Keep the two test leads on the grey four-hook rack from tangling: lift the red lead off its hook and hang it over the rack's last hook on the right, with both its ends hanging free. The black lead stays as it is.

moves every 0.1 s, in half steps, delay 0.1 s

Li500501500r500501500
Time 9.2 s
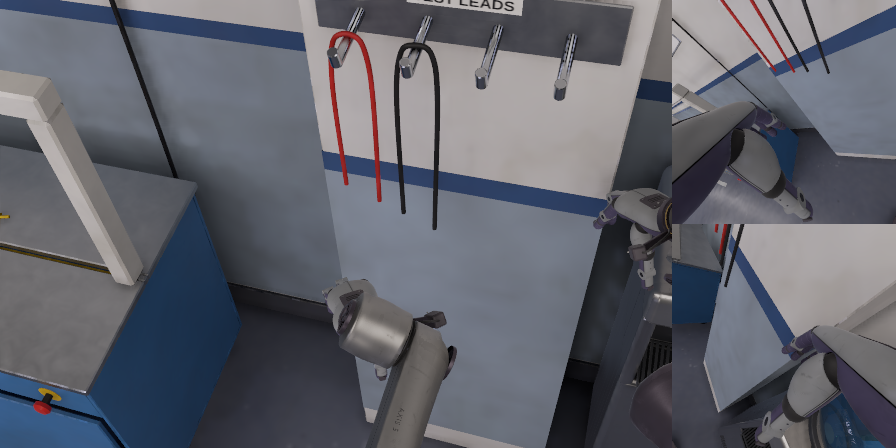C552 R588772433501600501469500595106t516488636i528615637m505616638r482616634 L487773400500600500530500405106t517512636i528385637m506384638r482384634

L499496502503500497500t500495501i500505501m500505500r500505500
L497490505507500489500i499505501
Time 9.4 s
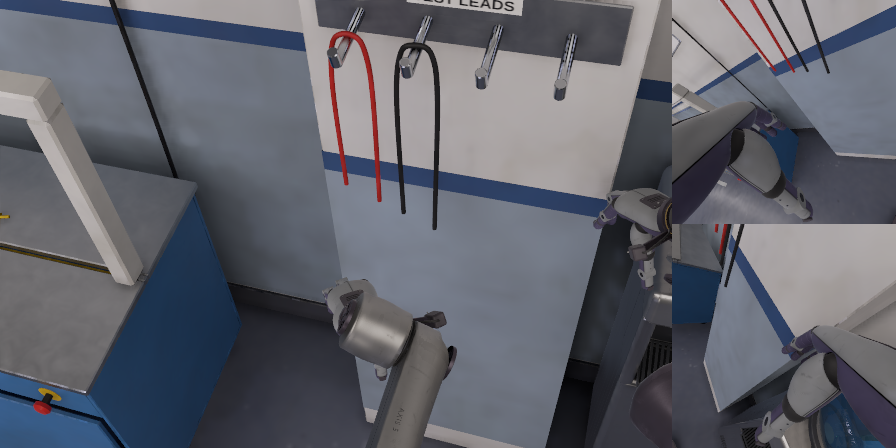C552 R588772433501600501469500595106t516488636i528615637m506616638r482616634 L487772400500600500530500405106t517512636i528386637m505385638r482385634

L491478510513498483500t500495501i499506500m500505500r500505500
L490470516521498477500t500498500i500501500m500501500r500505500
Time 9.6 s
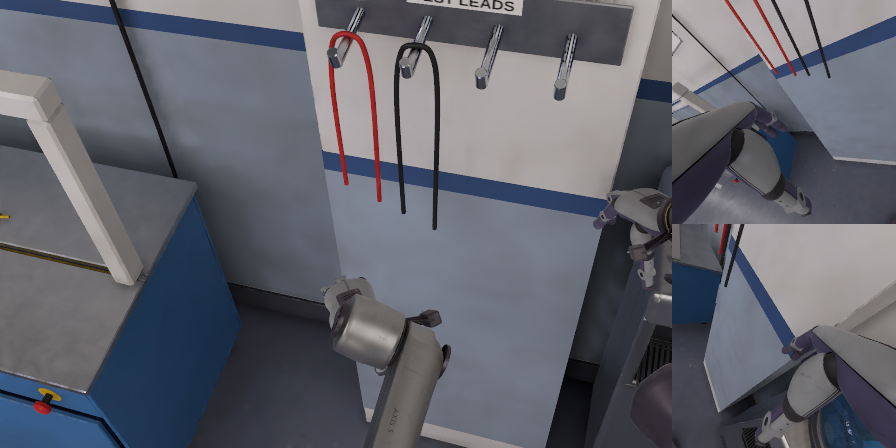C552 R588772433501600501469500595106t516488636i528615637m506616638r482616634 L487771401505600504530502405102t517507637i528390638m506389638r483389634

L488462522527498470500t500488502i500505501m500503500r501506500
L484456527532498465500t500498500i500503500r500502500
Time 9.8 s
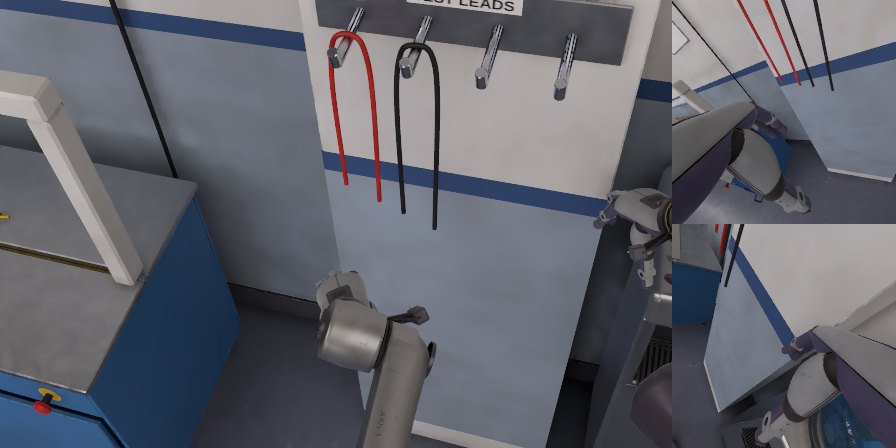C552 R588772433501600501469500595106t516488636i528615637m505616638r482616634 L486767403515598512532507405098t517505637i528392638m506390638r483392634

L483452531536496466500t500498500i500504500m500505500r500505500
L483452533538496467500t500500499i500502499m500505500
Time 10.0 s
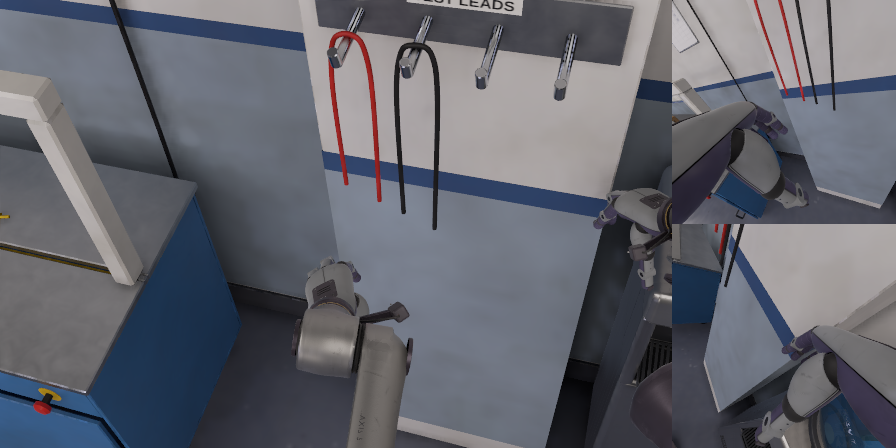C552 R588772433501600501469500595106t516488636i528615637m505616638r482616634 L485762407527593524534514407091t517501638i527395639m505392638r483394634

L486452536538496467500i500503499m500505500r500505500
L485452540540494467500t500497500i500504500m500505500r500504500
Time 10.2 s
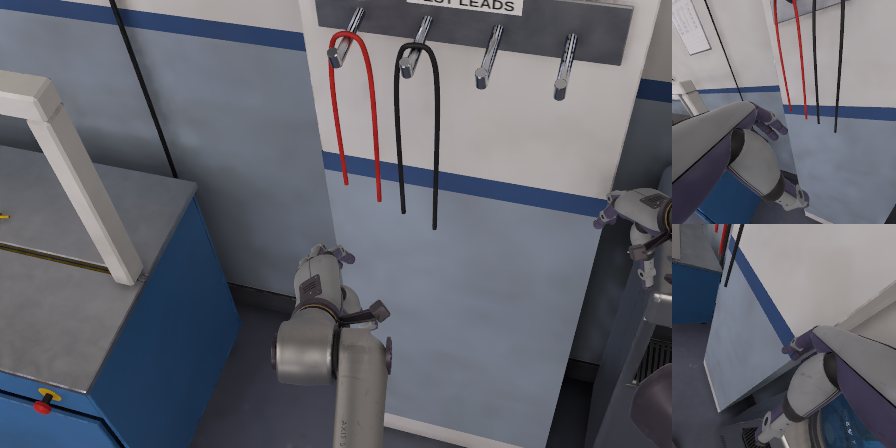C552 R588772433501600501469500595106t516488636i528615637m506616638r482616634 L484757411538585537537523410088t517501637i527397638m506395638r484397634

L487452542539490469500t500497500i499506500m500505500r500505500
L487454546539488471500t500496500i499506500m500505500r500505500
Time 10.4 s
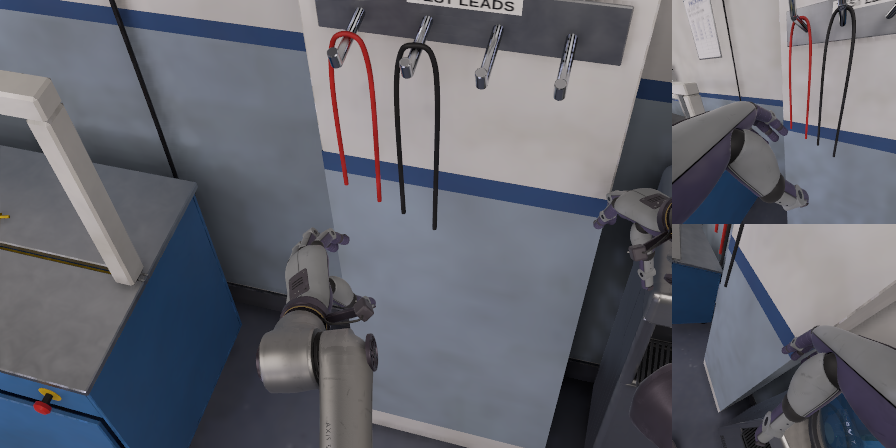C552 R588772433501600501469500595106t516488636i528615637m505616638r482616634 L483751416546573550542531415084t517499637i527399638m505398638r484400634

L491454549539488471500t500492500i500505500m500505500r500505500
L490454553539486469500t500497500i500505500m500505500r500504500
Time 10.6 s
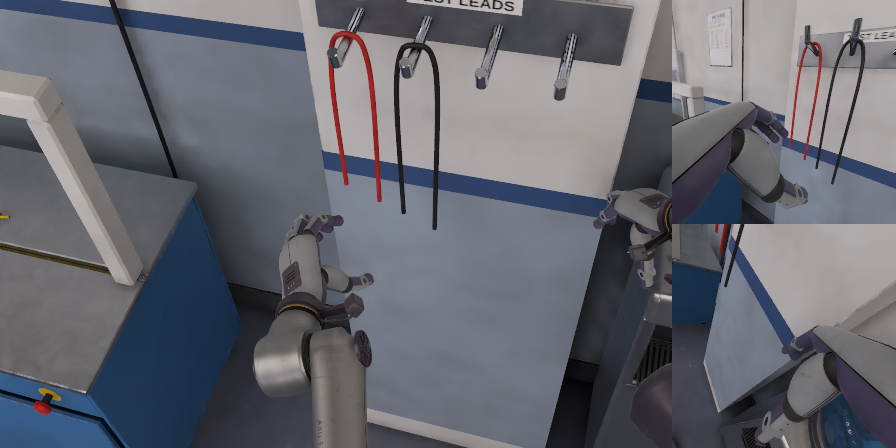C552 R588772433501600501469500595106t516488636i528615637m506616638r482616634 L482745421551560561550538422078t517496637i527403638m505402638r484403634

L489456555537482471500t500497500i499505500m500505500r500505500
L492460562535480470500t500497500i500505500m500505500
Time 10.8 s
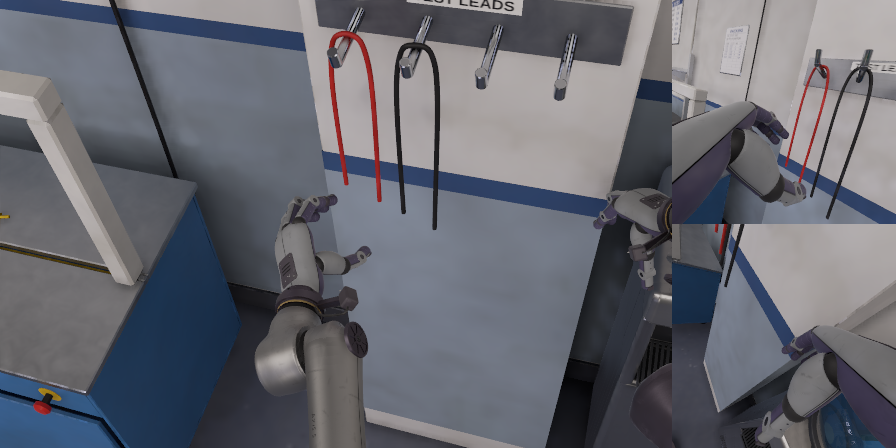C552 R588772433501600501469499595106t516488636i528615637m506616638r482616634 L481739428553544572559542431071t517493637i526406638m505405638r484406634

L496466555530482473500t500492500i500505500m500505500r500505500
L496474545523482477500t500497500m500505500
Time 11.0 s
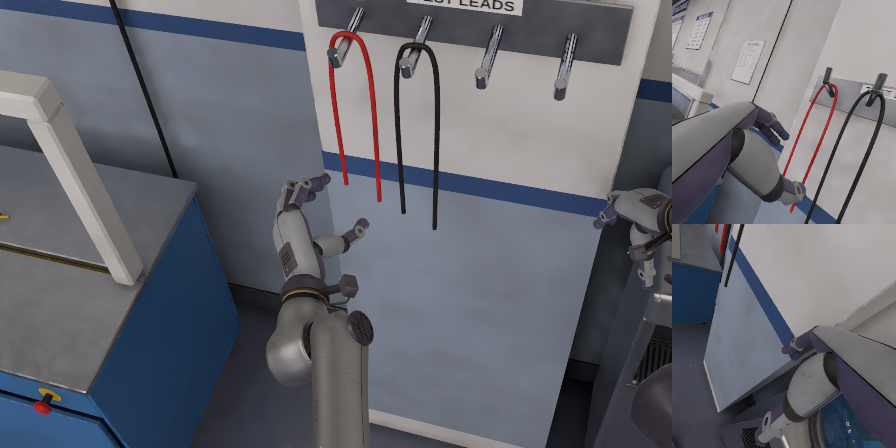C552 R588772433501600501469499595106t516488636i528615637m506616638r482616634 L480734435552530580568543440066t517491637i526410638m505408638r485409634

L500478537517484482500t500497500
L500478539515484483500t500498500i500502500m500501500r500503500
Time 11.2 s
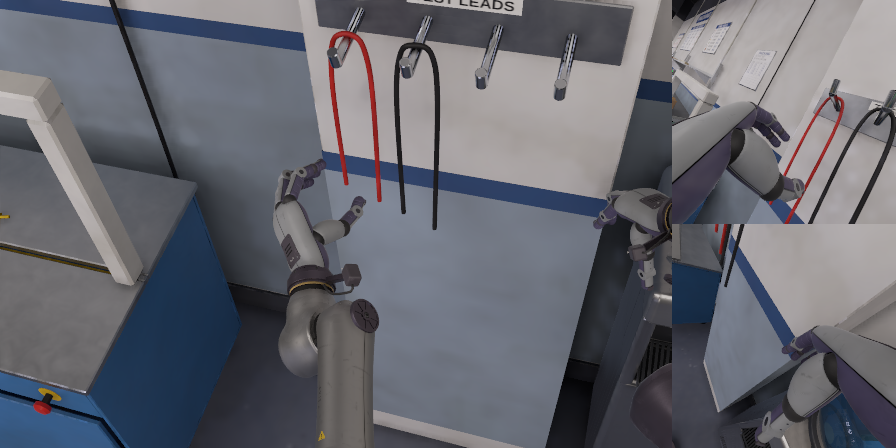C552 R588772433501600501469499595106t516488636i528615637m505616638r482616634 L479731439548519585575542448060t517488637i526412638m506411638r485411634

L500472552516478478500t500485498i499509499m500504499r500503500
L501468565518472472500t500498500i500504500m500505500r500504500
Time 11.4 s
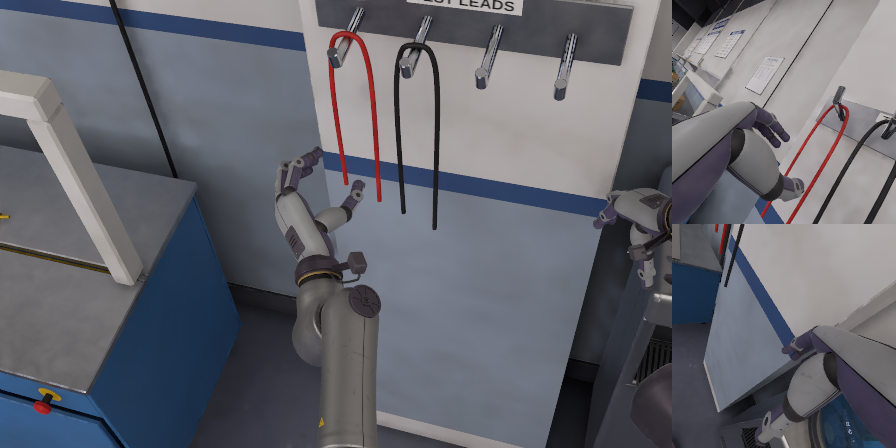C552 R588772433501600501469499595106t516488636i528615637m506616638r482616634 L479728444543511589581539456057t517486637i526413638m505412638r485413634

L502470569517470467500t500496500i500503500m500505500r500504500
L502472569515468467500t500496500i500502500m500501500r501506500
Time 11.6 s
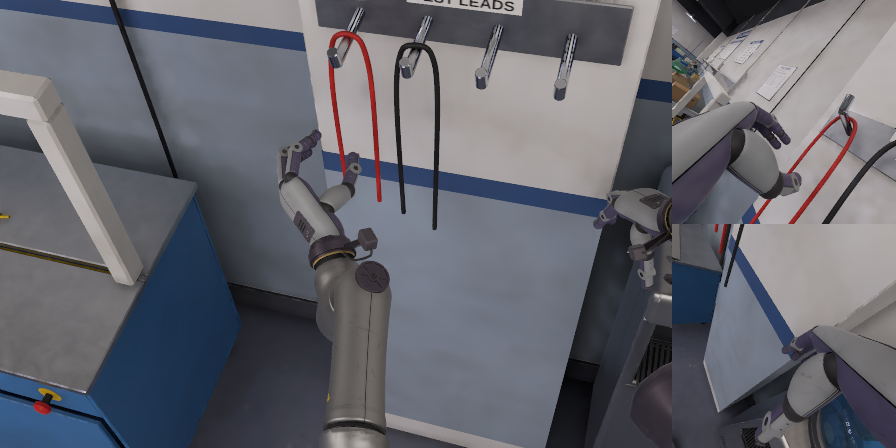C552 R588772433501600501469499595106t516488636i528615637m506616638r482616634 L479724451534501594589532467048t517481637i525417638m506416638r485415634

L504478563512470470500t500499500i500501500m500501500r500502500
L505484551509476475500t499500500r500503500
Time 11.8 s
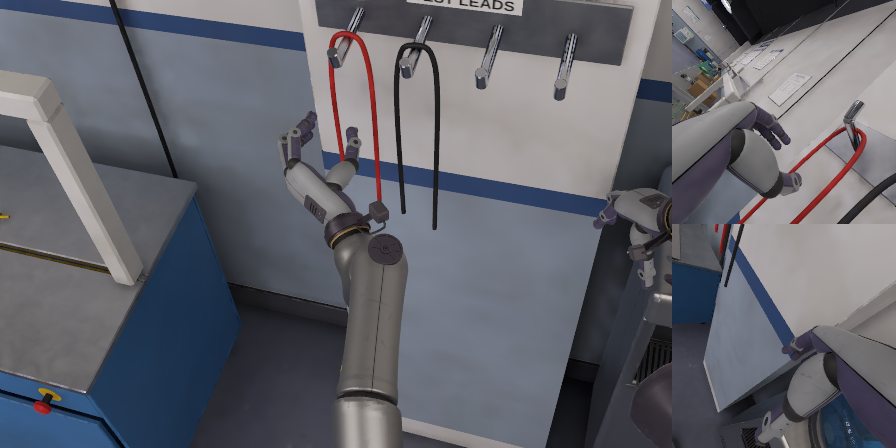C552 R588772433501600501469499595106t516488636i528615637m505616638r482616634 L478721459522492597595522480044t517478637i525419638m506416638r485418634

L503488534507482481500t501486497i499508499m500505499r500501500
L502492523505488489500t500499500i500501500m500501500
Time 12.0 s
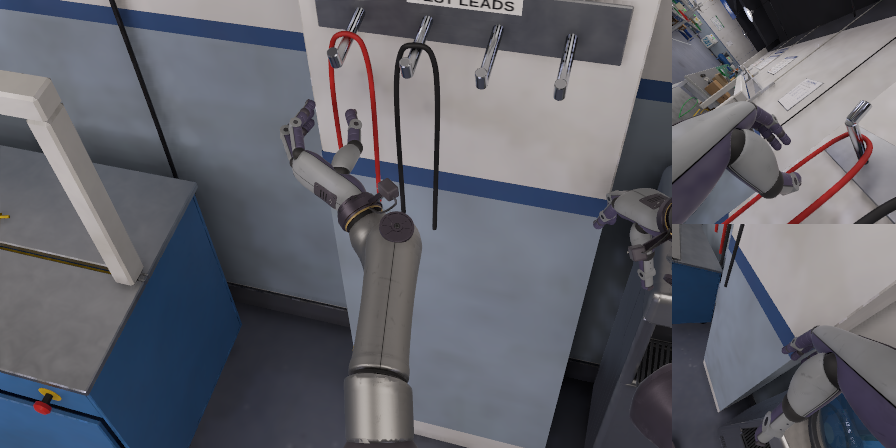C552 R588772433501600501469499595106t516488636i528615637m506616638r482616634 L478719464513488598598514488044t517479637i525419638m505417638r486419634

L501496511503494495500t500495500i500502500m500502500
Lt499505501i500498501
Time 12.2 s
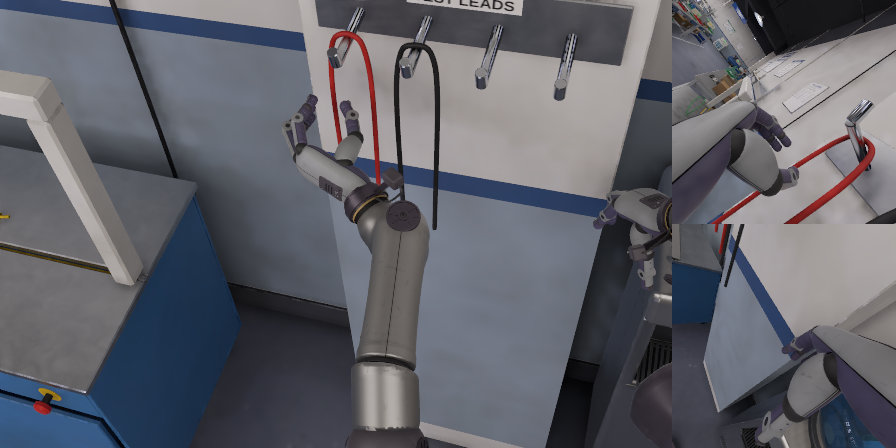C552 R588772433501600501469500595106t516488636i528615637m505616638r482616634 L478718466509486599599511492036t517473636i525422637m505419637r486420634

hold
hold
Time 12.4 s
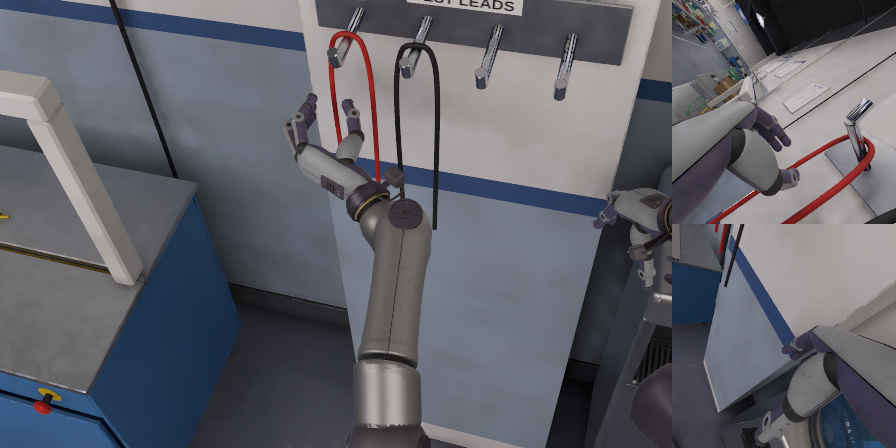C552 R588772433501600501469500595106t516488636i528615637m505616638r482616634 L478719466509486599599511493037t517474637i525421638m506420637r486420634

L501496513500502500500t500496500i500505500m500504500r500505500
L504496524
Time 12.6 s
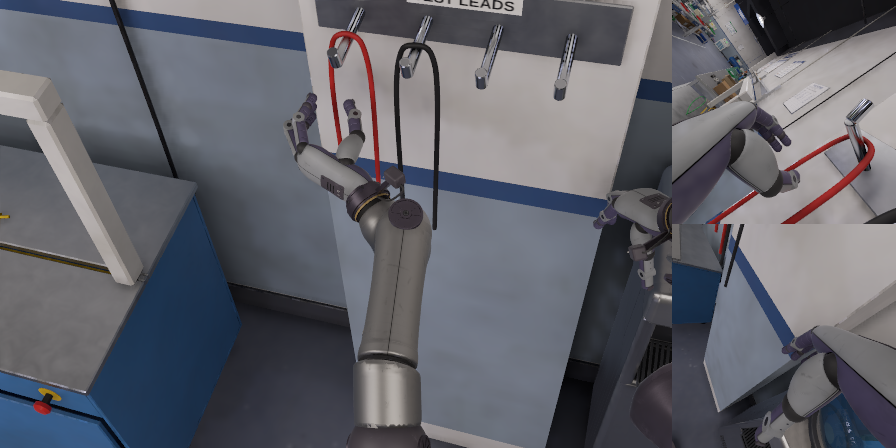C552 R588772433501600501469500595106t516488636i528615637m506616638r482616634 L478718466509486599599511492039t516476637i525421638m505420637r486420634

L505498528500502500500i499506499m500504500r500505500
L505496526t500497500i500505500m500504500r500505500
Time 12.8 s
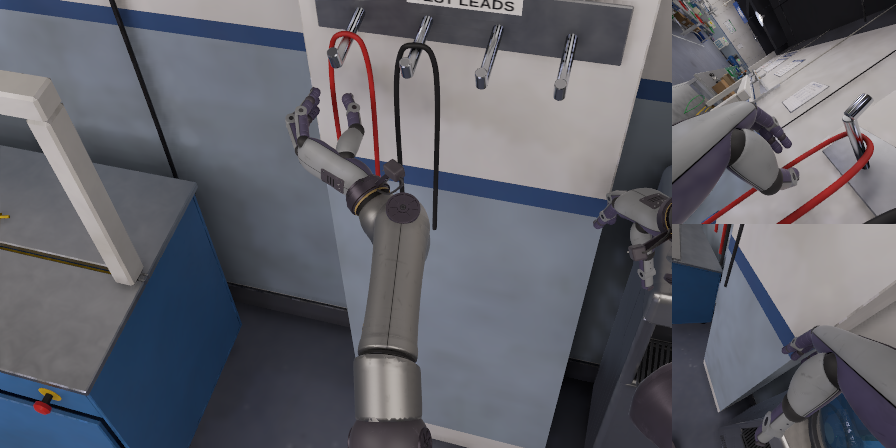C552 R588772433501600501469500595106t516488636i528615637m505616638r482616634 L479718469510486599599511492031t517472637i525426638m506424637r486424634

L502496523t500497500m500504500
L503498521t500497500i500504500m500504500r500505500
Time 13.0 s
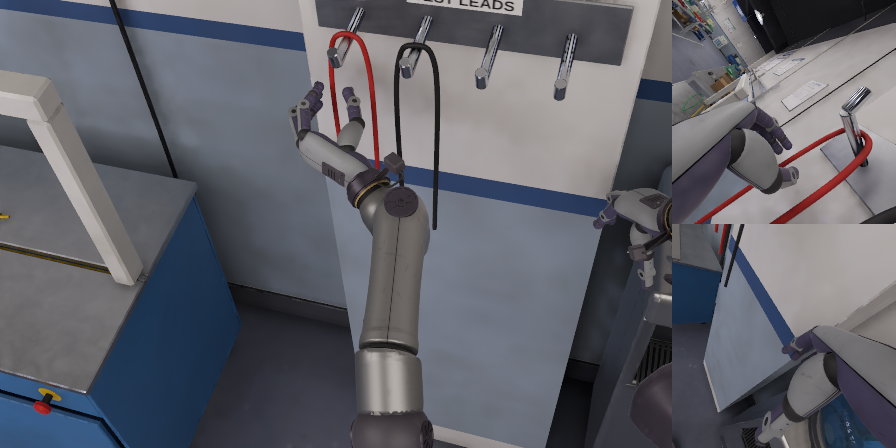C552 R588772433501600501469499595106t516488636i528615637m505616638r482616634 L479717472510486598599511491027t517470637i524429638m505426637r486427634

L501496513t500496500i500505500m500504500r500505500
L501496504i500505500m500504500r500505500
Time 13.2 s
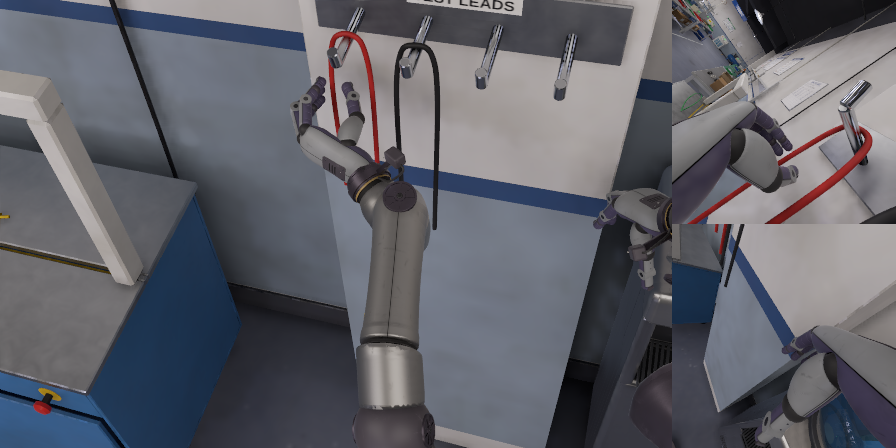C552 R588772433501600501469500595106t516488636i528615637m505616638r482616634 L480717474510486598599510491022t517469637i524431638m505429637r487430634

Lt500496500i500505500m500504500r500505500
L500496500t500496500i500505500m500504500r500505500
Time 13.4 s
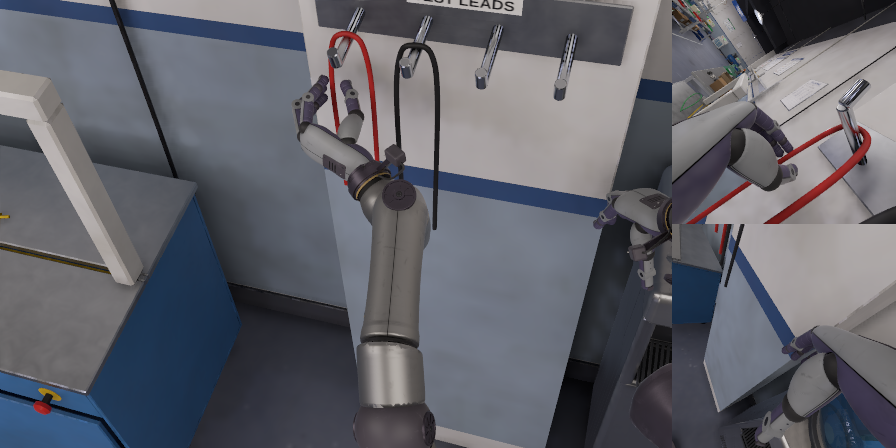C552 R588772433501600501469500595106t516488636i528615637m506616638r482616634 L480717474510486598599510491017t517466637i524434638m505431637r487433634

Lt500496500i500505500m500504500r500505500
L500496500t500496500i500505500m500504500r500505500
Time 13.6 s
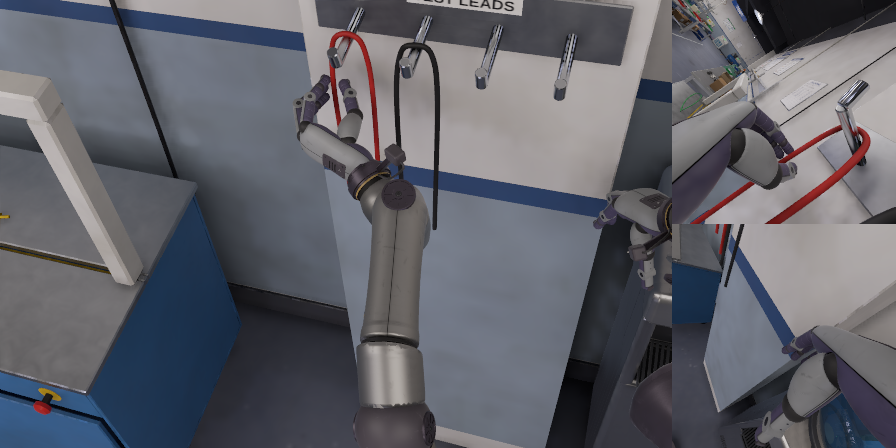C552 R588772433501600501469500595106t516488636i528615637m505616638r482616634 L480716474510486598599510491012t517464637i523438638m506434637r487436634

L500496500t500496500i500505500m500504500r500505500
L500496500t500495500i499506500m500504501r500505500
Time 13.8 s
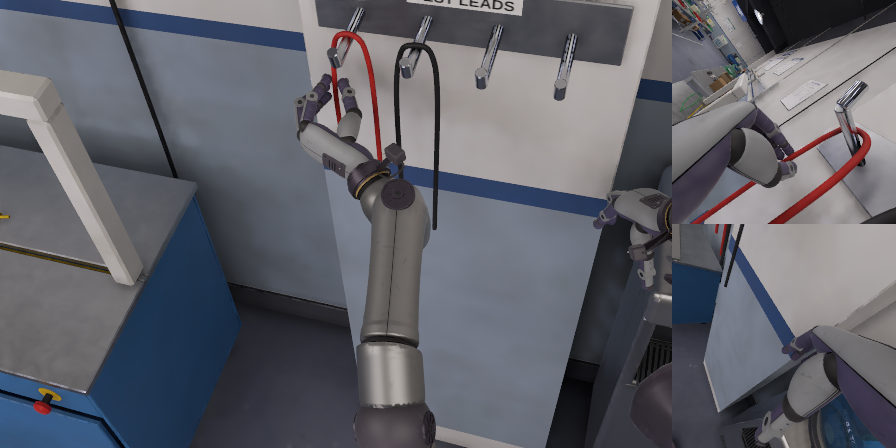C552 R588772433501600501469500595106t516488636i528615637m506616638r482616634 L480716474510486598599510491009t517463637i523439638m505436637r487439634

L500496500t500494500i499507499m500504501r500505500
L498494499t500497499i499508498m500505500r501506500
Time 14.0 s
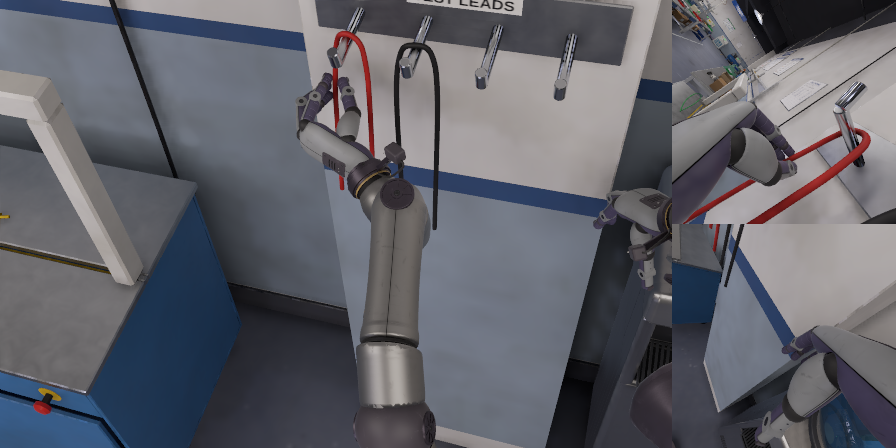C552 R588772433501600501469500595106t516488636i528615637m505616638r482616634 L480716474510486598599510491007t517463638i523441639m506439638r488442634

L493480494501500504500i500504499m500506500
L489462489502500509500m500506500
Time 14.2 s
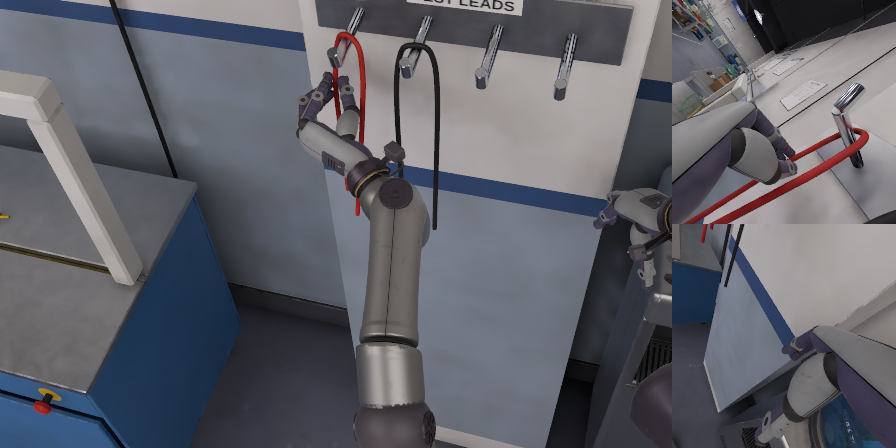C552 R588772433501600501469500595106t516488636i528615637m506616638r482616634 L479715474510486598599511491006t517464638i523442639m506442638r488444635

L482448483503500511500t500494499i500504499m500503500
L482446483505500512500t501487497i499507497m500501498
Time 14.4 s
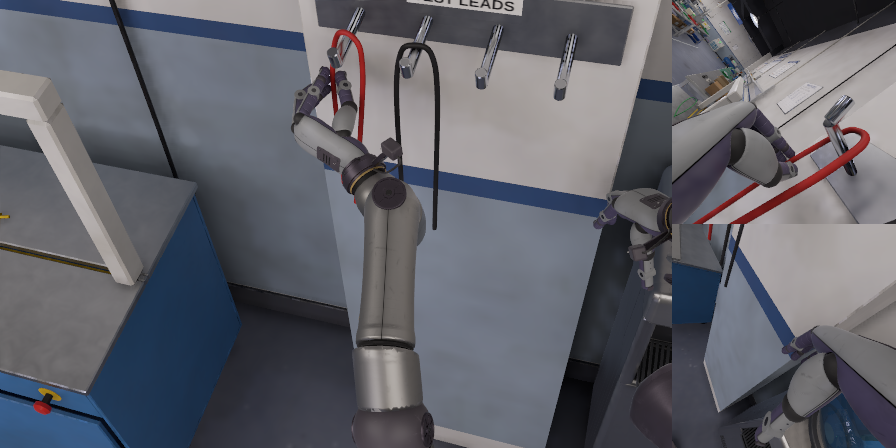C552 R588772433501600501469500595106t516488636i528615637m506616638r482616634 L478710473511486598599515491006t517466638i523443639m505444639r488446635

L484452483504500509500t501481495i499511496m500503497
L489464489502500509500t502477493i499513495m500505497
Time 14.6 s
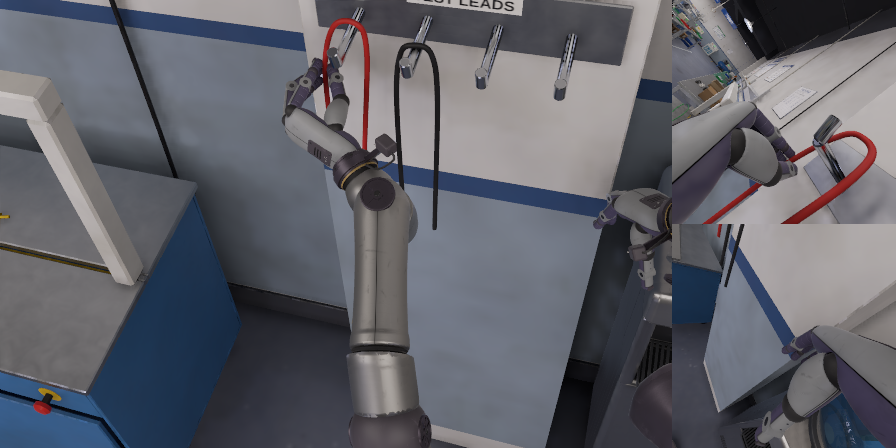C552 R588772433501600501469500595106t516488636i528615637m505616638r482616634 L476704471511484598598519492005t516464638i523443639m506443639r488446635

L492478492m500506497
Li499513495
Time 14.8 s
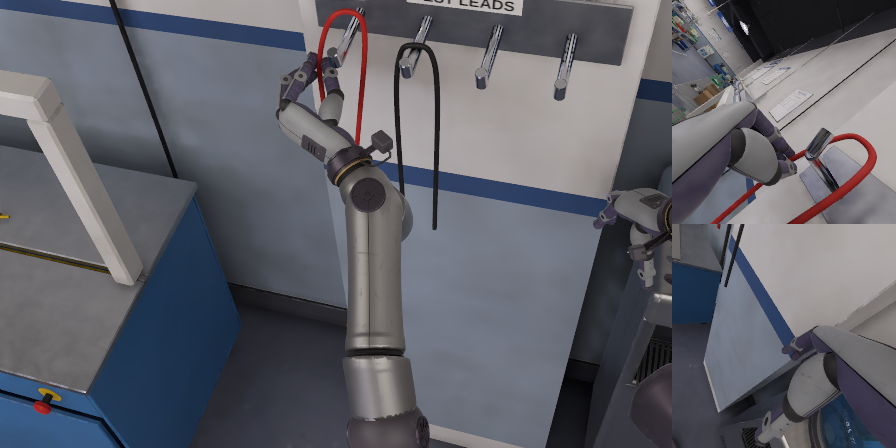C552 R588772433501600501469500595106t516488636i528615637m506616638r482616634 L475701470512484598597522492004t516463638i523443639m505443638r488446635

L500498500
hold
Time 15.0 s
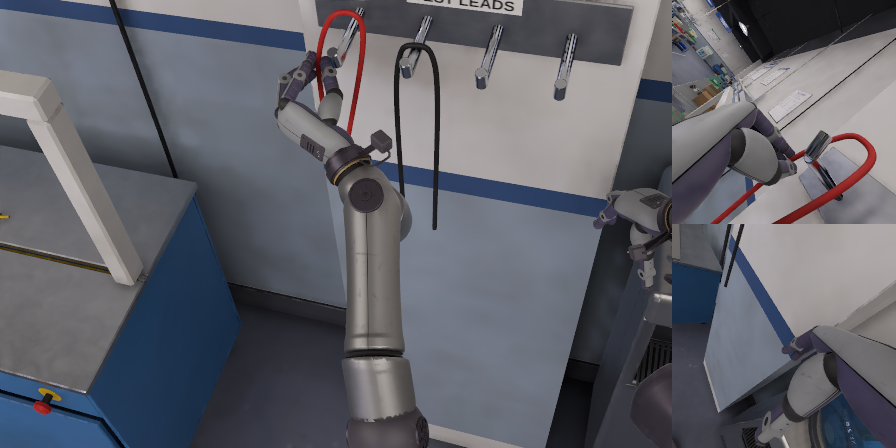C552 R588772433501600501469500595106t516488636i528615637m505616638r482616634 L475700469512484598597522492004t516463638i523443639m506443638r488446635

hold
hold
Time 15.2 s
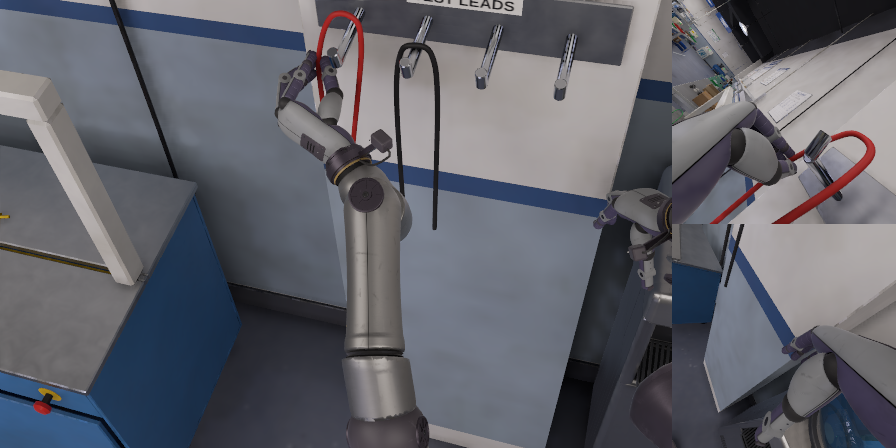C552 R588772433501600501469500595106t516488636i528615637m505616638r482616634 L475700470512484598597522492004t516463638i523443639m506443638r488446635

hold
hold
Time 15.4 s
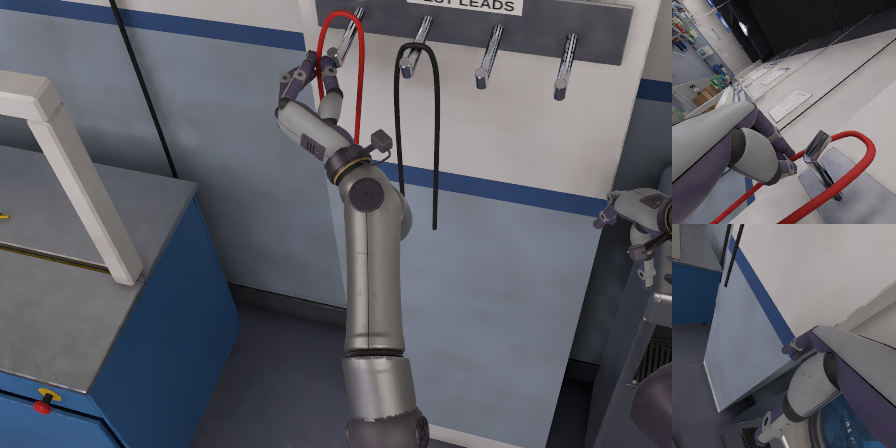C552 R588772433501600501469500595106t516488636i528615637m505616638r482616634 L475700470512484598597522492004t516463638i523443639m505443638r488446635

hold
hold
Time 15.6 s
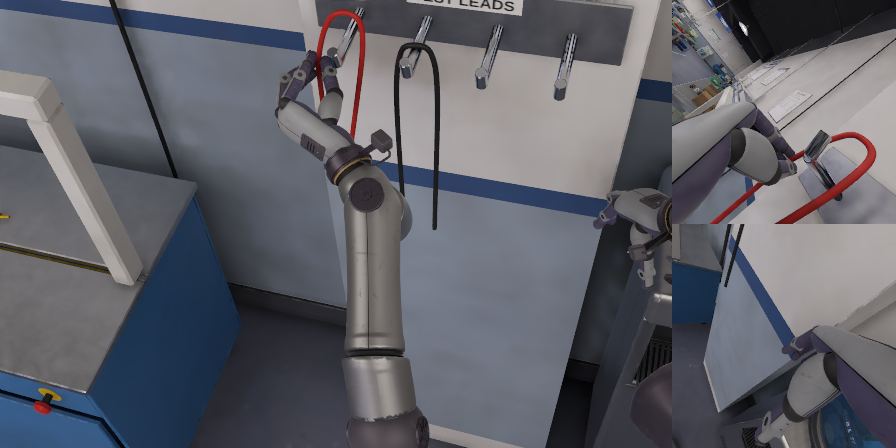C552 R588772433501600501469500595106t516488636i528615637m506616638r482616634 L475700470512484598597522492004t516463638i523443639m506443638r488446635

hold
hold
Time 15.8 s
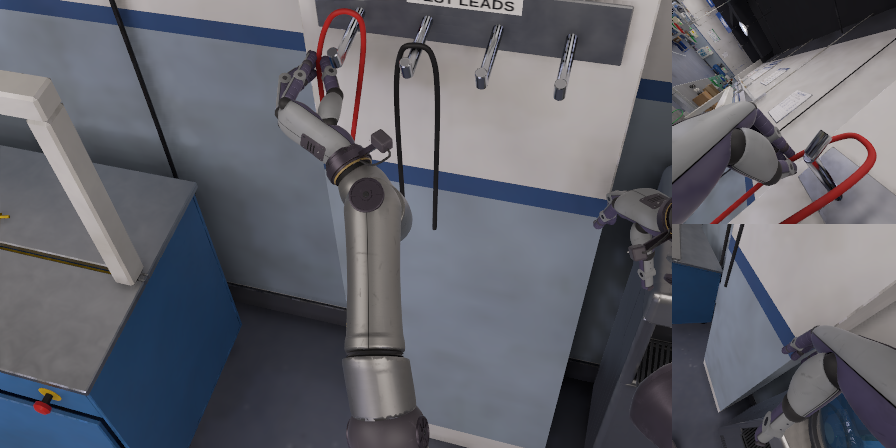C552 R588772433501600501469500595106t516488636i528615637m506616638r482616634 L475700470512484598597522492004t516463638i523443639m505443638r488446635

hold
hold
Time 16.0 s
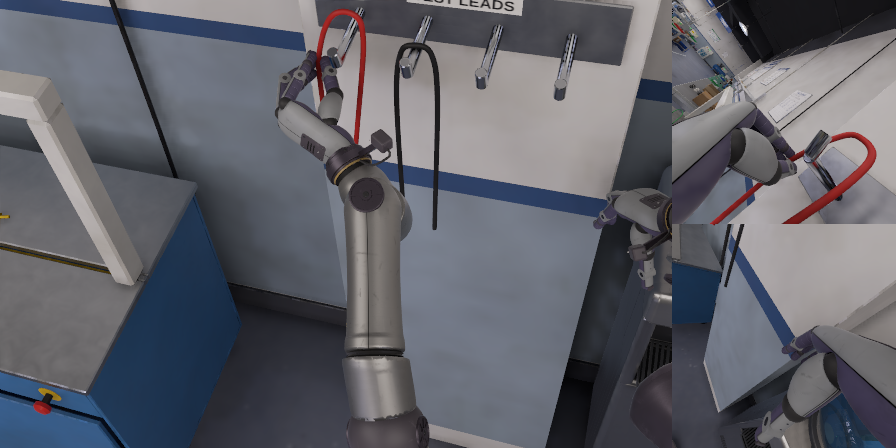C552 R588772433501600501469500595106t516488636i528615637m505616638r482616634 L475700470512484598597522492004t516463638i523443639m506443638r488446635

hold
hold
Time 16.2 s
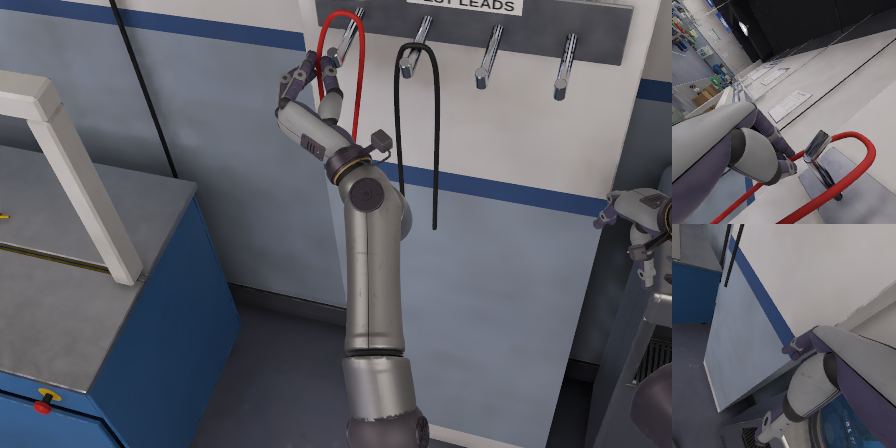C552 R588772433501600501469500595106t516488636i528615637m505616638r482616634 L475700470512484598597522492004t516463638i523443639m506443638r488446635

hold
hold
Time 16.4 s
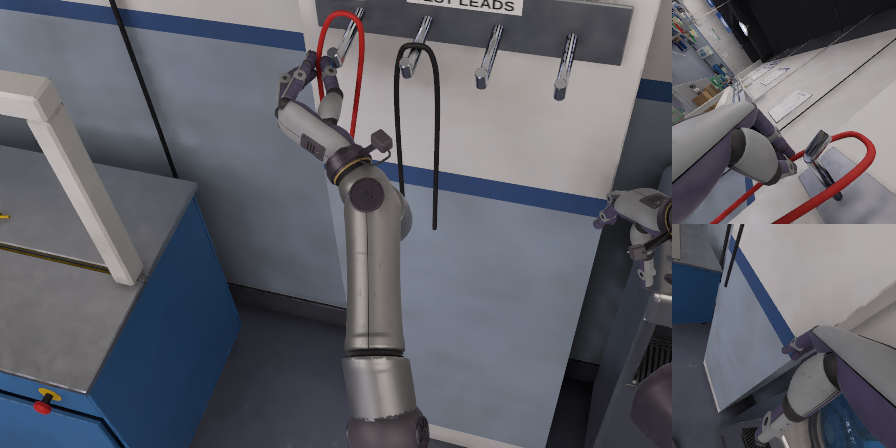C552 R588772433501600501469500595106t516488636i528615637m506616638r482616634 L475700470512484598597522492004t516463638i523443639m506443638r488446635

hold
hold
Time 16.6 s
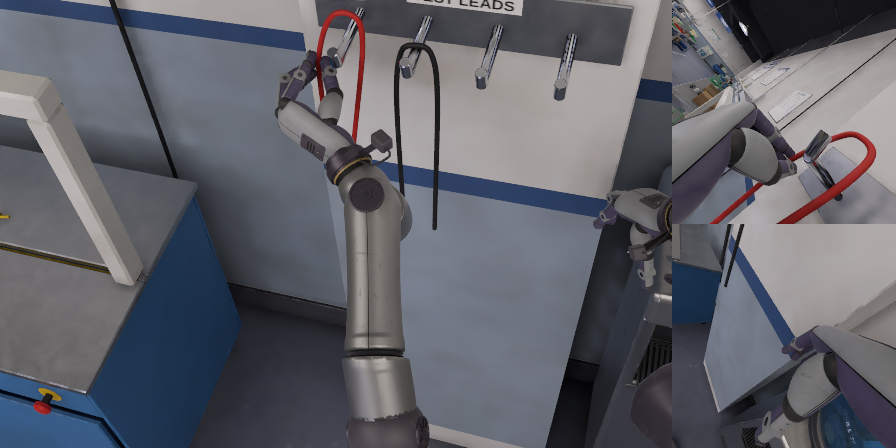C552 R588772433501600501469500595106t516488636i528615637m505616638r482616634 L475700470512484598597522492004t516463638i523443639m505443638r488446635

hold
hold
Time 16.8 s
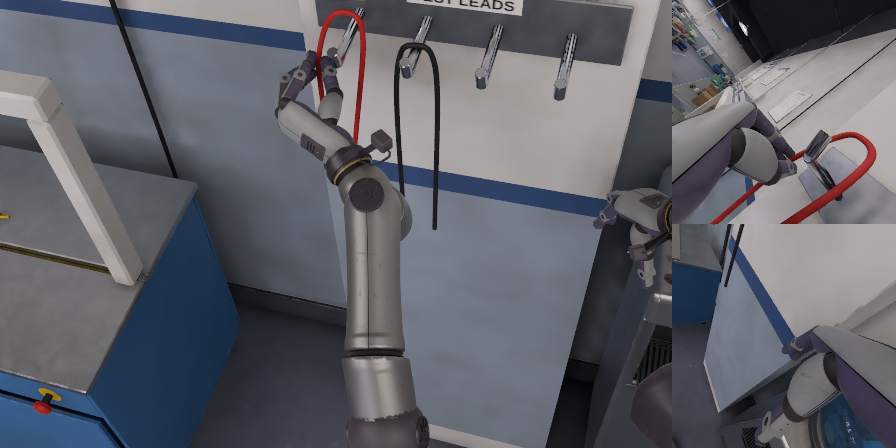C552 R588772433501600501469500595106t516488636i528615637m505616638r482616634 L475700470512484598597522492004t516463638i523443639m506443638r488446635

hold
hold
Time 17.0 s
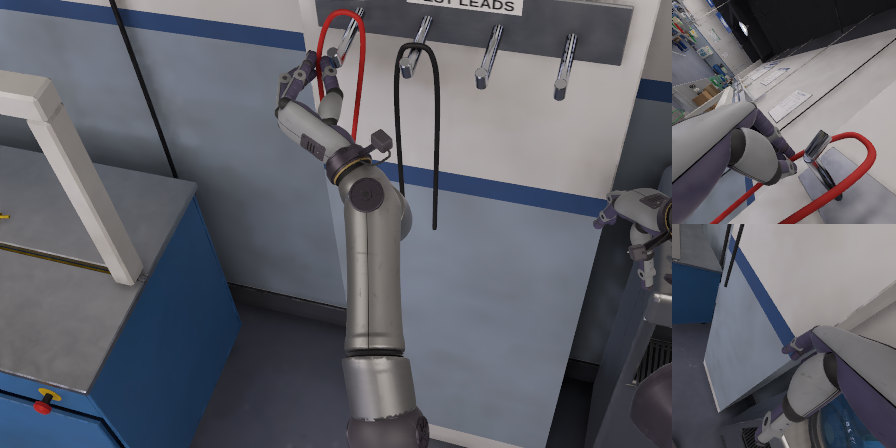C552 R588772433501600501469500595106t516488636i528615637m505616638r482616634 L475700470512484598597522492004t516463638i523443639m505443638r488446635

hold
hold
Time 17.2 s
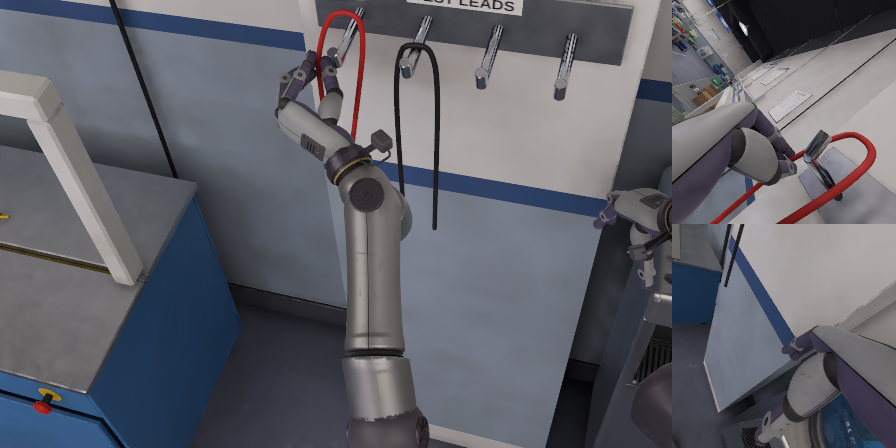C552 R588772433501600501469500595106t516488636i528615637m505616638r482616634 L475700470512484598597522492004t516463638i523443639m506443638r488446635

hold
hold
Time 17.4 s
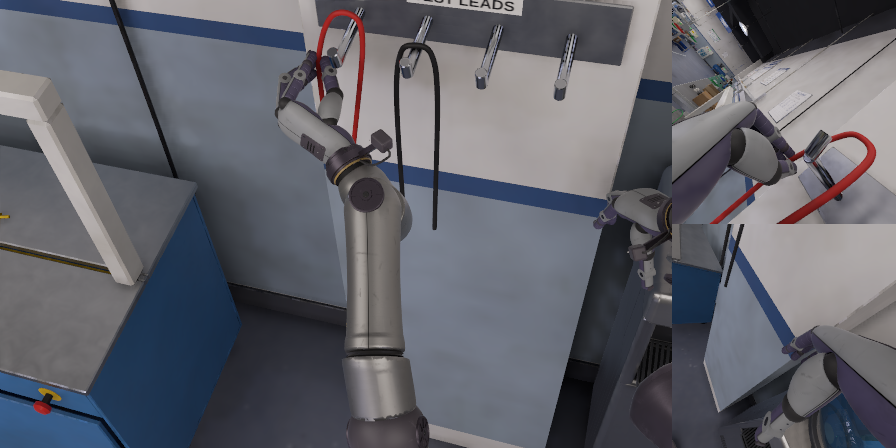C552 R588772433501600501469500595106t516488636i528615637m505616638r482616634 L475700470512484598597522492004t516463638i523443639m505443638r488446635

hold
L495502482
L489502464
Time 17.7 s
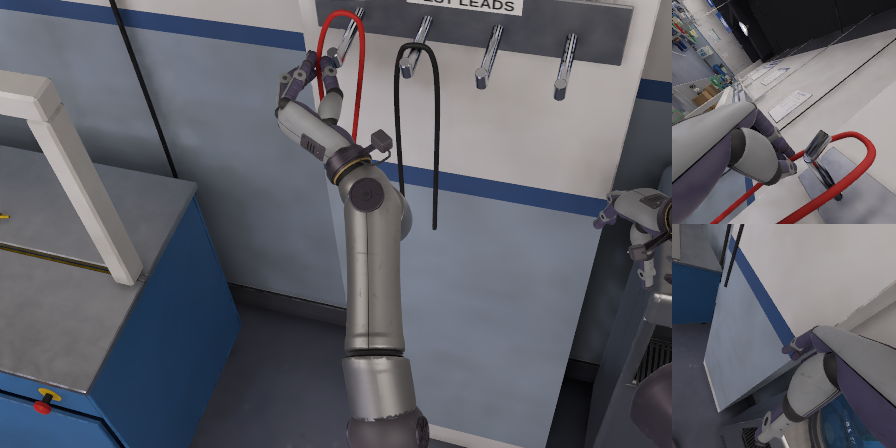C552 R588772433501600501469500595106t516488636i528615637m505616638r482616634 L475700470512484598597522492004t516463638i523443639m506443638r488446635

L482500443
L481502433
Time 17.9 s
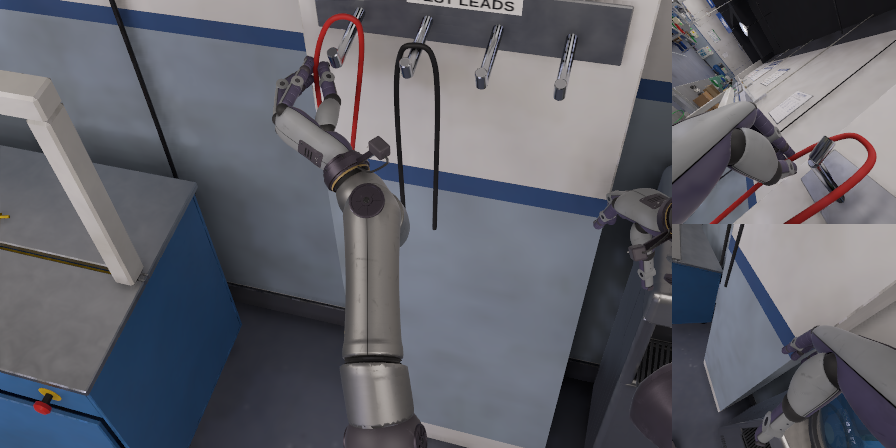C552 R588772433501600501469500595106t516488636i528615637m505616638r482616634 L473700466512484598597522492003t516463638i523443639m505443638r488446635

L480500420
L492500421500502500500
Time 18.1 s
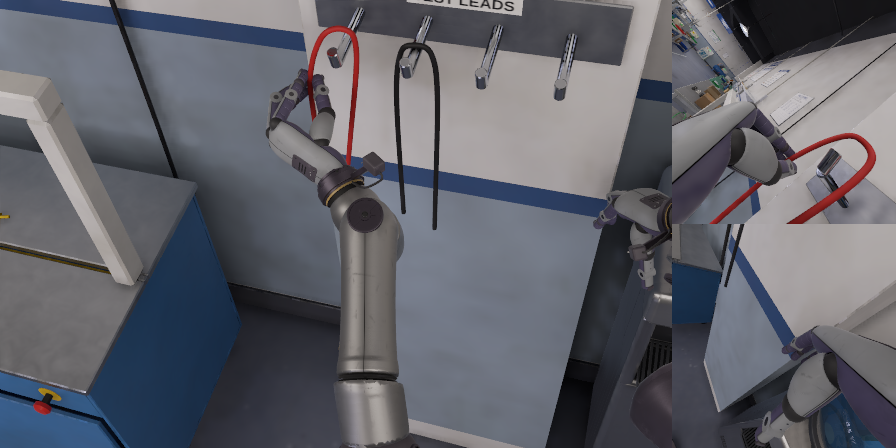C552 R588772433500600501469500595106t516488636i528615637m505616638r482616634 L471701458512484598597522492003t516463638i523443639m505443638r488446635

L523500430500504500500
L558500439498506499500
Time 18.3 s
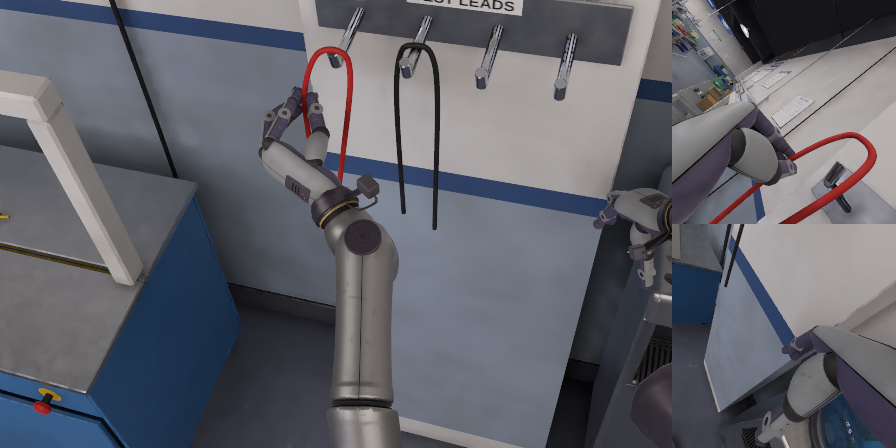C552 R588772433500600501469500595106t516488636i528615637m506616638r482616634 L470701450512484598597522492003t516463638i523443639m505443638r488446635

L583500454498508499500
L595498462498510499500
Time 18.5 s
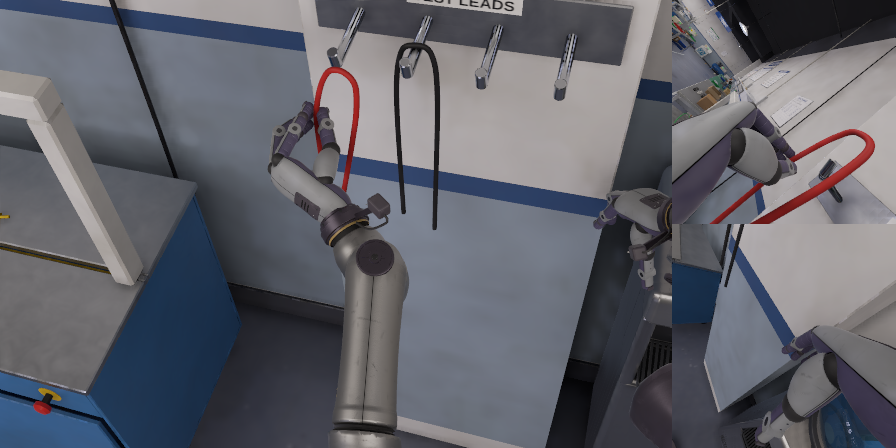C552 R588772433500600501469500595106t516488636i528615637m505616638r482616634 L476701443514484598597522490004t516463638i523443639m506443638r488446635

L604500468498510501500
L603498466499510502500
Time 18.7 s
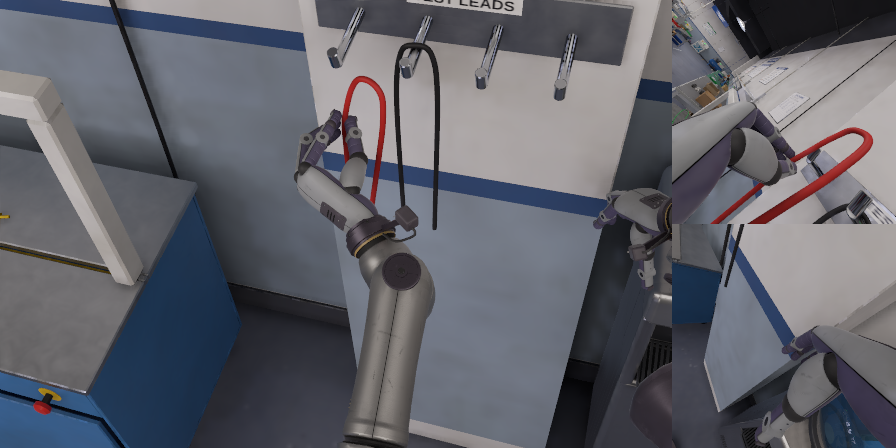C552 R588772433501600501469500595106t516488636i528615637m505616638r482616634 L486701438517484597597522486004t516463638i523443639m505443638r488446635

L602500467500510500500
L603500466500510500500
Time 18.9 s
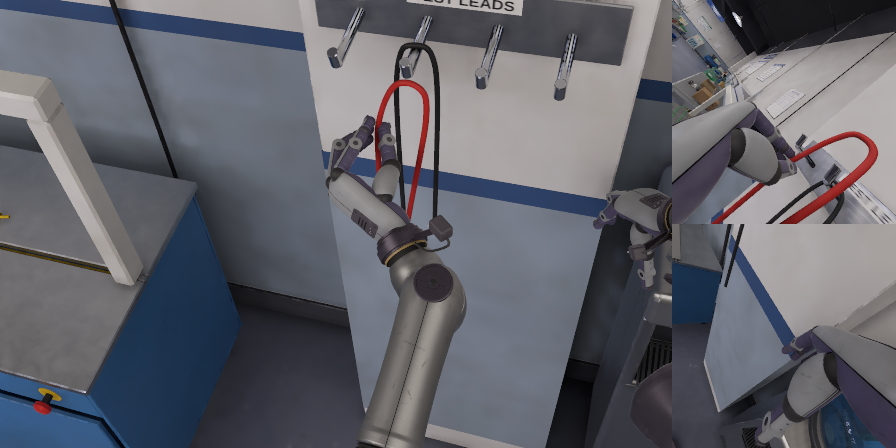C552 R588772433501600501469500595106t516488636i528615637m505616638r482616634 L497701435521485597596522483004t516463638i523443639m505443638r488446635

L602500467498510499500
L604498468500510500500
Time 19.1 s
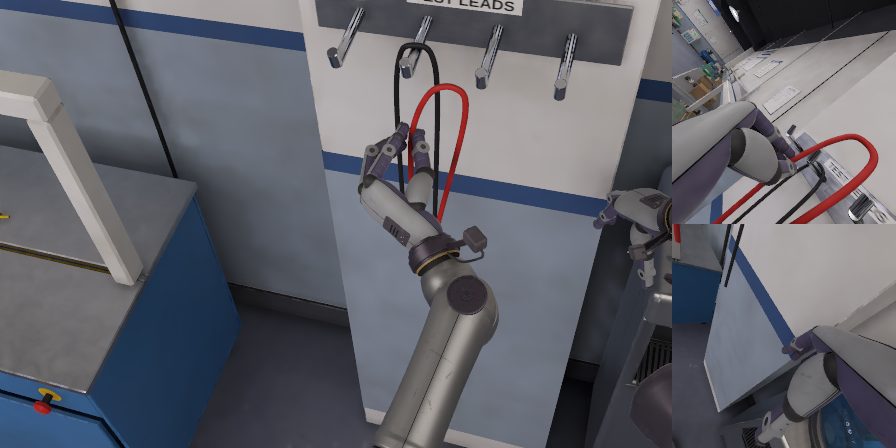C552 R588772433501600501469500595106t516488636i528615637m506616638r482616634 L508701431524485596595522480004t516463638i523443639m505443638r488446635

L601500469499510502500
L600500473499510502500
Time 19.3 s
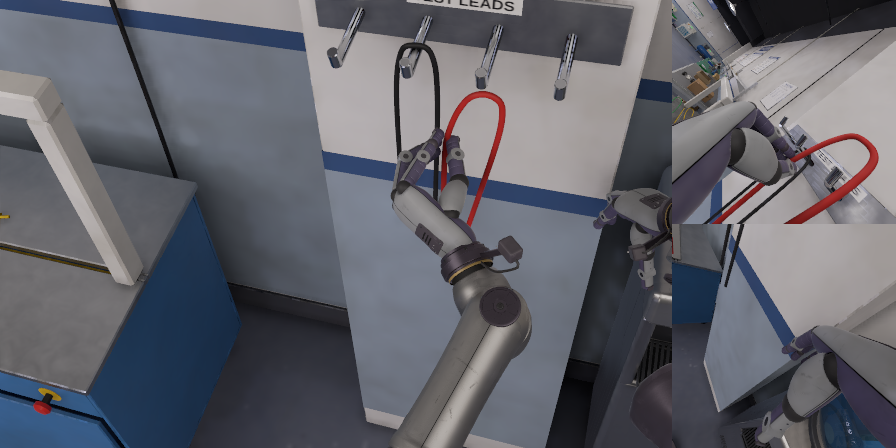C552 R588772433501600501469500595106t516488636i528615637m506616638r482616634 L519701427527485595595522477004t516463638i523443639m505443638r488446635

L588500495500508500500
L571500521500506500500
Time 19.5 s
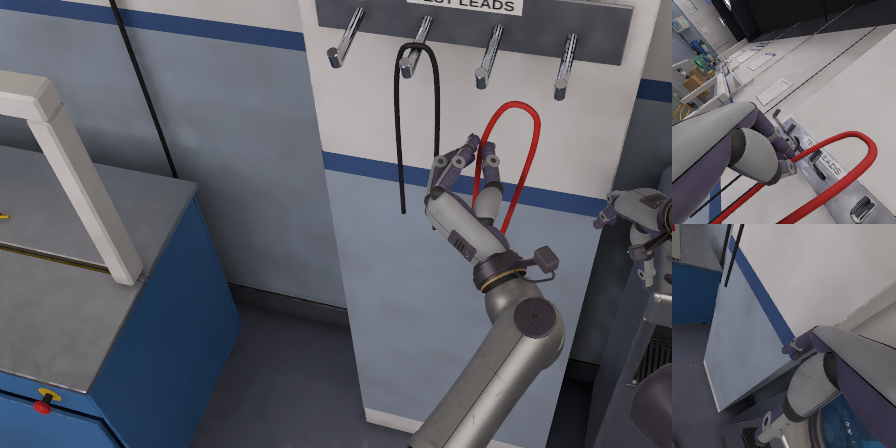C552 R588772433501600501469500595106t516488636i528615637m506616638r482616634 L529701424530485594594523474004t516463638i523443639m506443638r488446635

L550500545
L534500559
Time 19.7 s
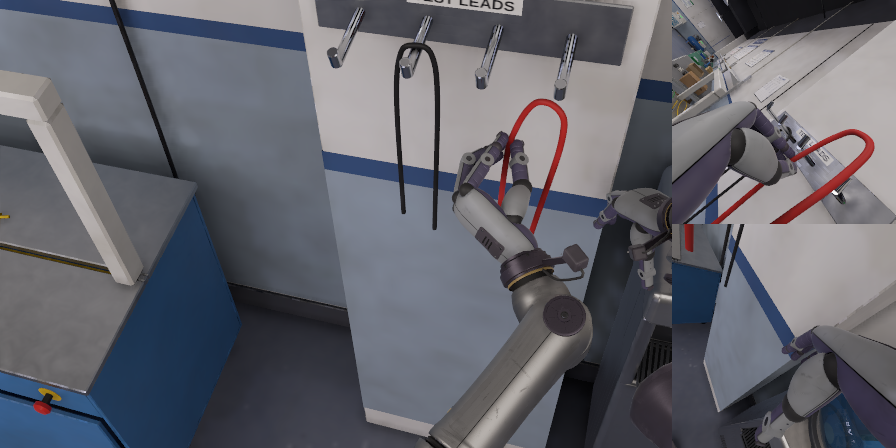C552 R588772433501600501469500595106t516488636i528615637m505616638r482616634 L537701426532485594593522472004t516463638i523443639m506443638r488446635

L525500567
L521500568
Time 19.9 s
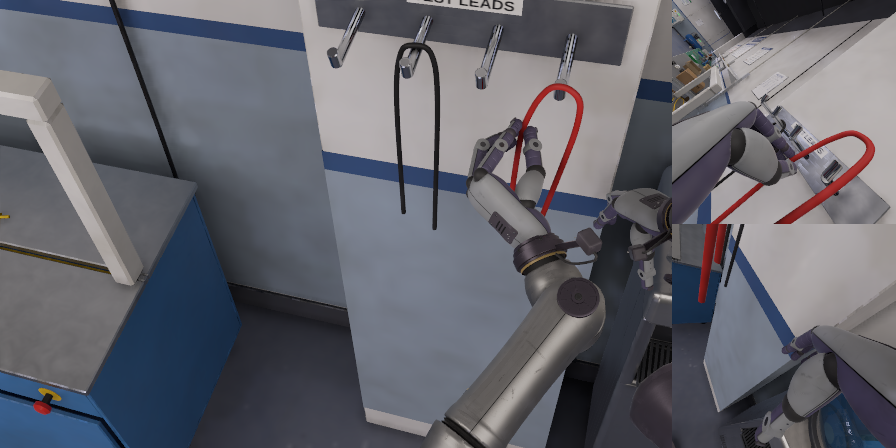C552 R588772433501600501469500595106t516488636i528615637m505616638r482616634 L541701432532486594593523471004t516463638i523443639m505443638r488446635

L520504565
L519508561
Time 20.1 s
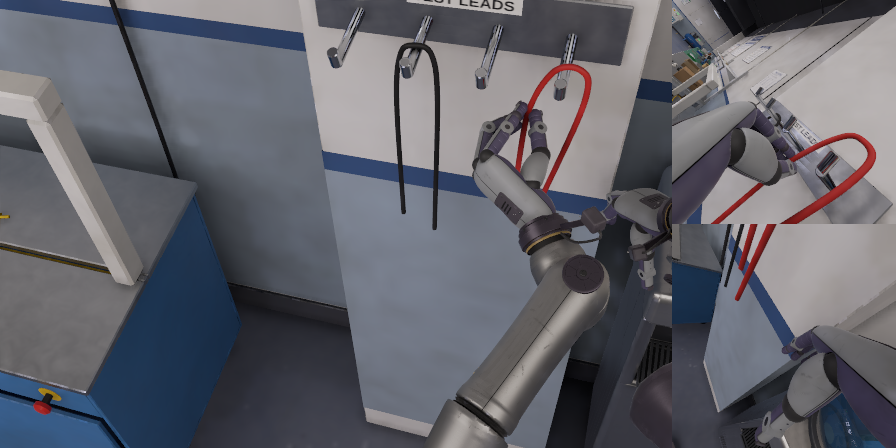C552 R588772433501600501469499595106t516488636i528615637m505616638r482616634 L544701439532486594593522471004t516463638i523443639m505443638r488446635

L513518545
L504530530
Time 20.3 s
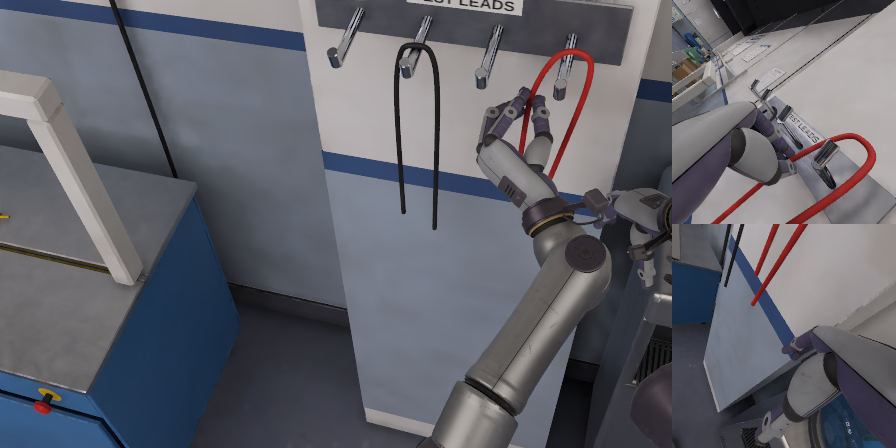C552 R588772433501600501469499595106t516488636i528615637m505616638r482616634 L546701446532486594593523471004t516463638i523443639m506443638r488446635

L498538514
L495542509
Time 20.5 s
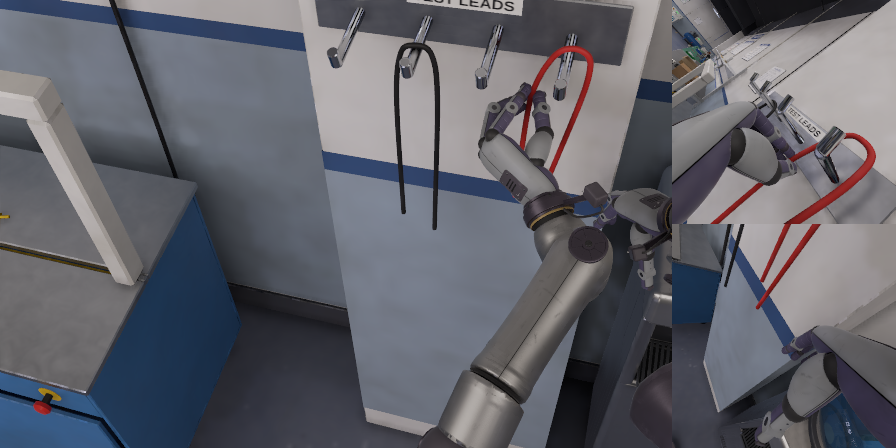C552 R588772433501600501469499595106t516488636i528615637m506616638r482616634 L547705449532485593593523471004t516463638i523443639m506443638r488446635

L495538505
L495534505
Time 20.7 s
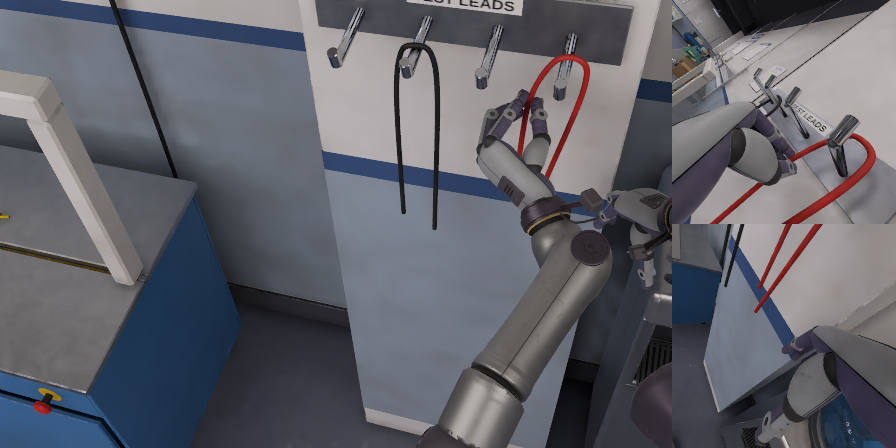C552 R588772433501600501469500595106t516488636i528615637m506616638r482616634 L546709450532485593593523471004t516463638i523443639m505443638r488446635

L498520501
hold
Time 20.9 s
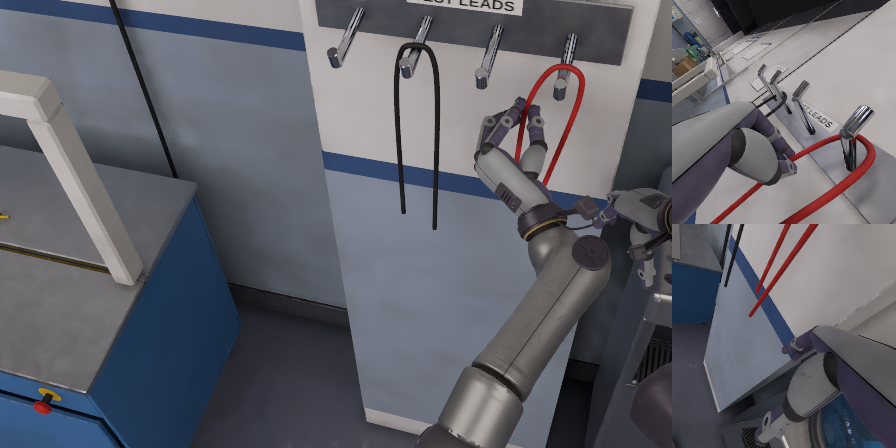C552 R588772433501600501469500595106t516488636i528615637m506616638r482616634 L546713451533485593593523471004t516463638i523443639m505443638r488446635

L500500500498500499500
hold
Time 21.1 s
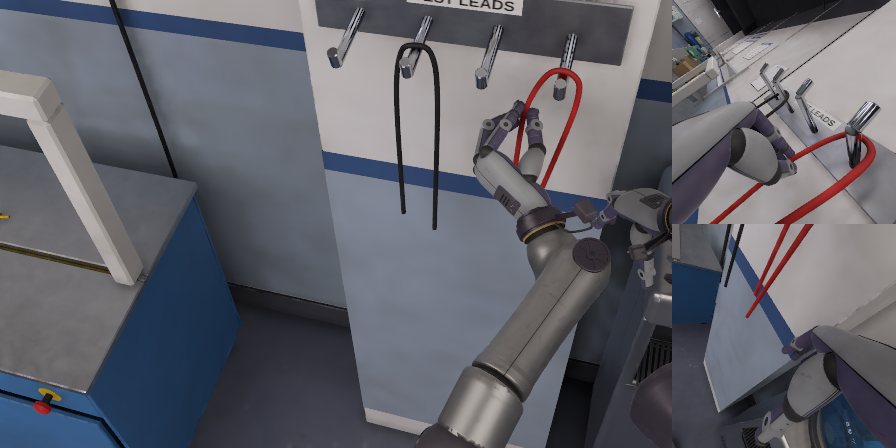C552 R588772433501600501469500595106t516488636i528615637m506616638r482616634 L545714451532485593593523471004t516463638i523443639m505443638r488446635

L500498500
hold
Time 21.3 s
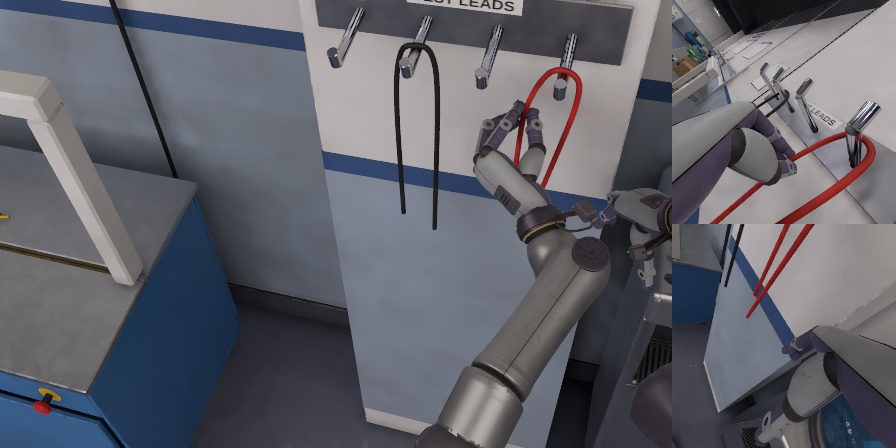C552 R588772433501600501469500595106t516488636i528615637m506616638r482616634 L545714451532486594593522471004t516463638i523443639m505443638r488446635

hold
hold
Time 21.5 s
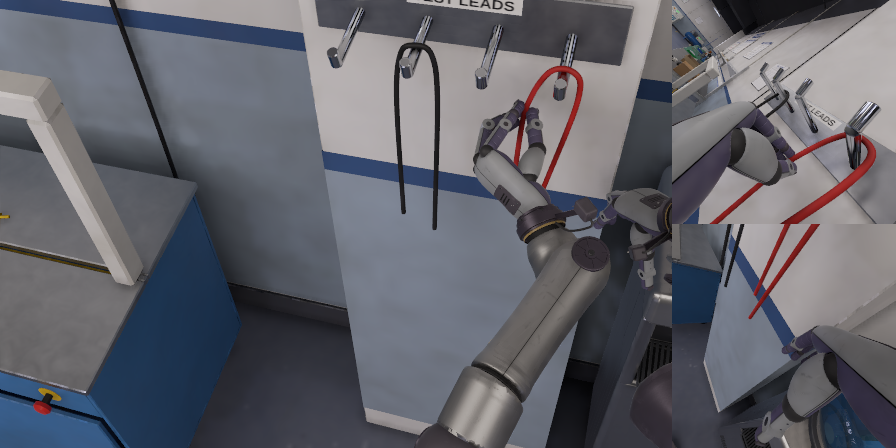C552 R588772433501600501469500595106t516488636i528615637m506616638r482616634 L545714451532486594593522471004t516463638i523443639m506443638r488446635

hold
hold
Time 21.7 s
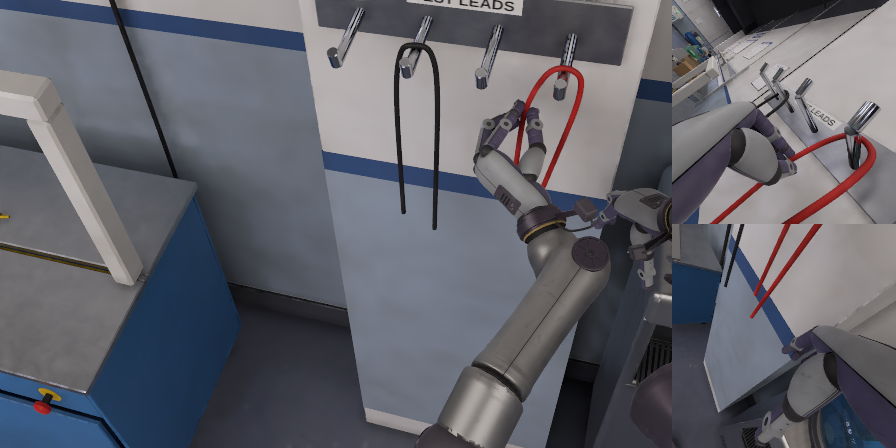C552 R588772433501600501469500595106t516488636i528615637m506616638r482616634 L546714451532486594593522471004t516463638i523443639m506443638r488446635

hold
hold
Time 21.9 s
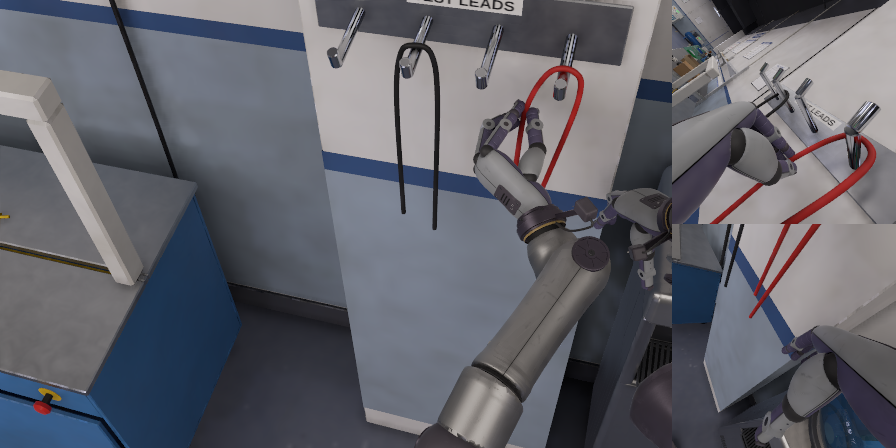C552 R588772433501600501469500595106t516488636i528615637m506616638r482616634 L546714451532486594593522471004t516463638i523443639m506443638r488446635

hold
hold
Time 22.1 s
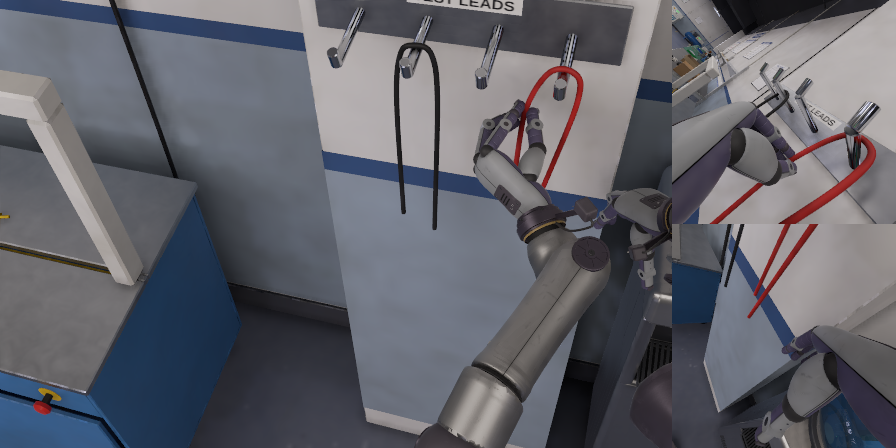C552 R588772433501600501469500595106t516488636i528615637m506616638r482616634 L546714451532486594593522471004t516463638i523443639m505443638r488446635

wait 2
L504502499t502482494i499510496m500503497r500499499
L509502498t501494497i500498499m500493499r499489501
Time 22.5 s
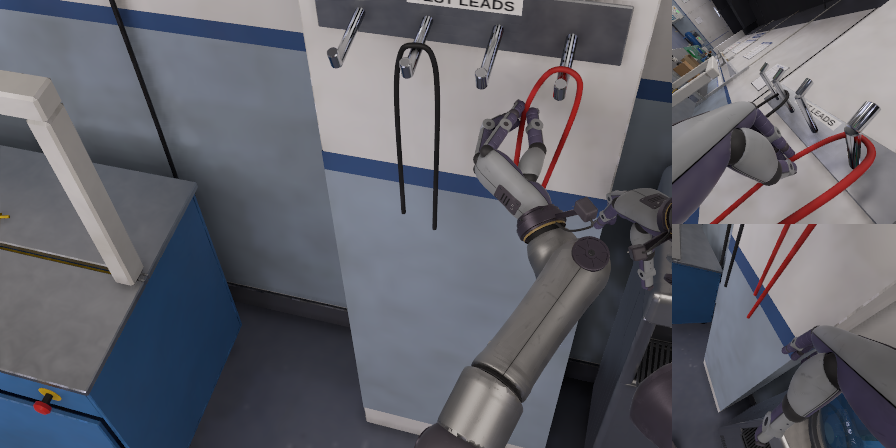C552 R588772433501600501469500595106t516488636i528615637m505616638r482616634 L546714451532486594593522471004t516463638i523443639m506443638r488446635

L511504497t500506499i501486501m500484500r499485500
L511504497t500510499i502483500m500484500r498483500
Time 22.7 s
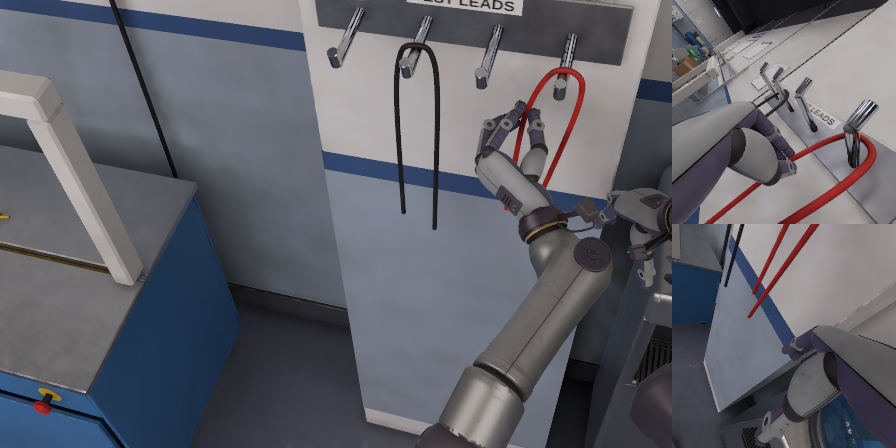C552 R588772433501600501469500595106t516488636i528615637m506616638r482616634 L546714451532486594593522471005t516463637i523442639m506441638r488442635

L511504497t500511500i502484499m500488500r499490499
L509502496t500506500i501493498r499493499
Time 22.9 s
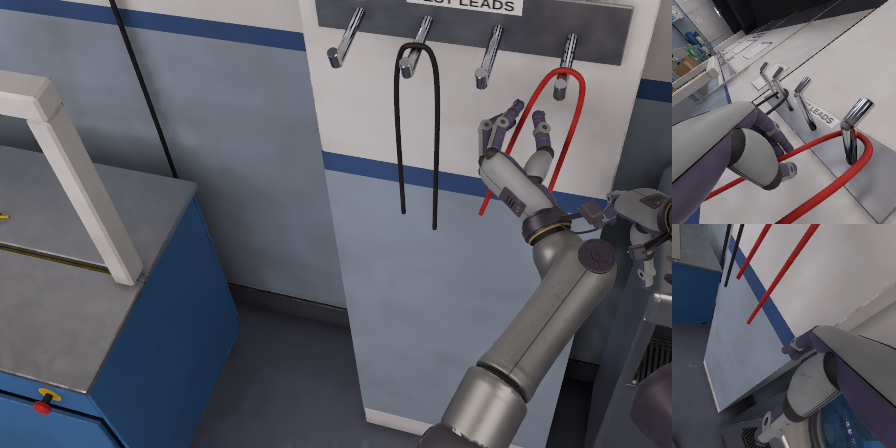C552 R588772433501600501469500595106t516488636i528615637m506616638r482616634 L548714450532486593593522471021t516467637i524431639m506429638r487431635

L509502498i500499499m500499500
L507502496
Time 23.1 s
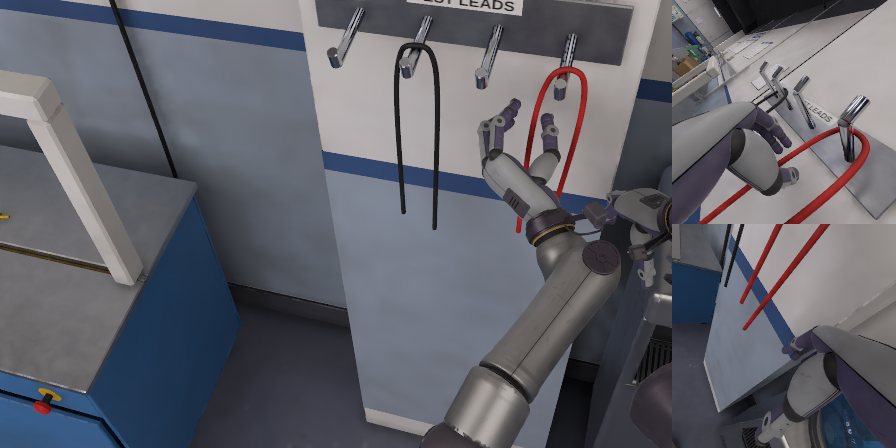C552 R588772433501600501469500595106t516488636i528615637m505616638r482616634 L549714450532486594593522471032t516472636i525423638m506424638r486426634

L499502481
L487500463t500501500i500499500m500499500r500499500
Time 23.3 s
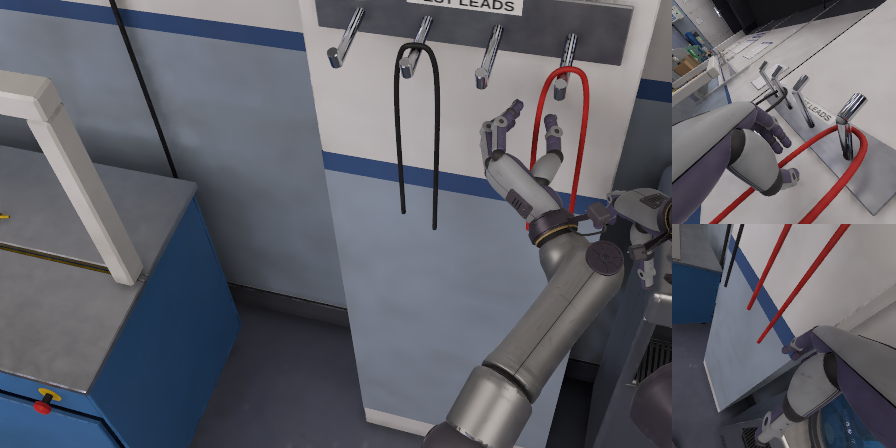C552 R588772433501600501469500595106t516488636i528615637m505616638r482616634 L549715450532486594593522471032t516473637i525424638m506424638r486424634

L477500456
L469500454t500503500i500497500m500497500r500497500
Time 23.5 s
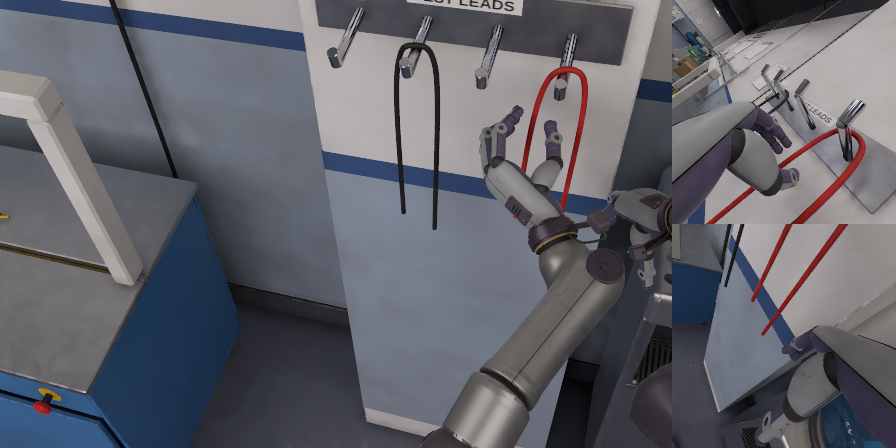C552 R588772433501600501469500595106t516488636i528615637m506616638r482616634 L548715446532486593593522471033t516473637i525424638m506424638r486424634

L450498453t500505500i500495500m500495500r500495500
L434498451t500503500i500497500m500497500r500497500
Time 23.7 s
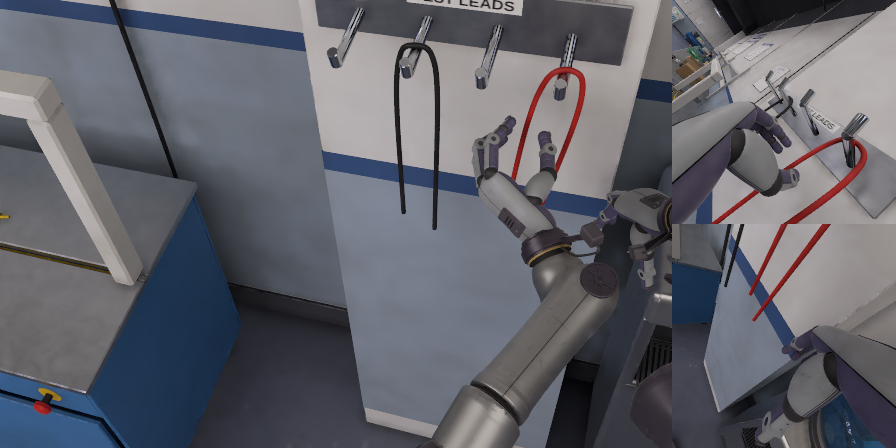C552 R588772433501600501469500595106t516488636i528615637m505616638r482616634 L545715441532486594593522471035t516474636i525423638m506423638r486423634

L430500454t500506500i501494500m500494500r499494500
L435500456t500503500i500498500m500497500r500497500
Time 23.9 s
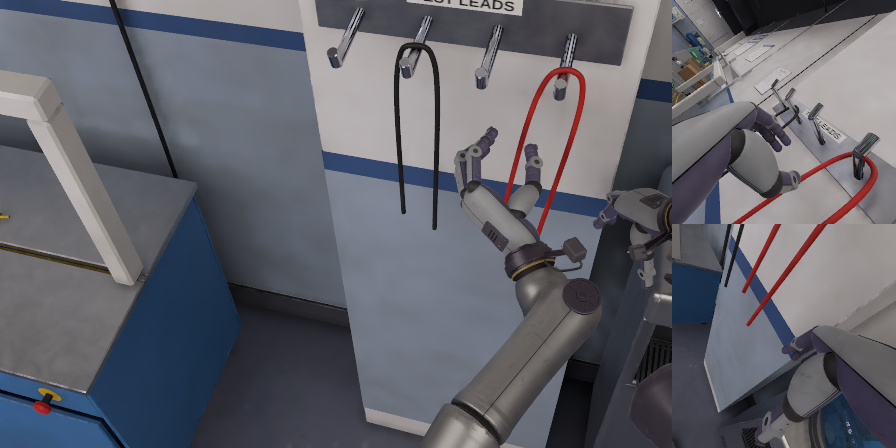C552 R588772433500600501469500595106t516488636i528615637m506616638r482616634 L538715436532485593593522471041t516477636i525420638m505420638r486419634

L447500465t500506500i501495500m500494500r499494500
L465500476
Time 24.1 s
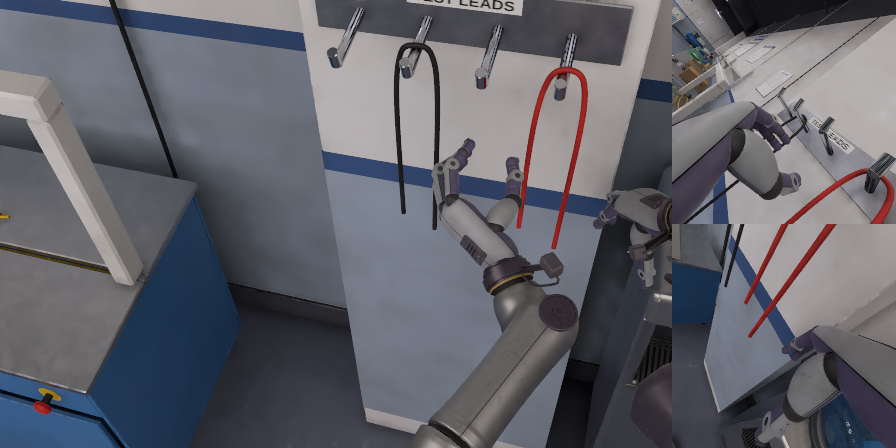C552 R588772433500600501469500595106t516488636i528615637m505616638r482616634 L531715431533485593593522471047t516480636i525417638m506417638r485416634

L482500489
hold
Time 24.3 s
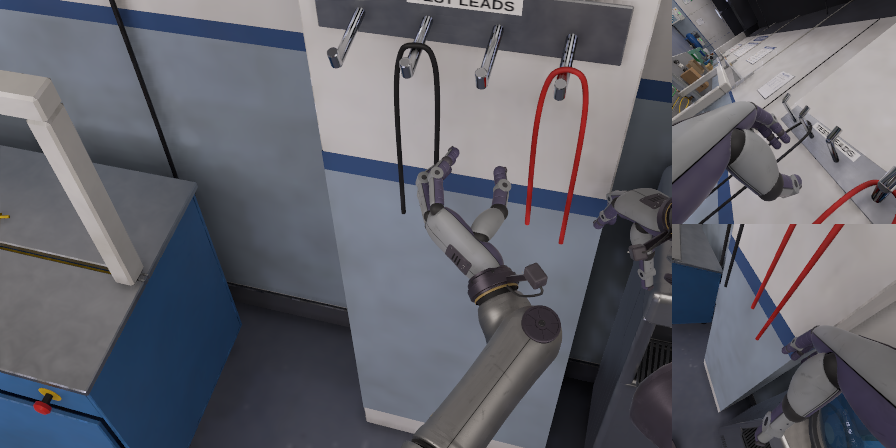C552 R588772433500600501469500595106t516488636i528615637m506616638r482616634 L527715428533486593593522471052t516483637i526415638m506414638r485413634

L500500500
hold
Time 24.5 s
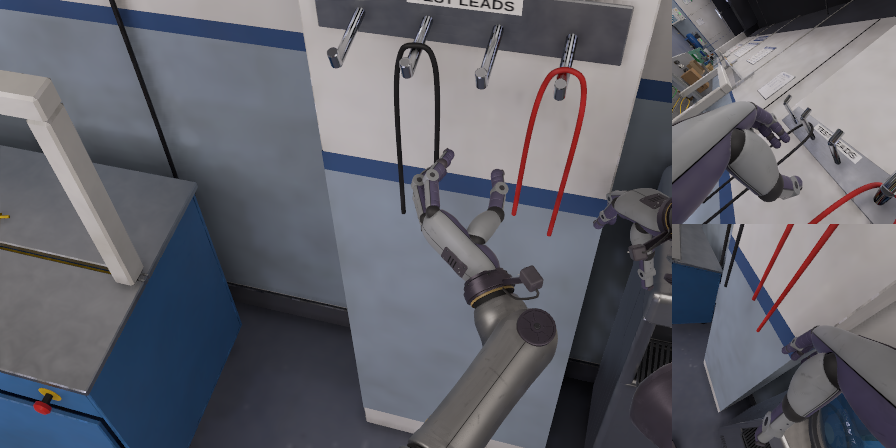C552 R588772433501600501469500595106t516488636i528615637m506616638r482616634 L526715428533486593593522471054t516484636i526414638m505413638r485412634

hold
hold
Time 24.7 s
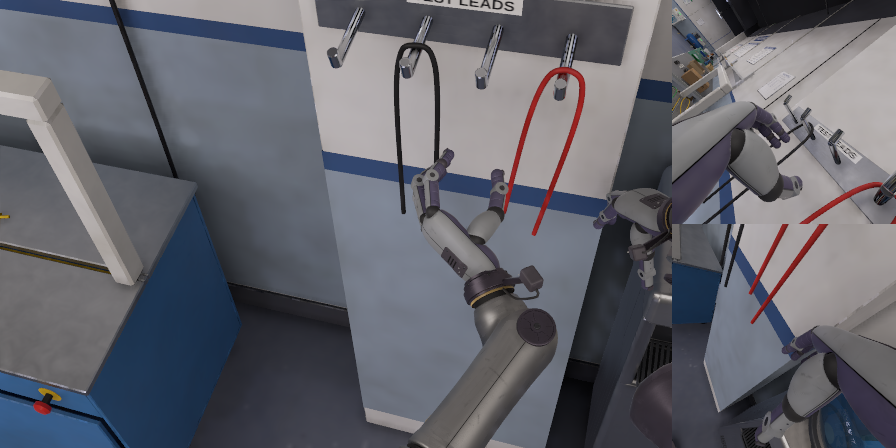C552 R588772433501600501469500595106t516488636i528615637m505616638r482616634 L526715428532486594593522471054t516484636i526414638m506413638r485412634

hold
hold
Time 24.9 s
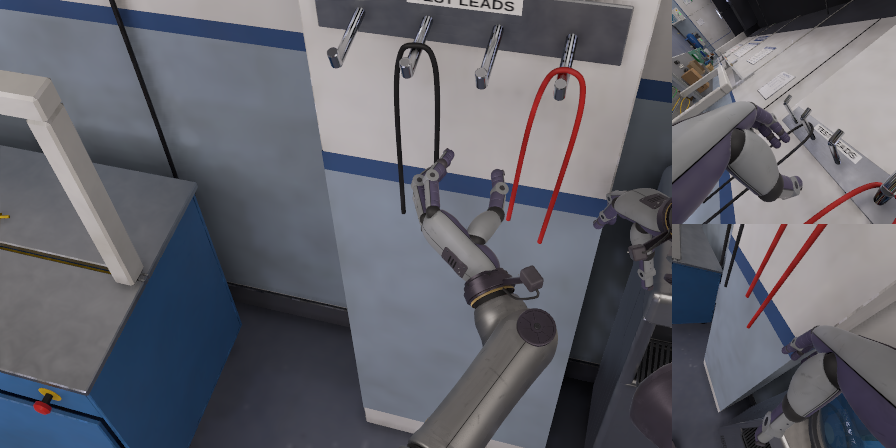C552 R588772433501600501469500595106t516488636i528615637m505616638r482616634 L526715428532486594593522471054t516484636i526414638m505413638r485412634

hold
hold
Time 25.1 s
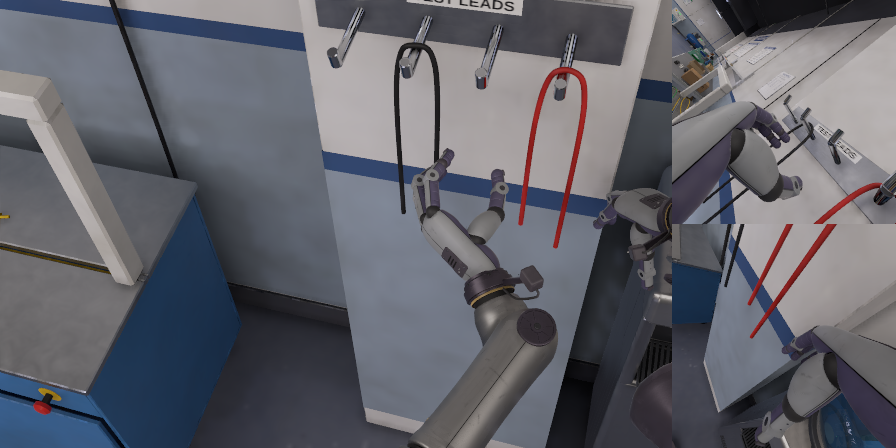C552 R588772433501600501469500595106t516488636i528615637m505616638r482616634 L526715428532486594593522471054t516484636i526414638m506413638r485412634

hold
hold
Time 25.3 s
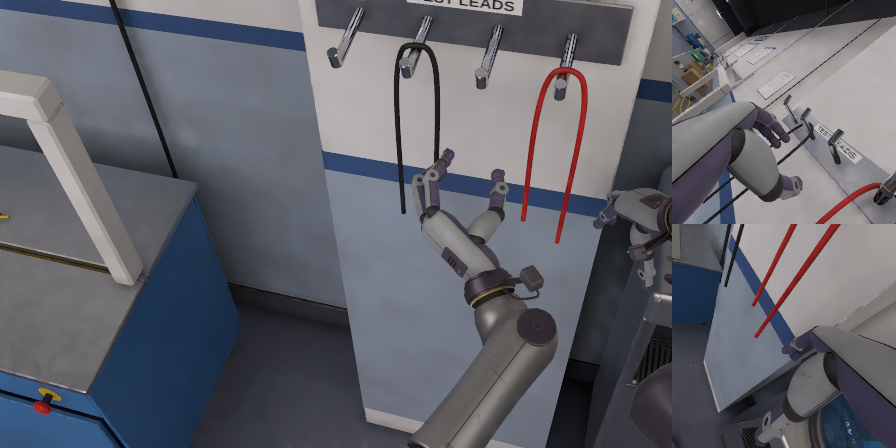C552 R588772433501600501469500595106t516488636i528615637m505616638r482616634 L526715428532486594593522471054t516484636i526414638m506413638r485412634

hold
hold
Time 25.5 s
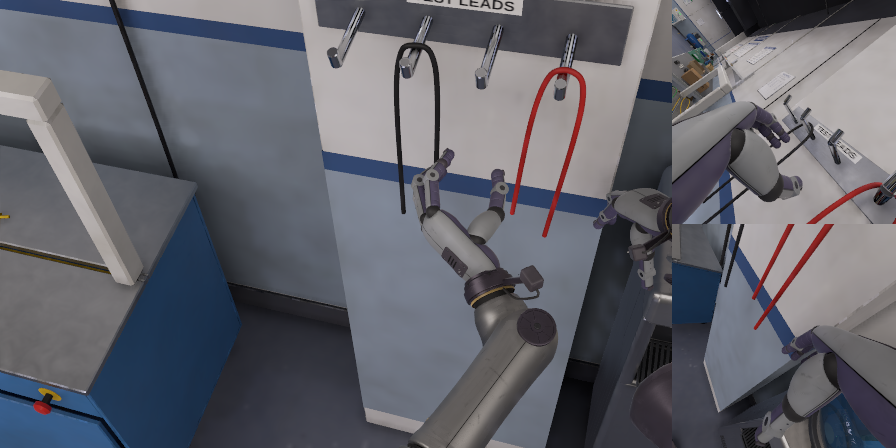C552 R588772433501600501469500595106t516488636i528615637m506616638r482616634 L526715428532486594593522471054t516484636i526414638m506413638r485412634

hold
hold
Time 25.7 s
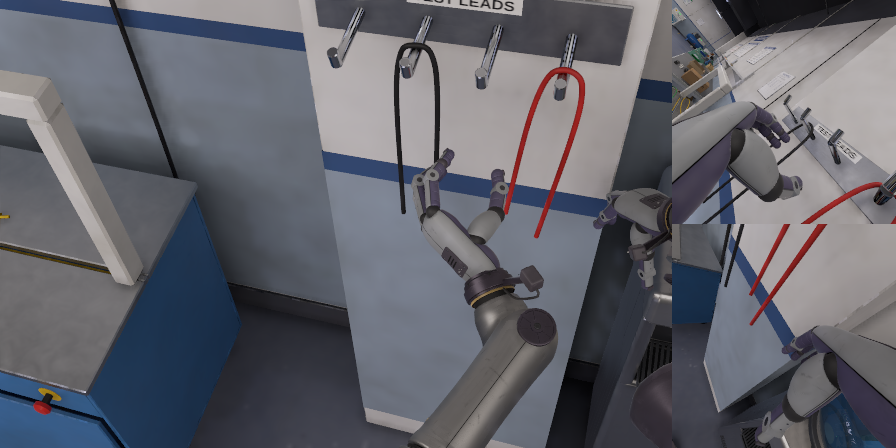C552 R588772433501600501469500595106t516488636i528615637m505616638r482616634 L526715428532486594593522471054t516484636i526414638m506413638r485412634

hold
hold
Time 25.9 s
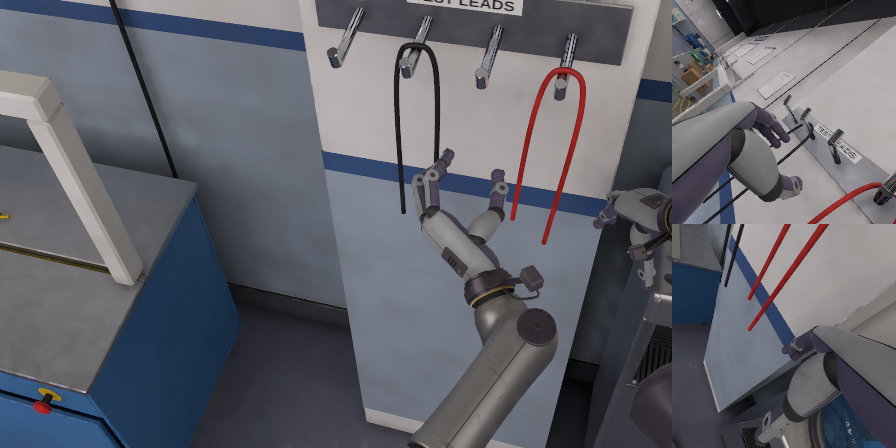C552 R588772433501600501469500595106t516488636i528615637m506616638r482616634 L526715428532486594593522471054t516484636i526414638m506413638r485412634

hold
hold
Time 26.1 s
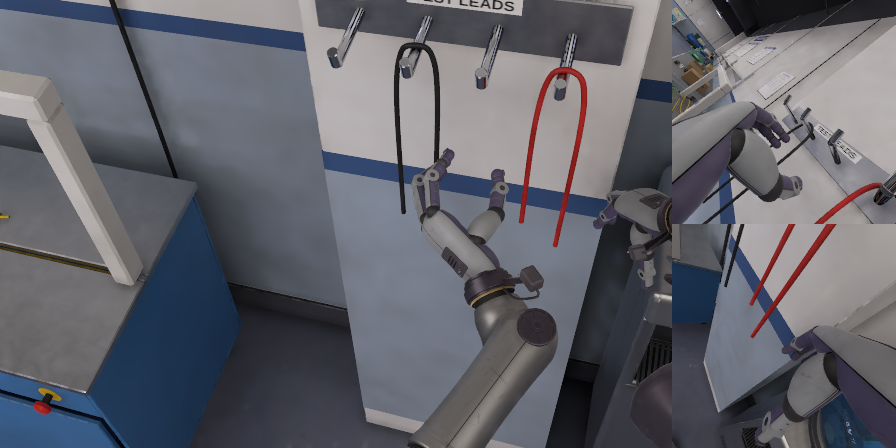C552 R588772433501600501469500595106t516488636i528615637m506616638r482616634 L526715428532486594593522471054t516484636i526414638m506413638r485412634

hold
hold
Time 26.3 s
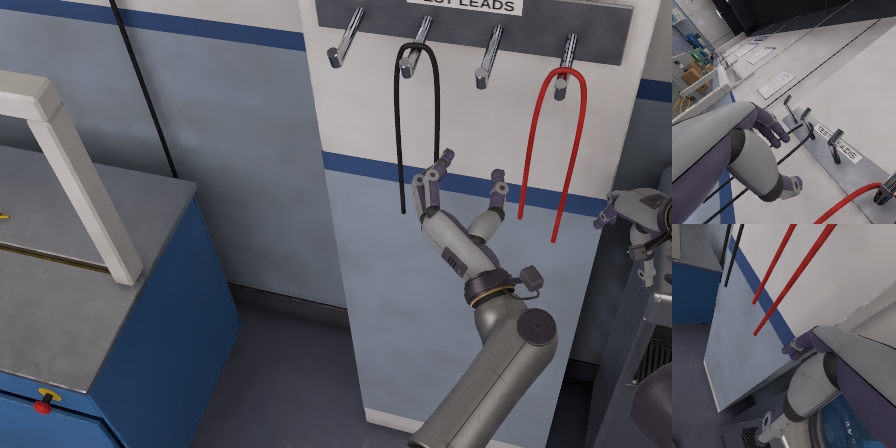C552 R588772433501600501469500595106t516488636i528615637m506616638r482616634 L526715428532486594593522471054t516484636i526414638m505413638r485412634

hold
hold
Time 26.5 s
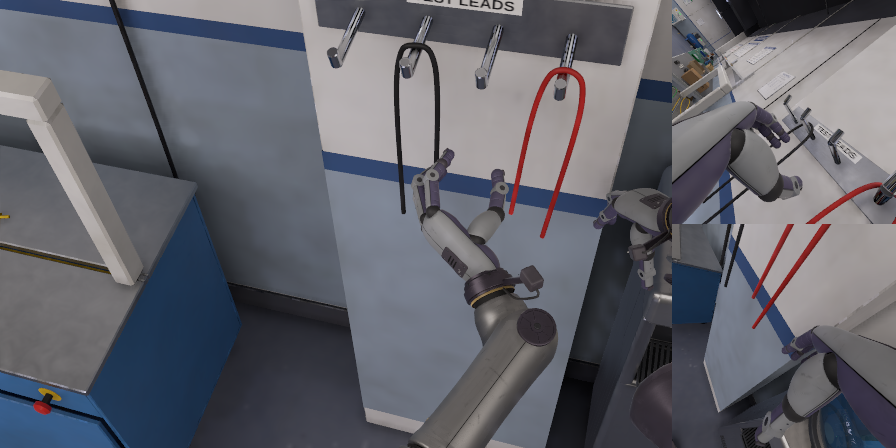C552 R588772433501600501469500595106t516488636i528615637m506616638r482616634 L526715428532486594593522471054t516484636i526414638m505413638r485412634

hold
hold
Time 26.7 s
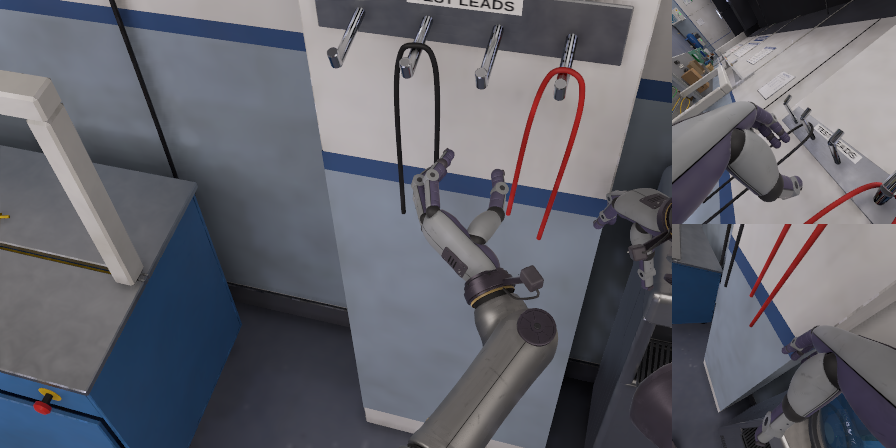C552 R588772433501600501469500595106t516488636i528615637m505616638r482616634 L526715428532486594593522471054t516484636i526414638m505413638r485412634

hold
hold
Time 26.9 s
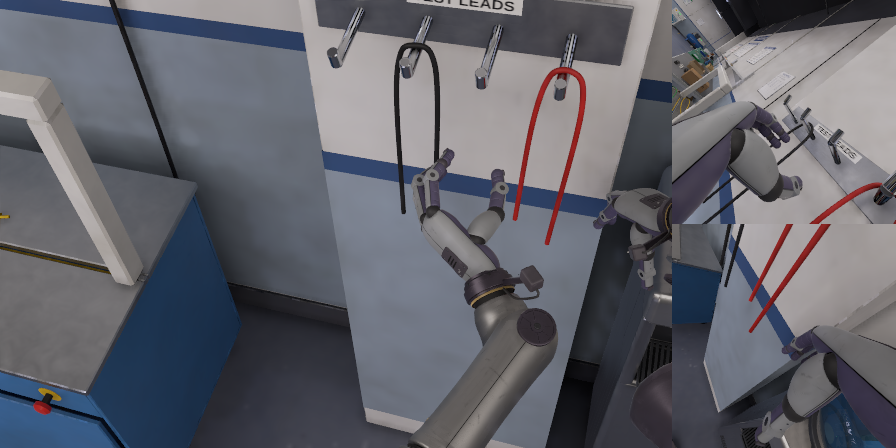C552 R588772433501600501469500595106t516488636i528615637m505616638r482616634 L526715428532486594593522471054t516484636i526414638m506413638r485412634

hold
hold
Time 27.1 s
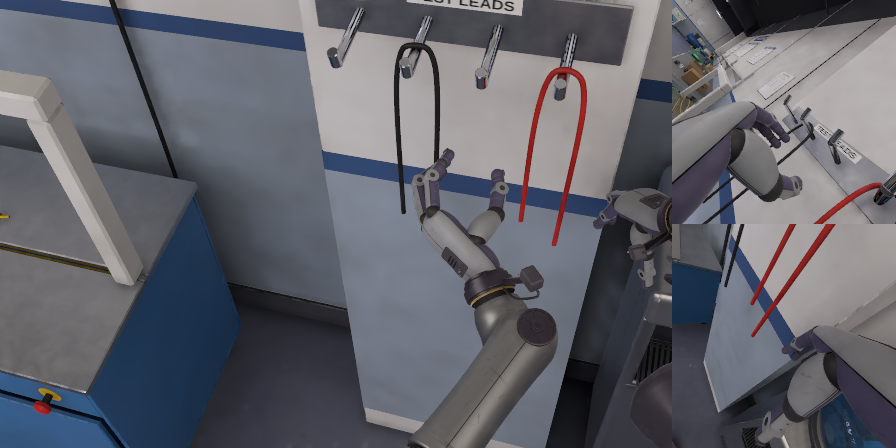C552 R588772433501600501469500595106t516488636i528615637m506616638r482616634 L526715428532486594593522471054t516484636i526414638m505413638r485412634

hold
hold
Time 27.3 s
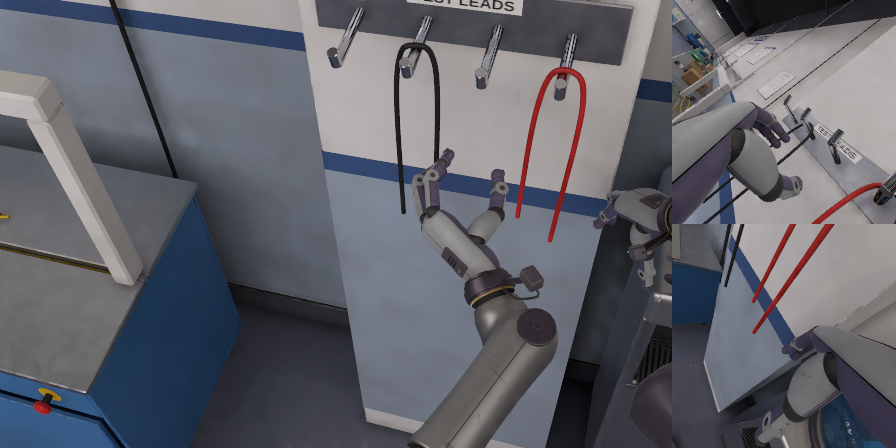C552 R588772433501600501469500595106t516488636i528615637m505616638r482616634 L526715428532486594593522471054t516484636i526414638m505413638r485412634

hold
hold
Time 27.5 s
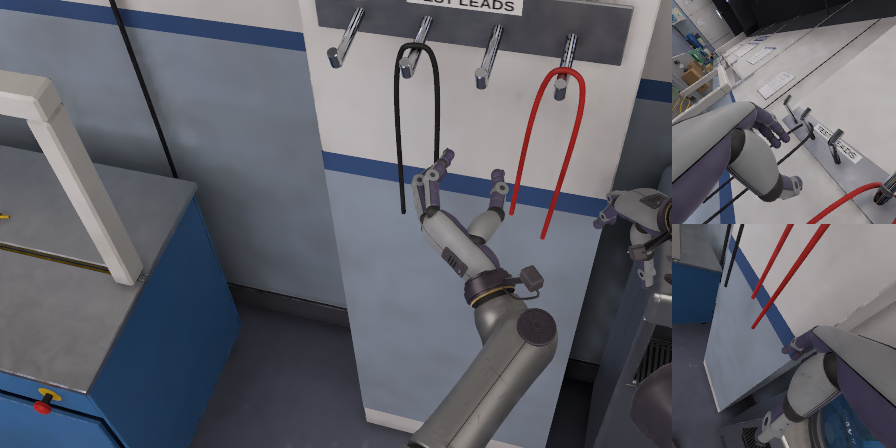C552 R588772433501600501469500595106t516488636i528615637m505616638r482616634 L526715428532486594593522471054t516484636i526414638m506413638r485412634

hold
hold
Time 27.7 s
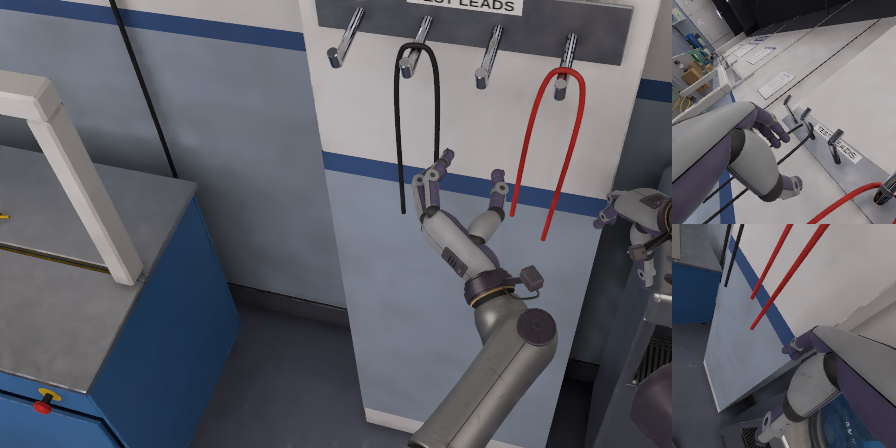C552 R588772433501600501469500595106t516488636i528615637m505616638r482616634 L526715428532486594593522471054t516484636i526414638m506413638r485412634

hold
hold
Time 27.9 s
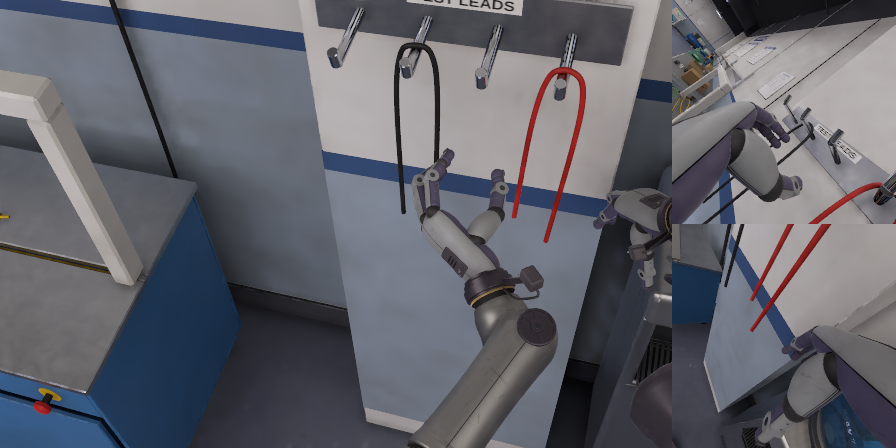C552 R588772433501600501469500595106t516488636i528615637m505616638r482616634 L526715428532486594593522471054t516484636i526414638m505413638r485412634

hold
hold
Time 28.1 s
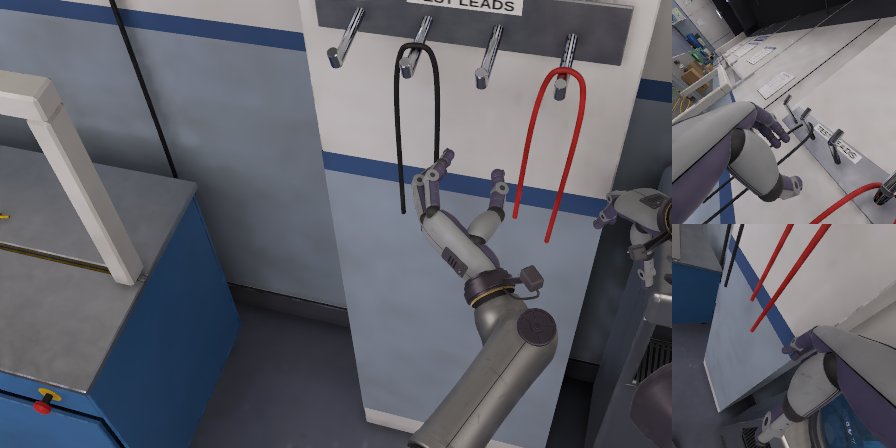C552 R588772433501600501469500595106t516488636i528615637m506616638r482616634 L526715428532486594593522471054t516484636i526414638m506413638r485412634

hold
hold
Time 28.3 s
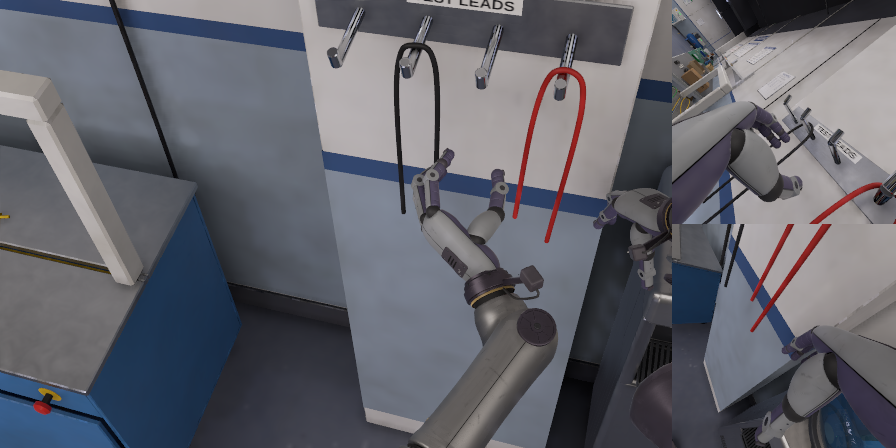C552 R588772433501600501469500595106t516488636i528615637m505616638r482616634 L526715428532486594593522471054t516484636i526414638m505413638r485412634

hold
hold
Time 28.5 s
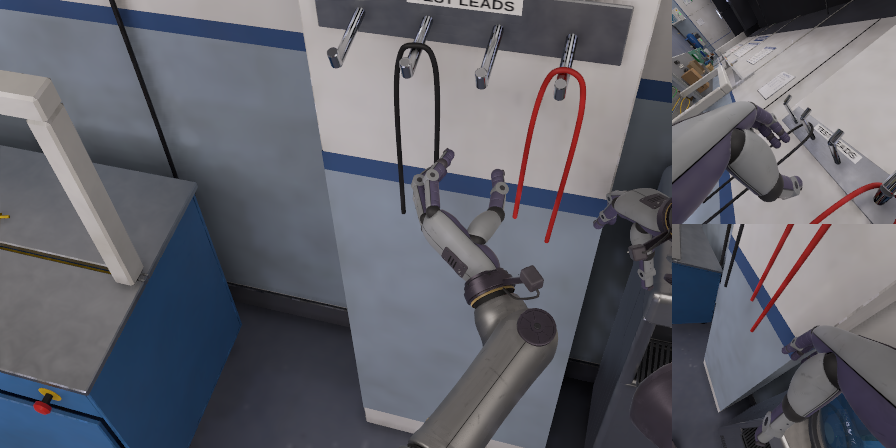C552 R588772433501600501469500595106t516488636i528615637m505616638r482616634 L526715428532486594593522471054t516484636i526414638m505413638r485412634

hold
hold
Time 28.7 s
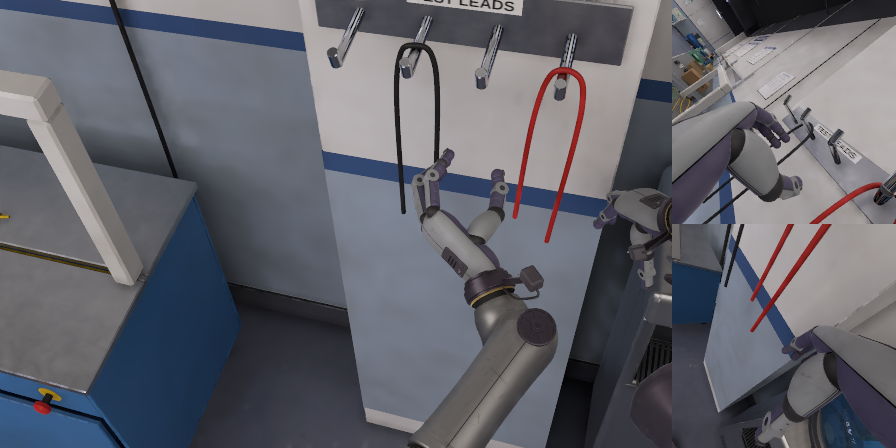C552 R588772433501600501469500595106t516488636i528615637m505616638r482616634 L526715428532486594593522471054t516484636i526414638m506413638r485412634

done
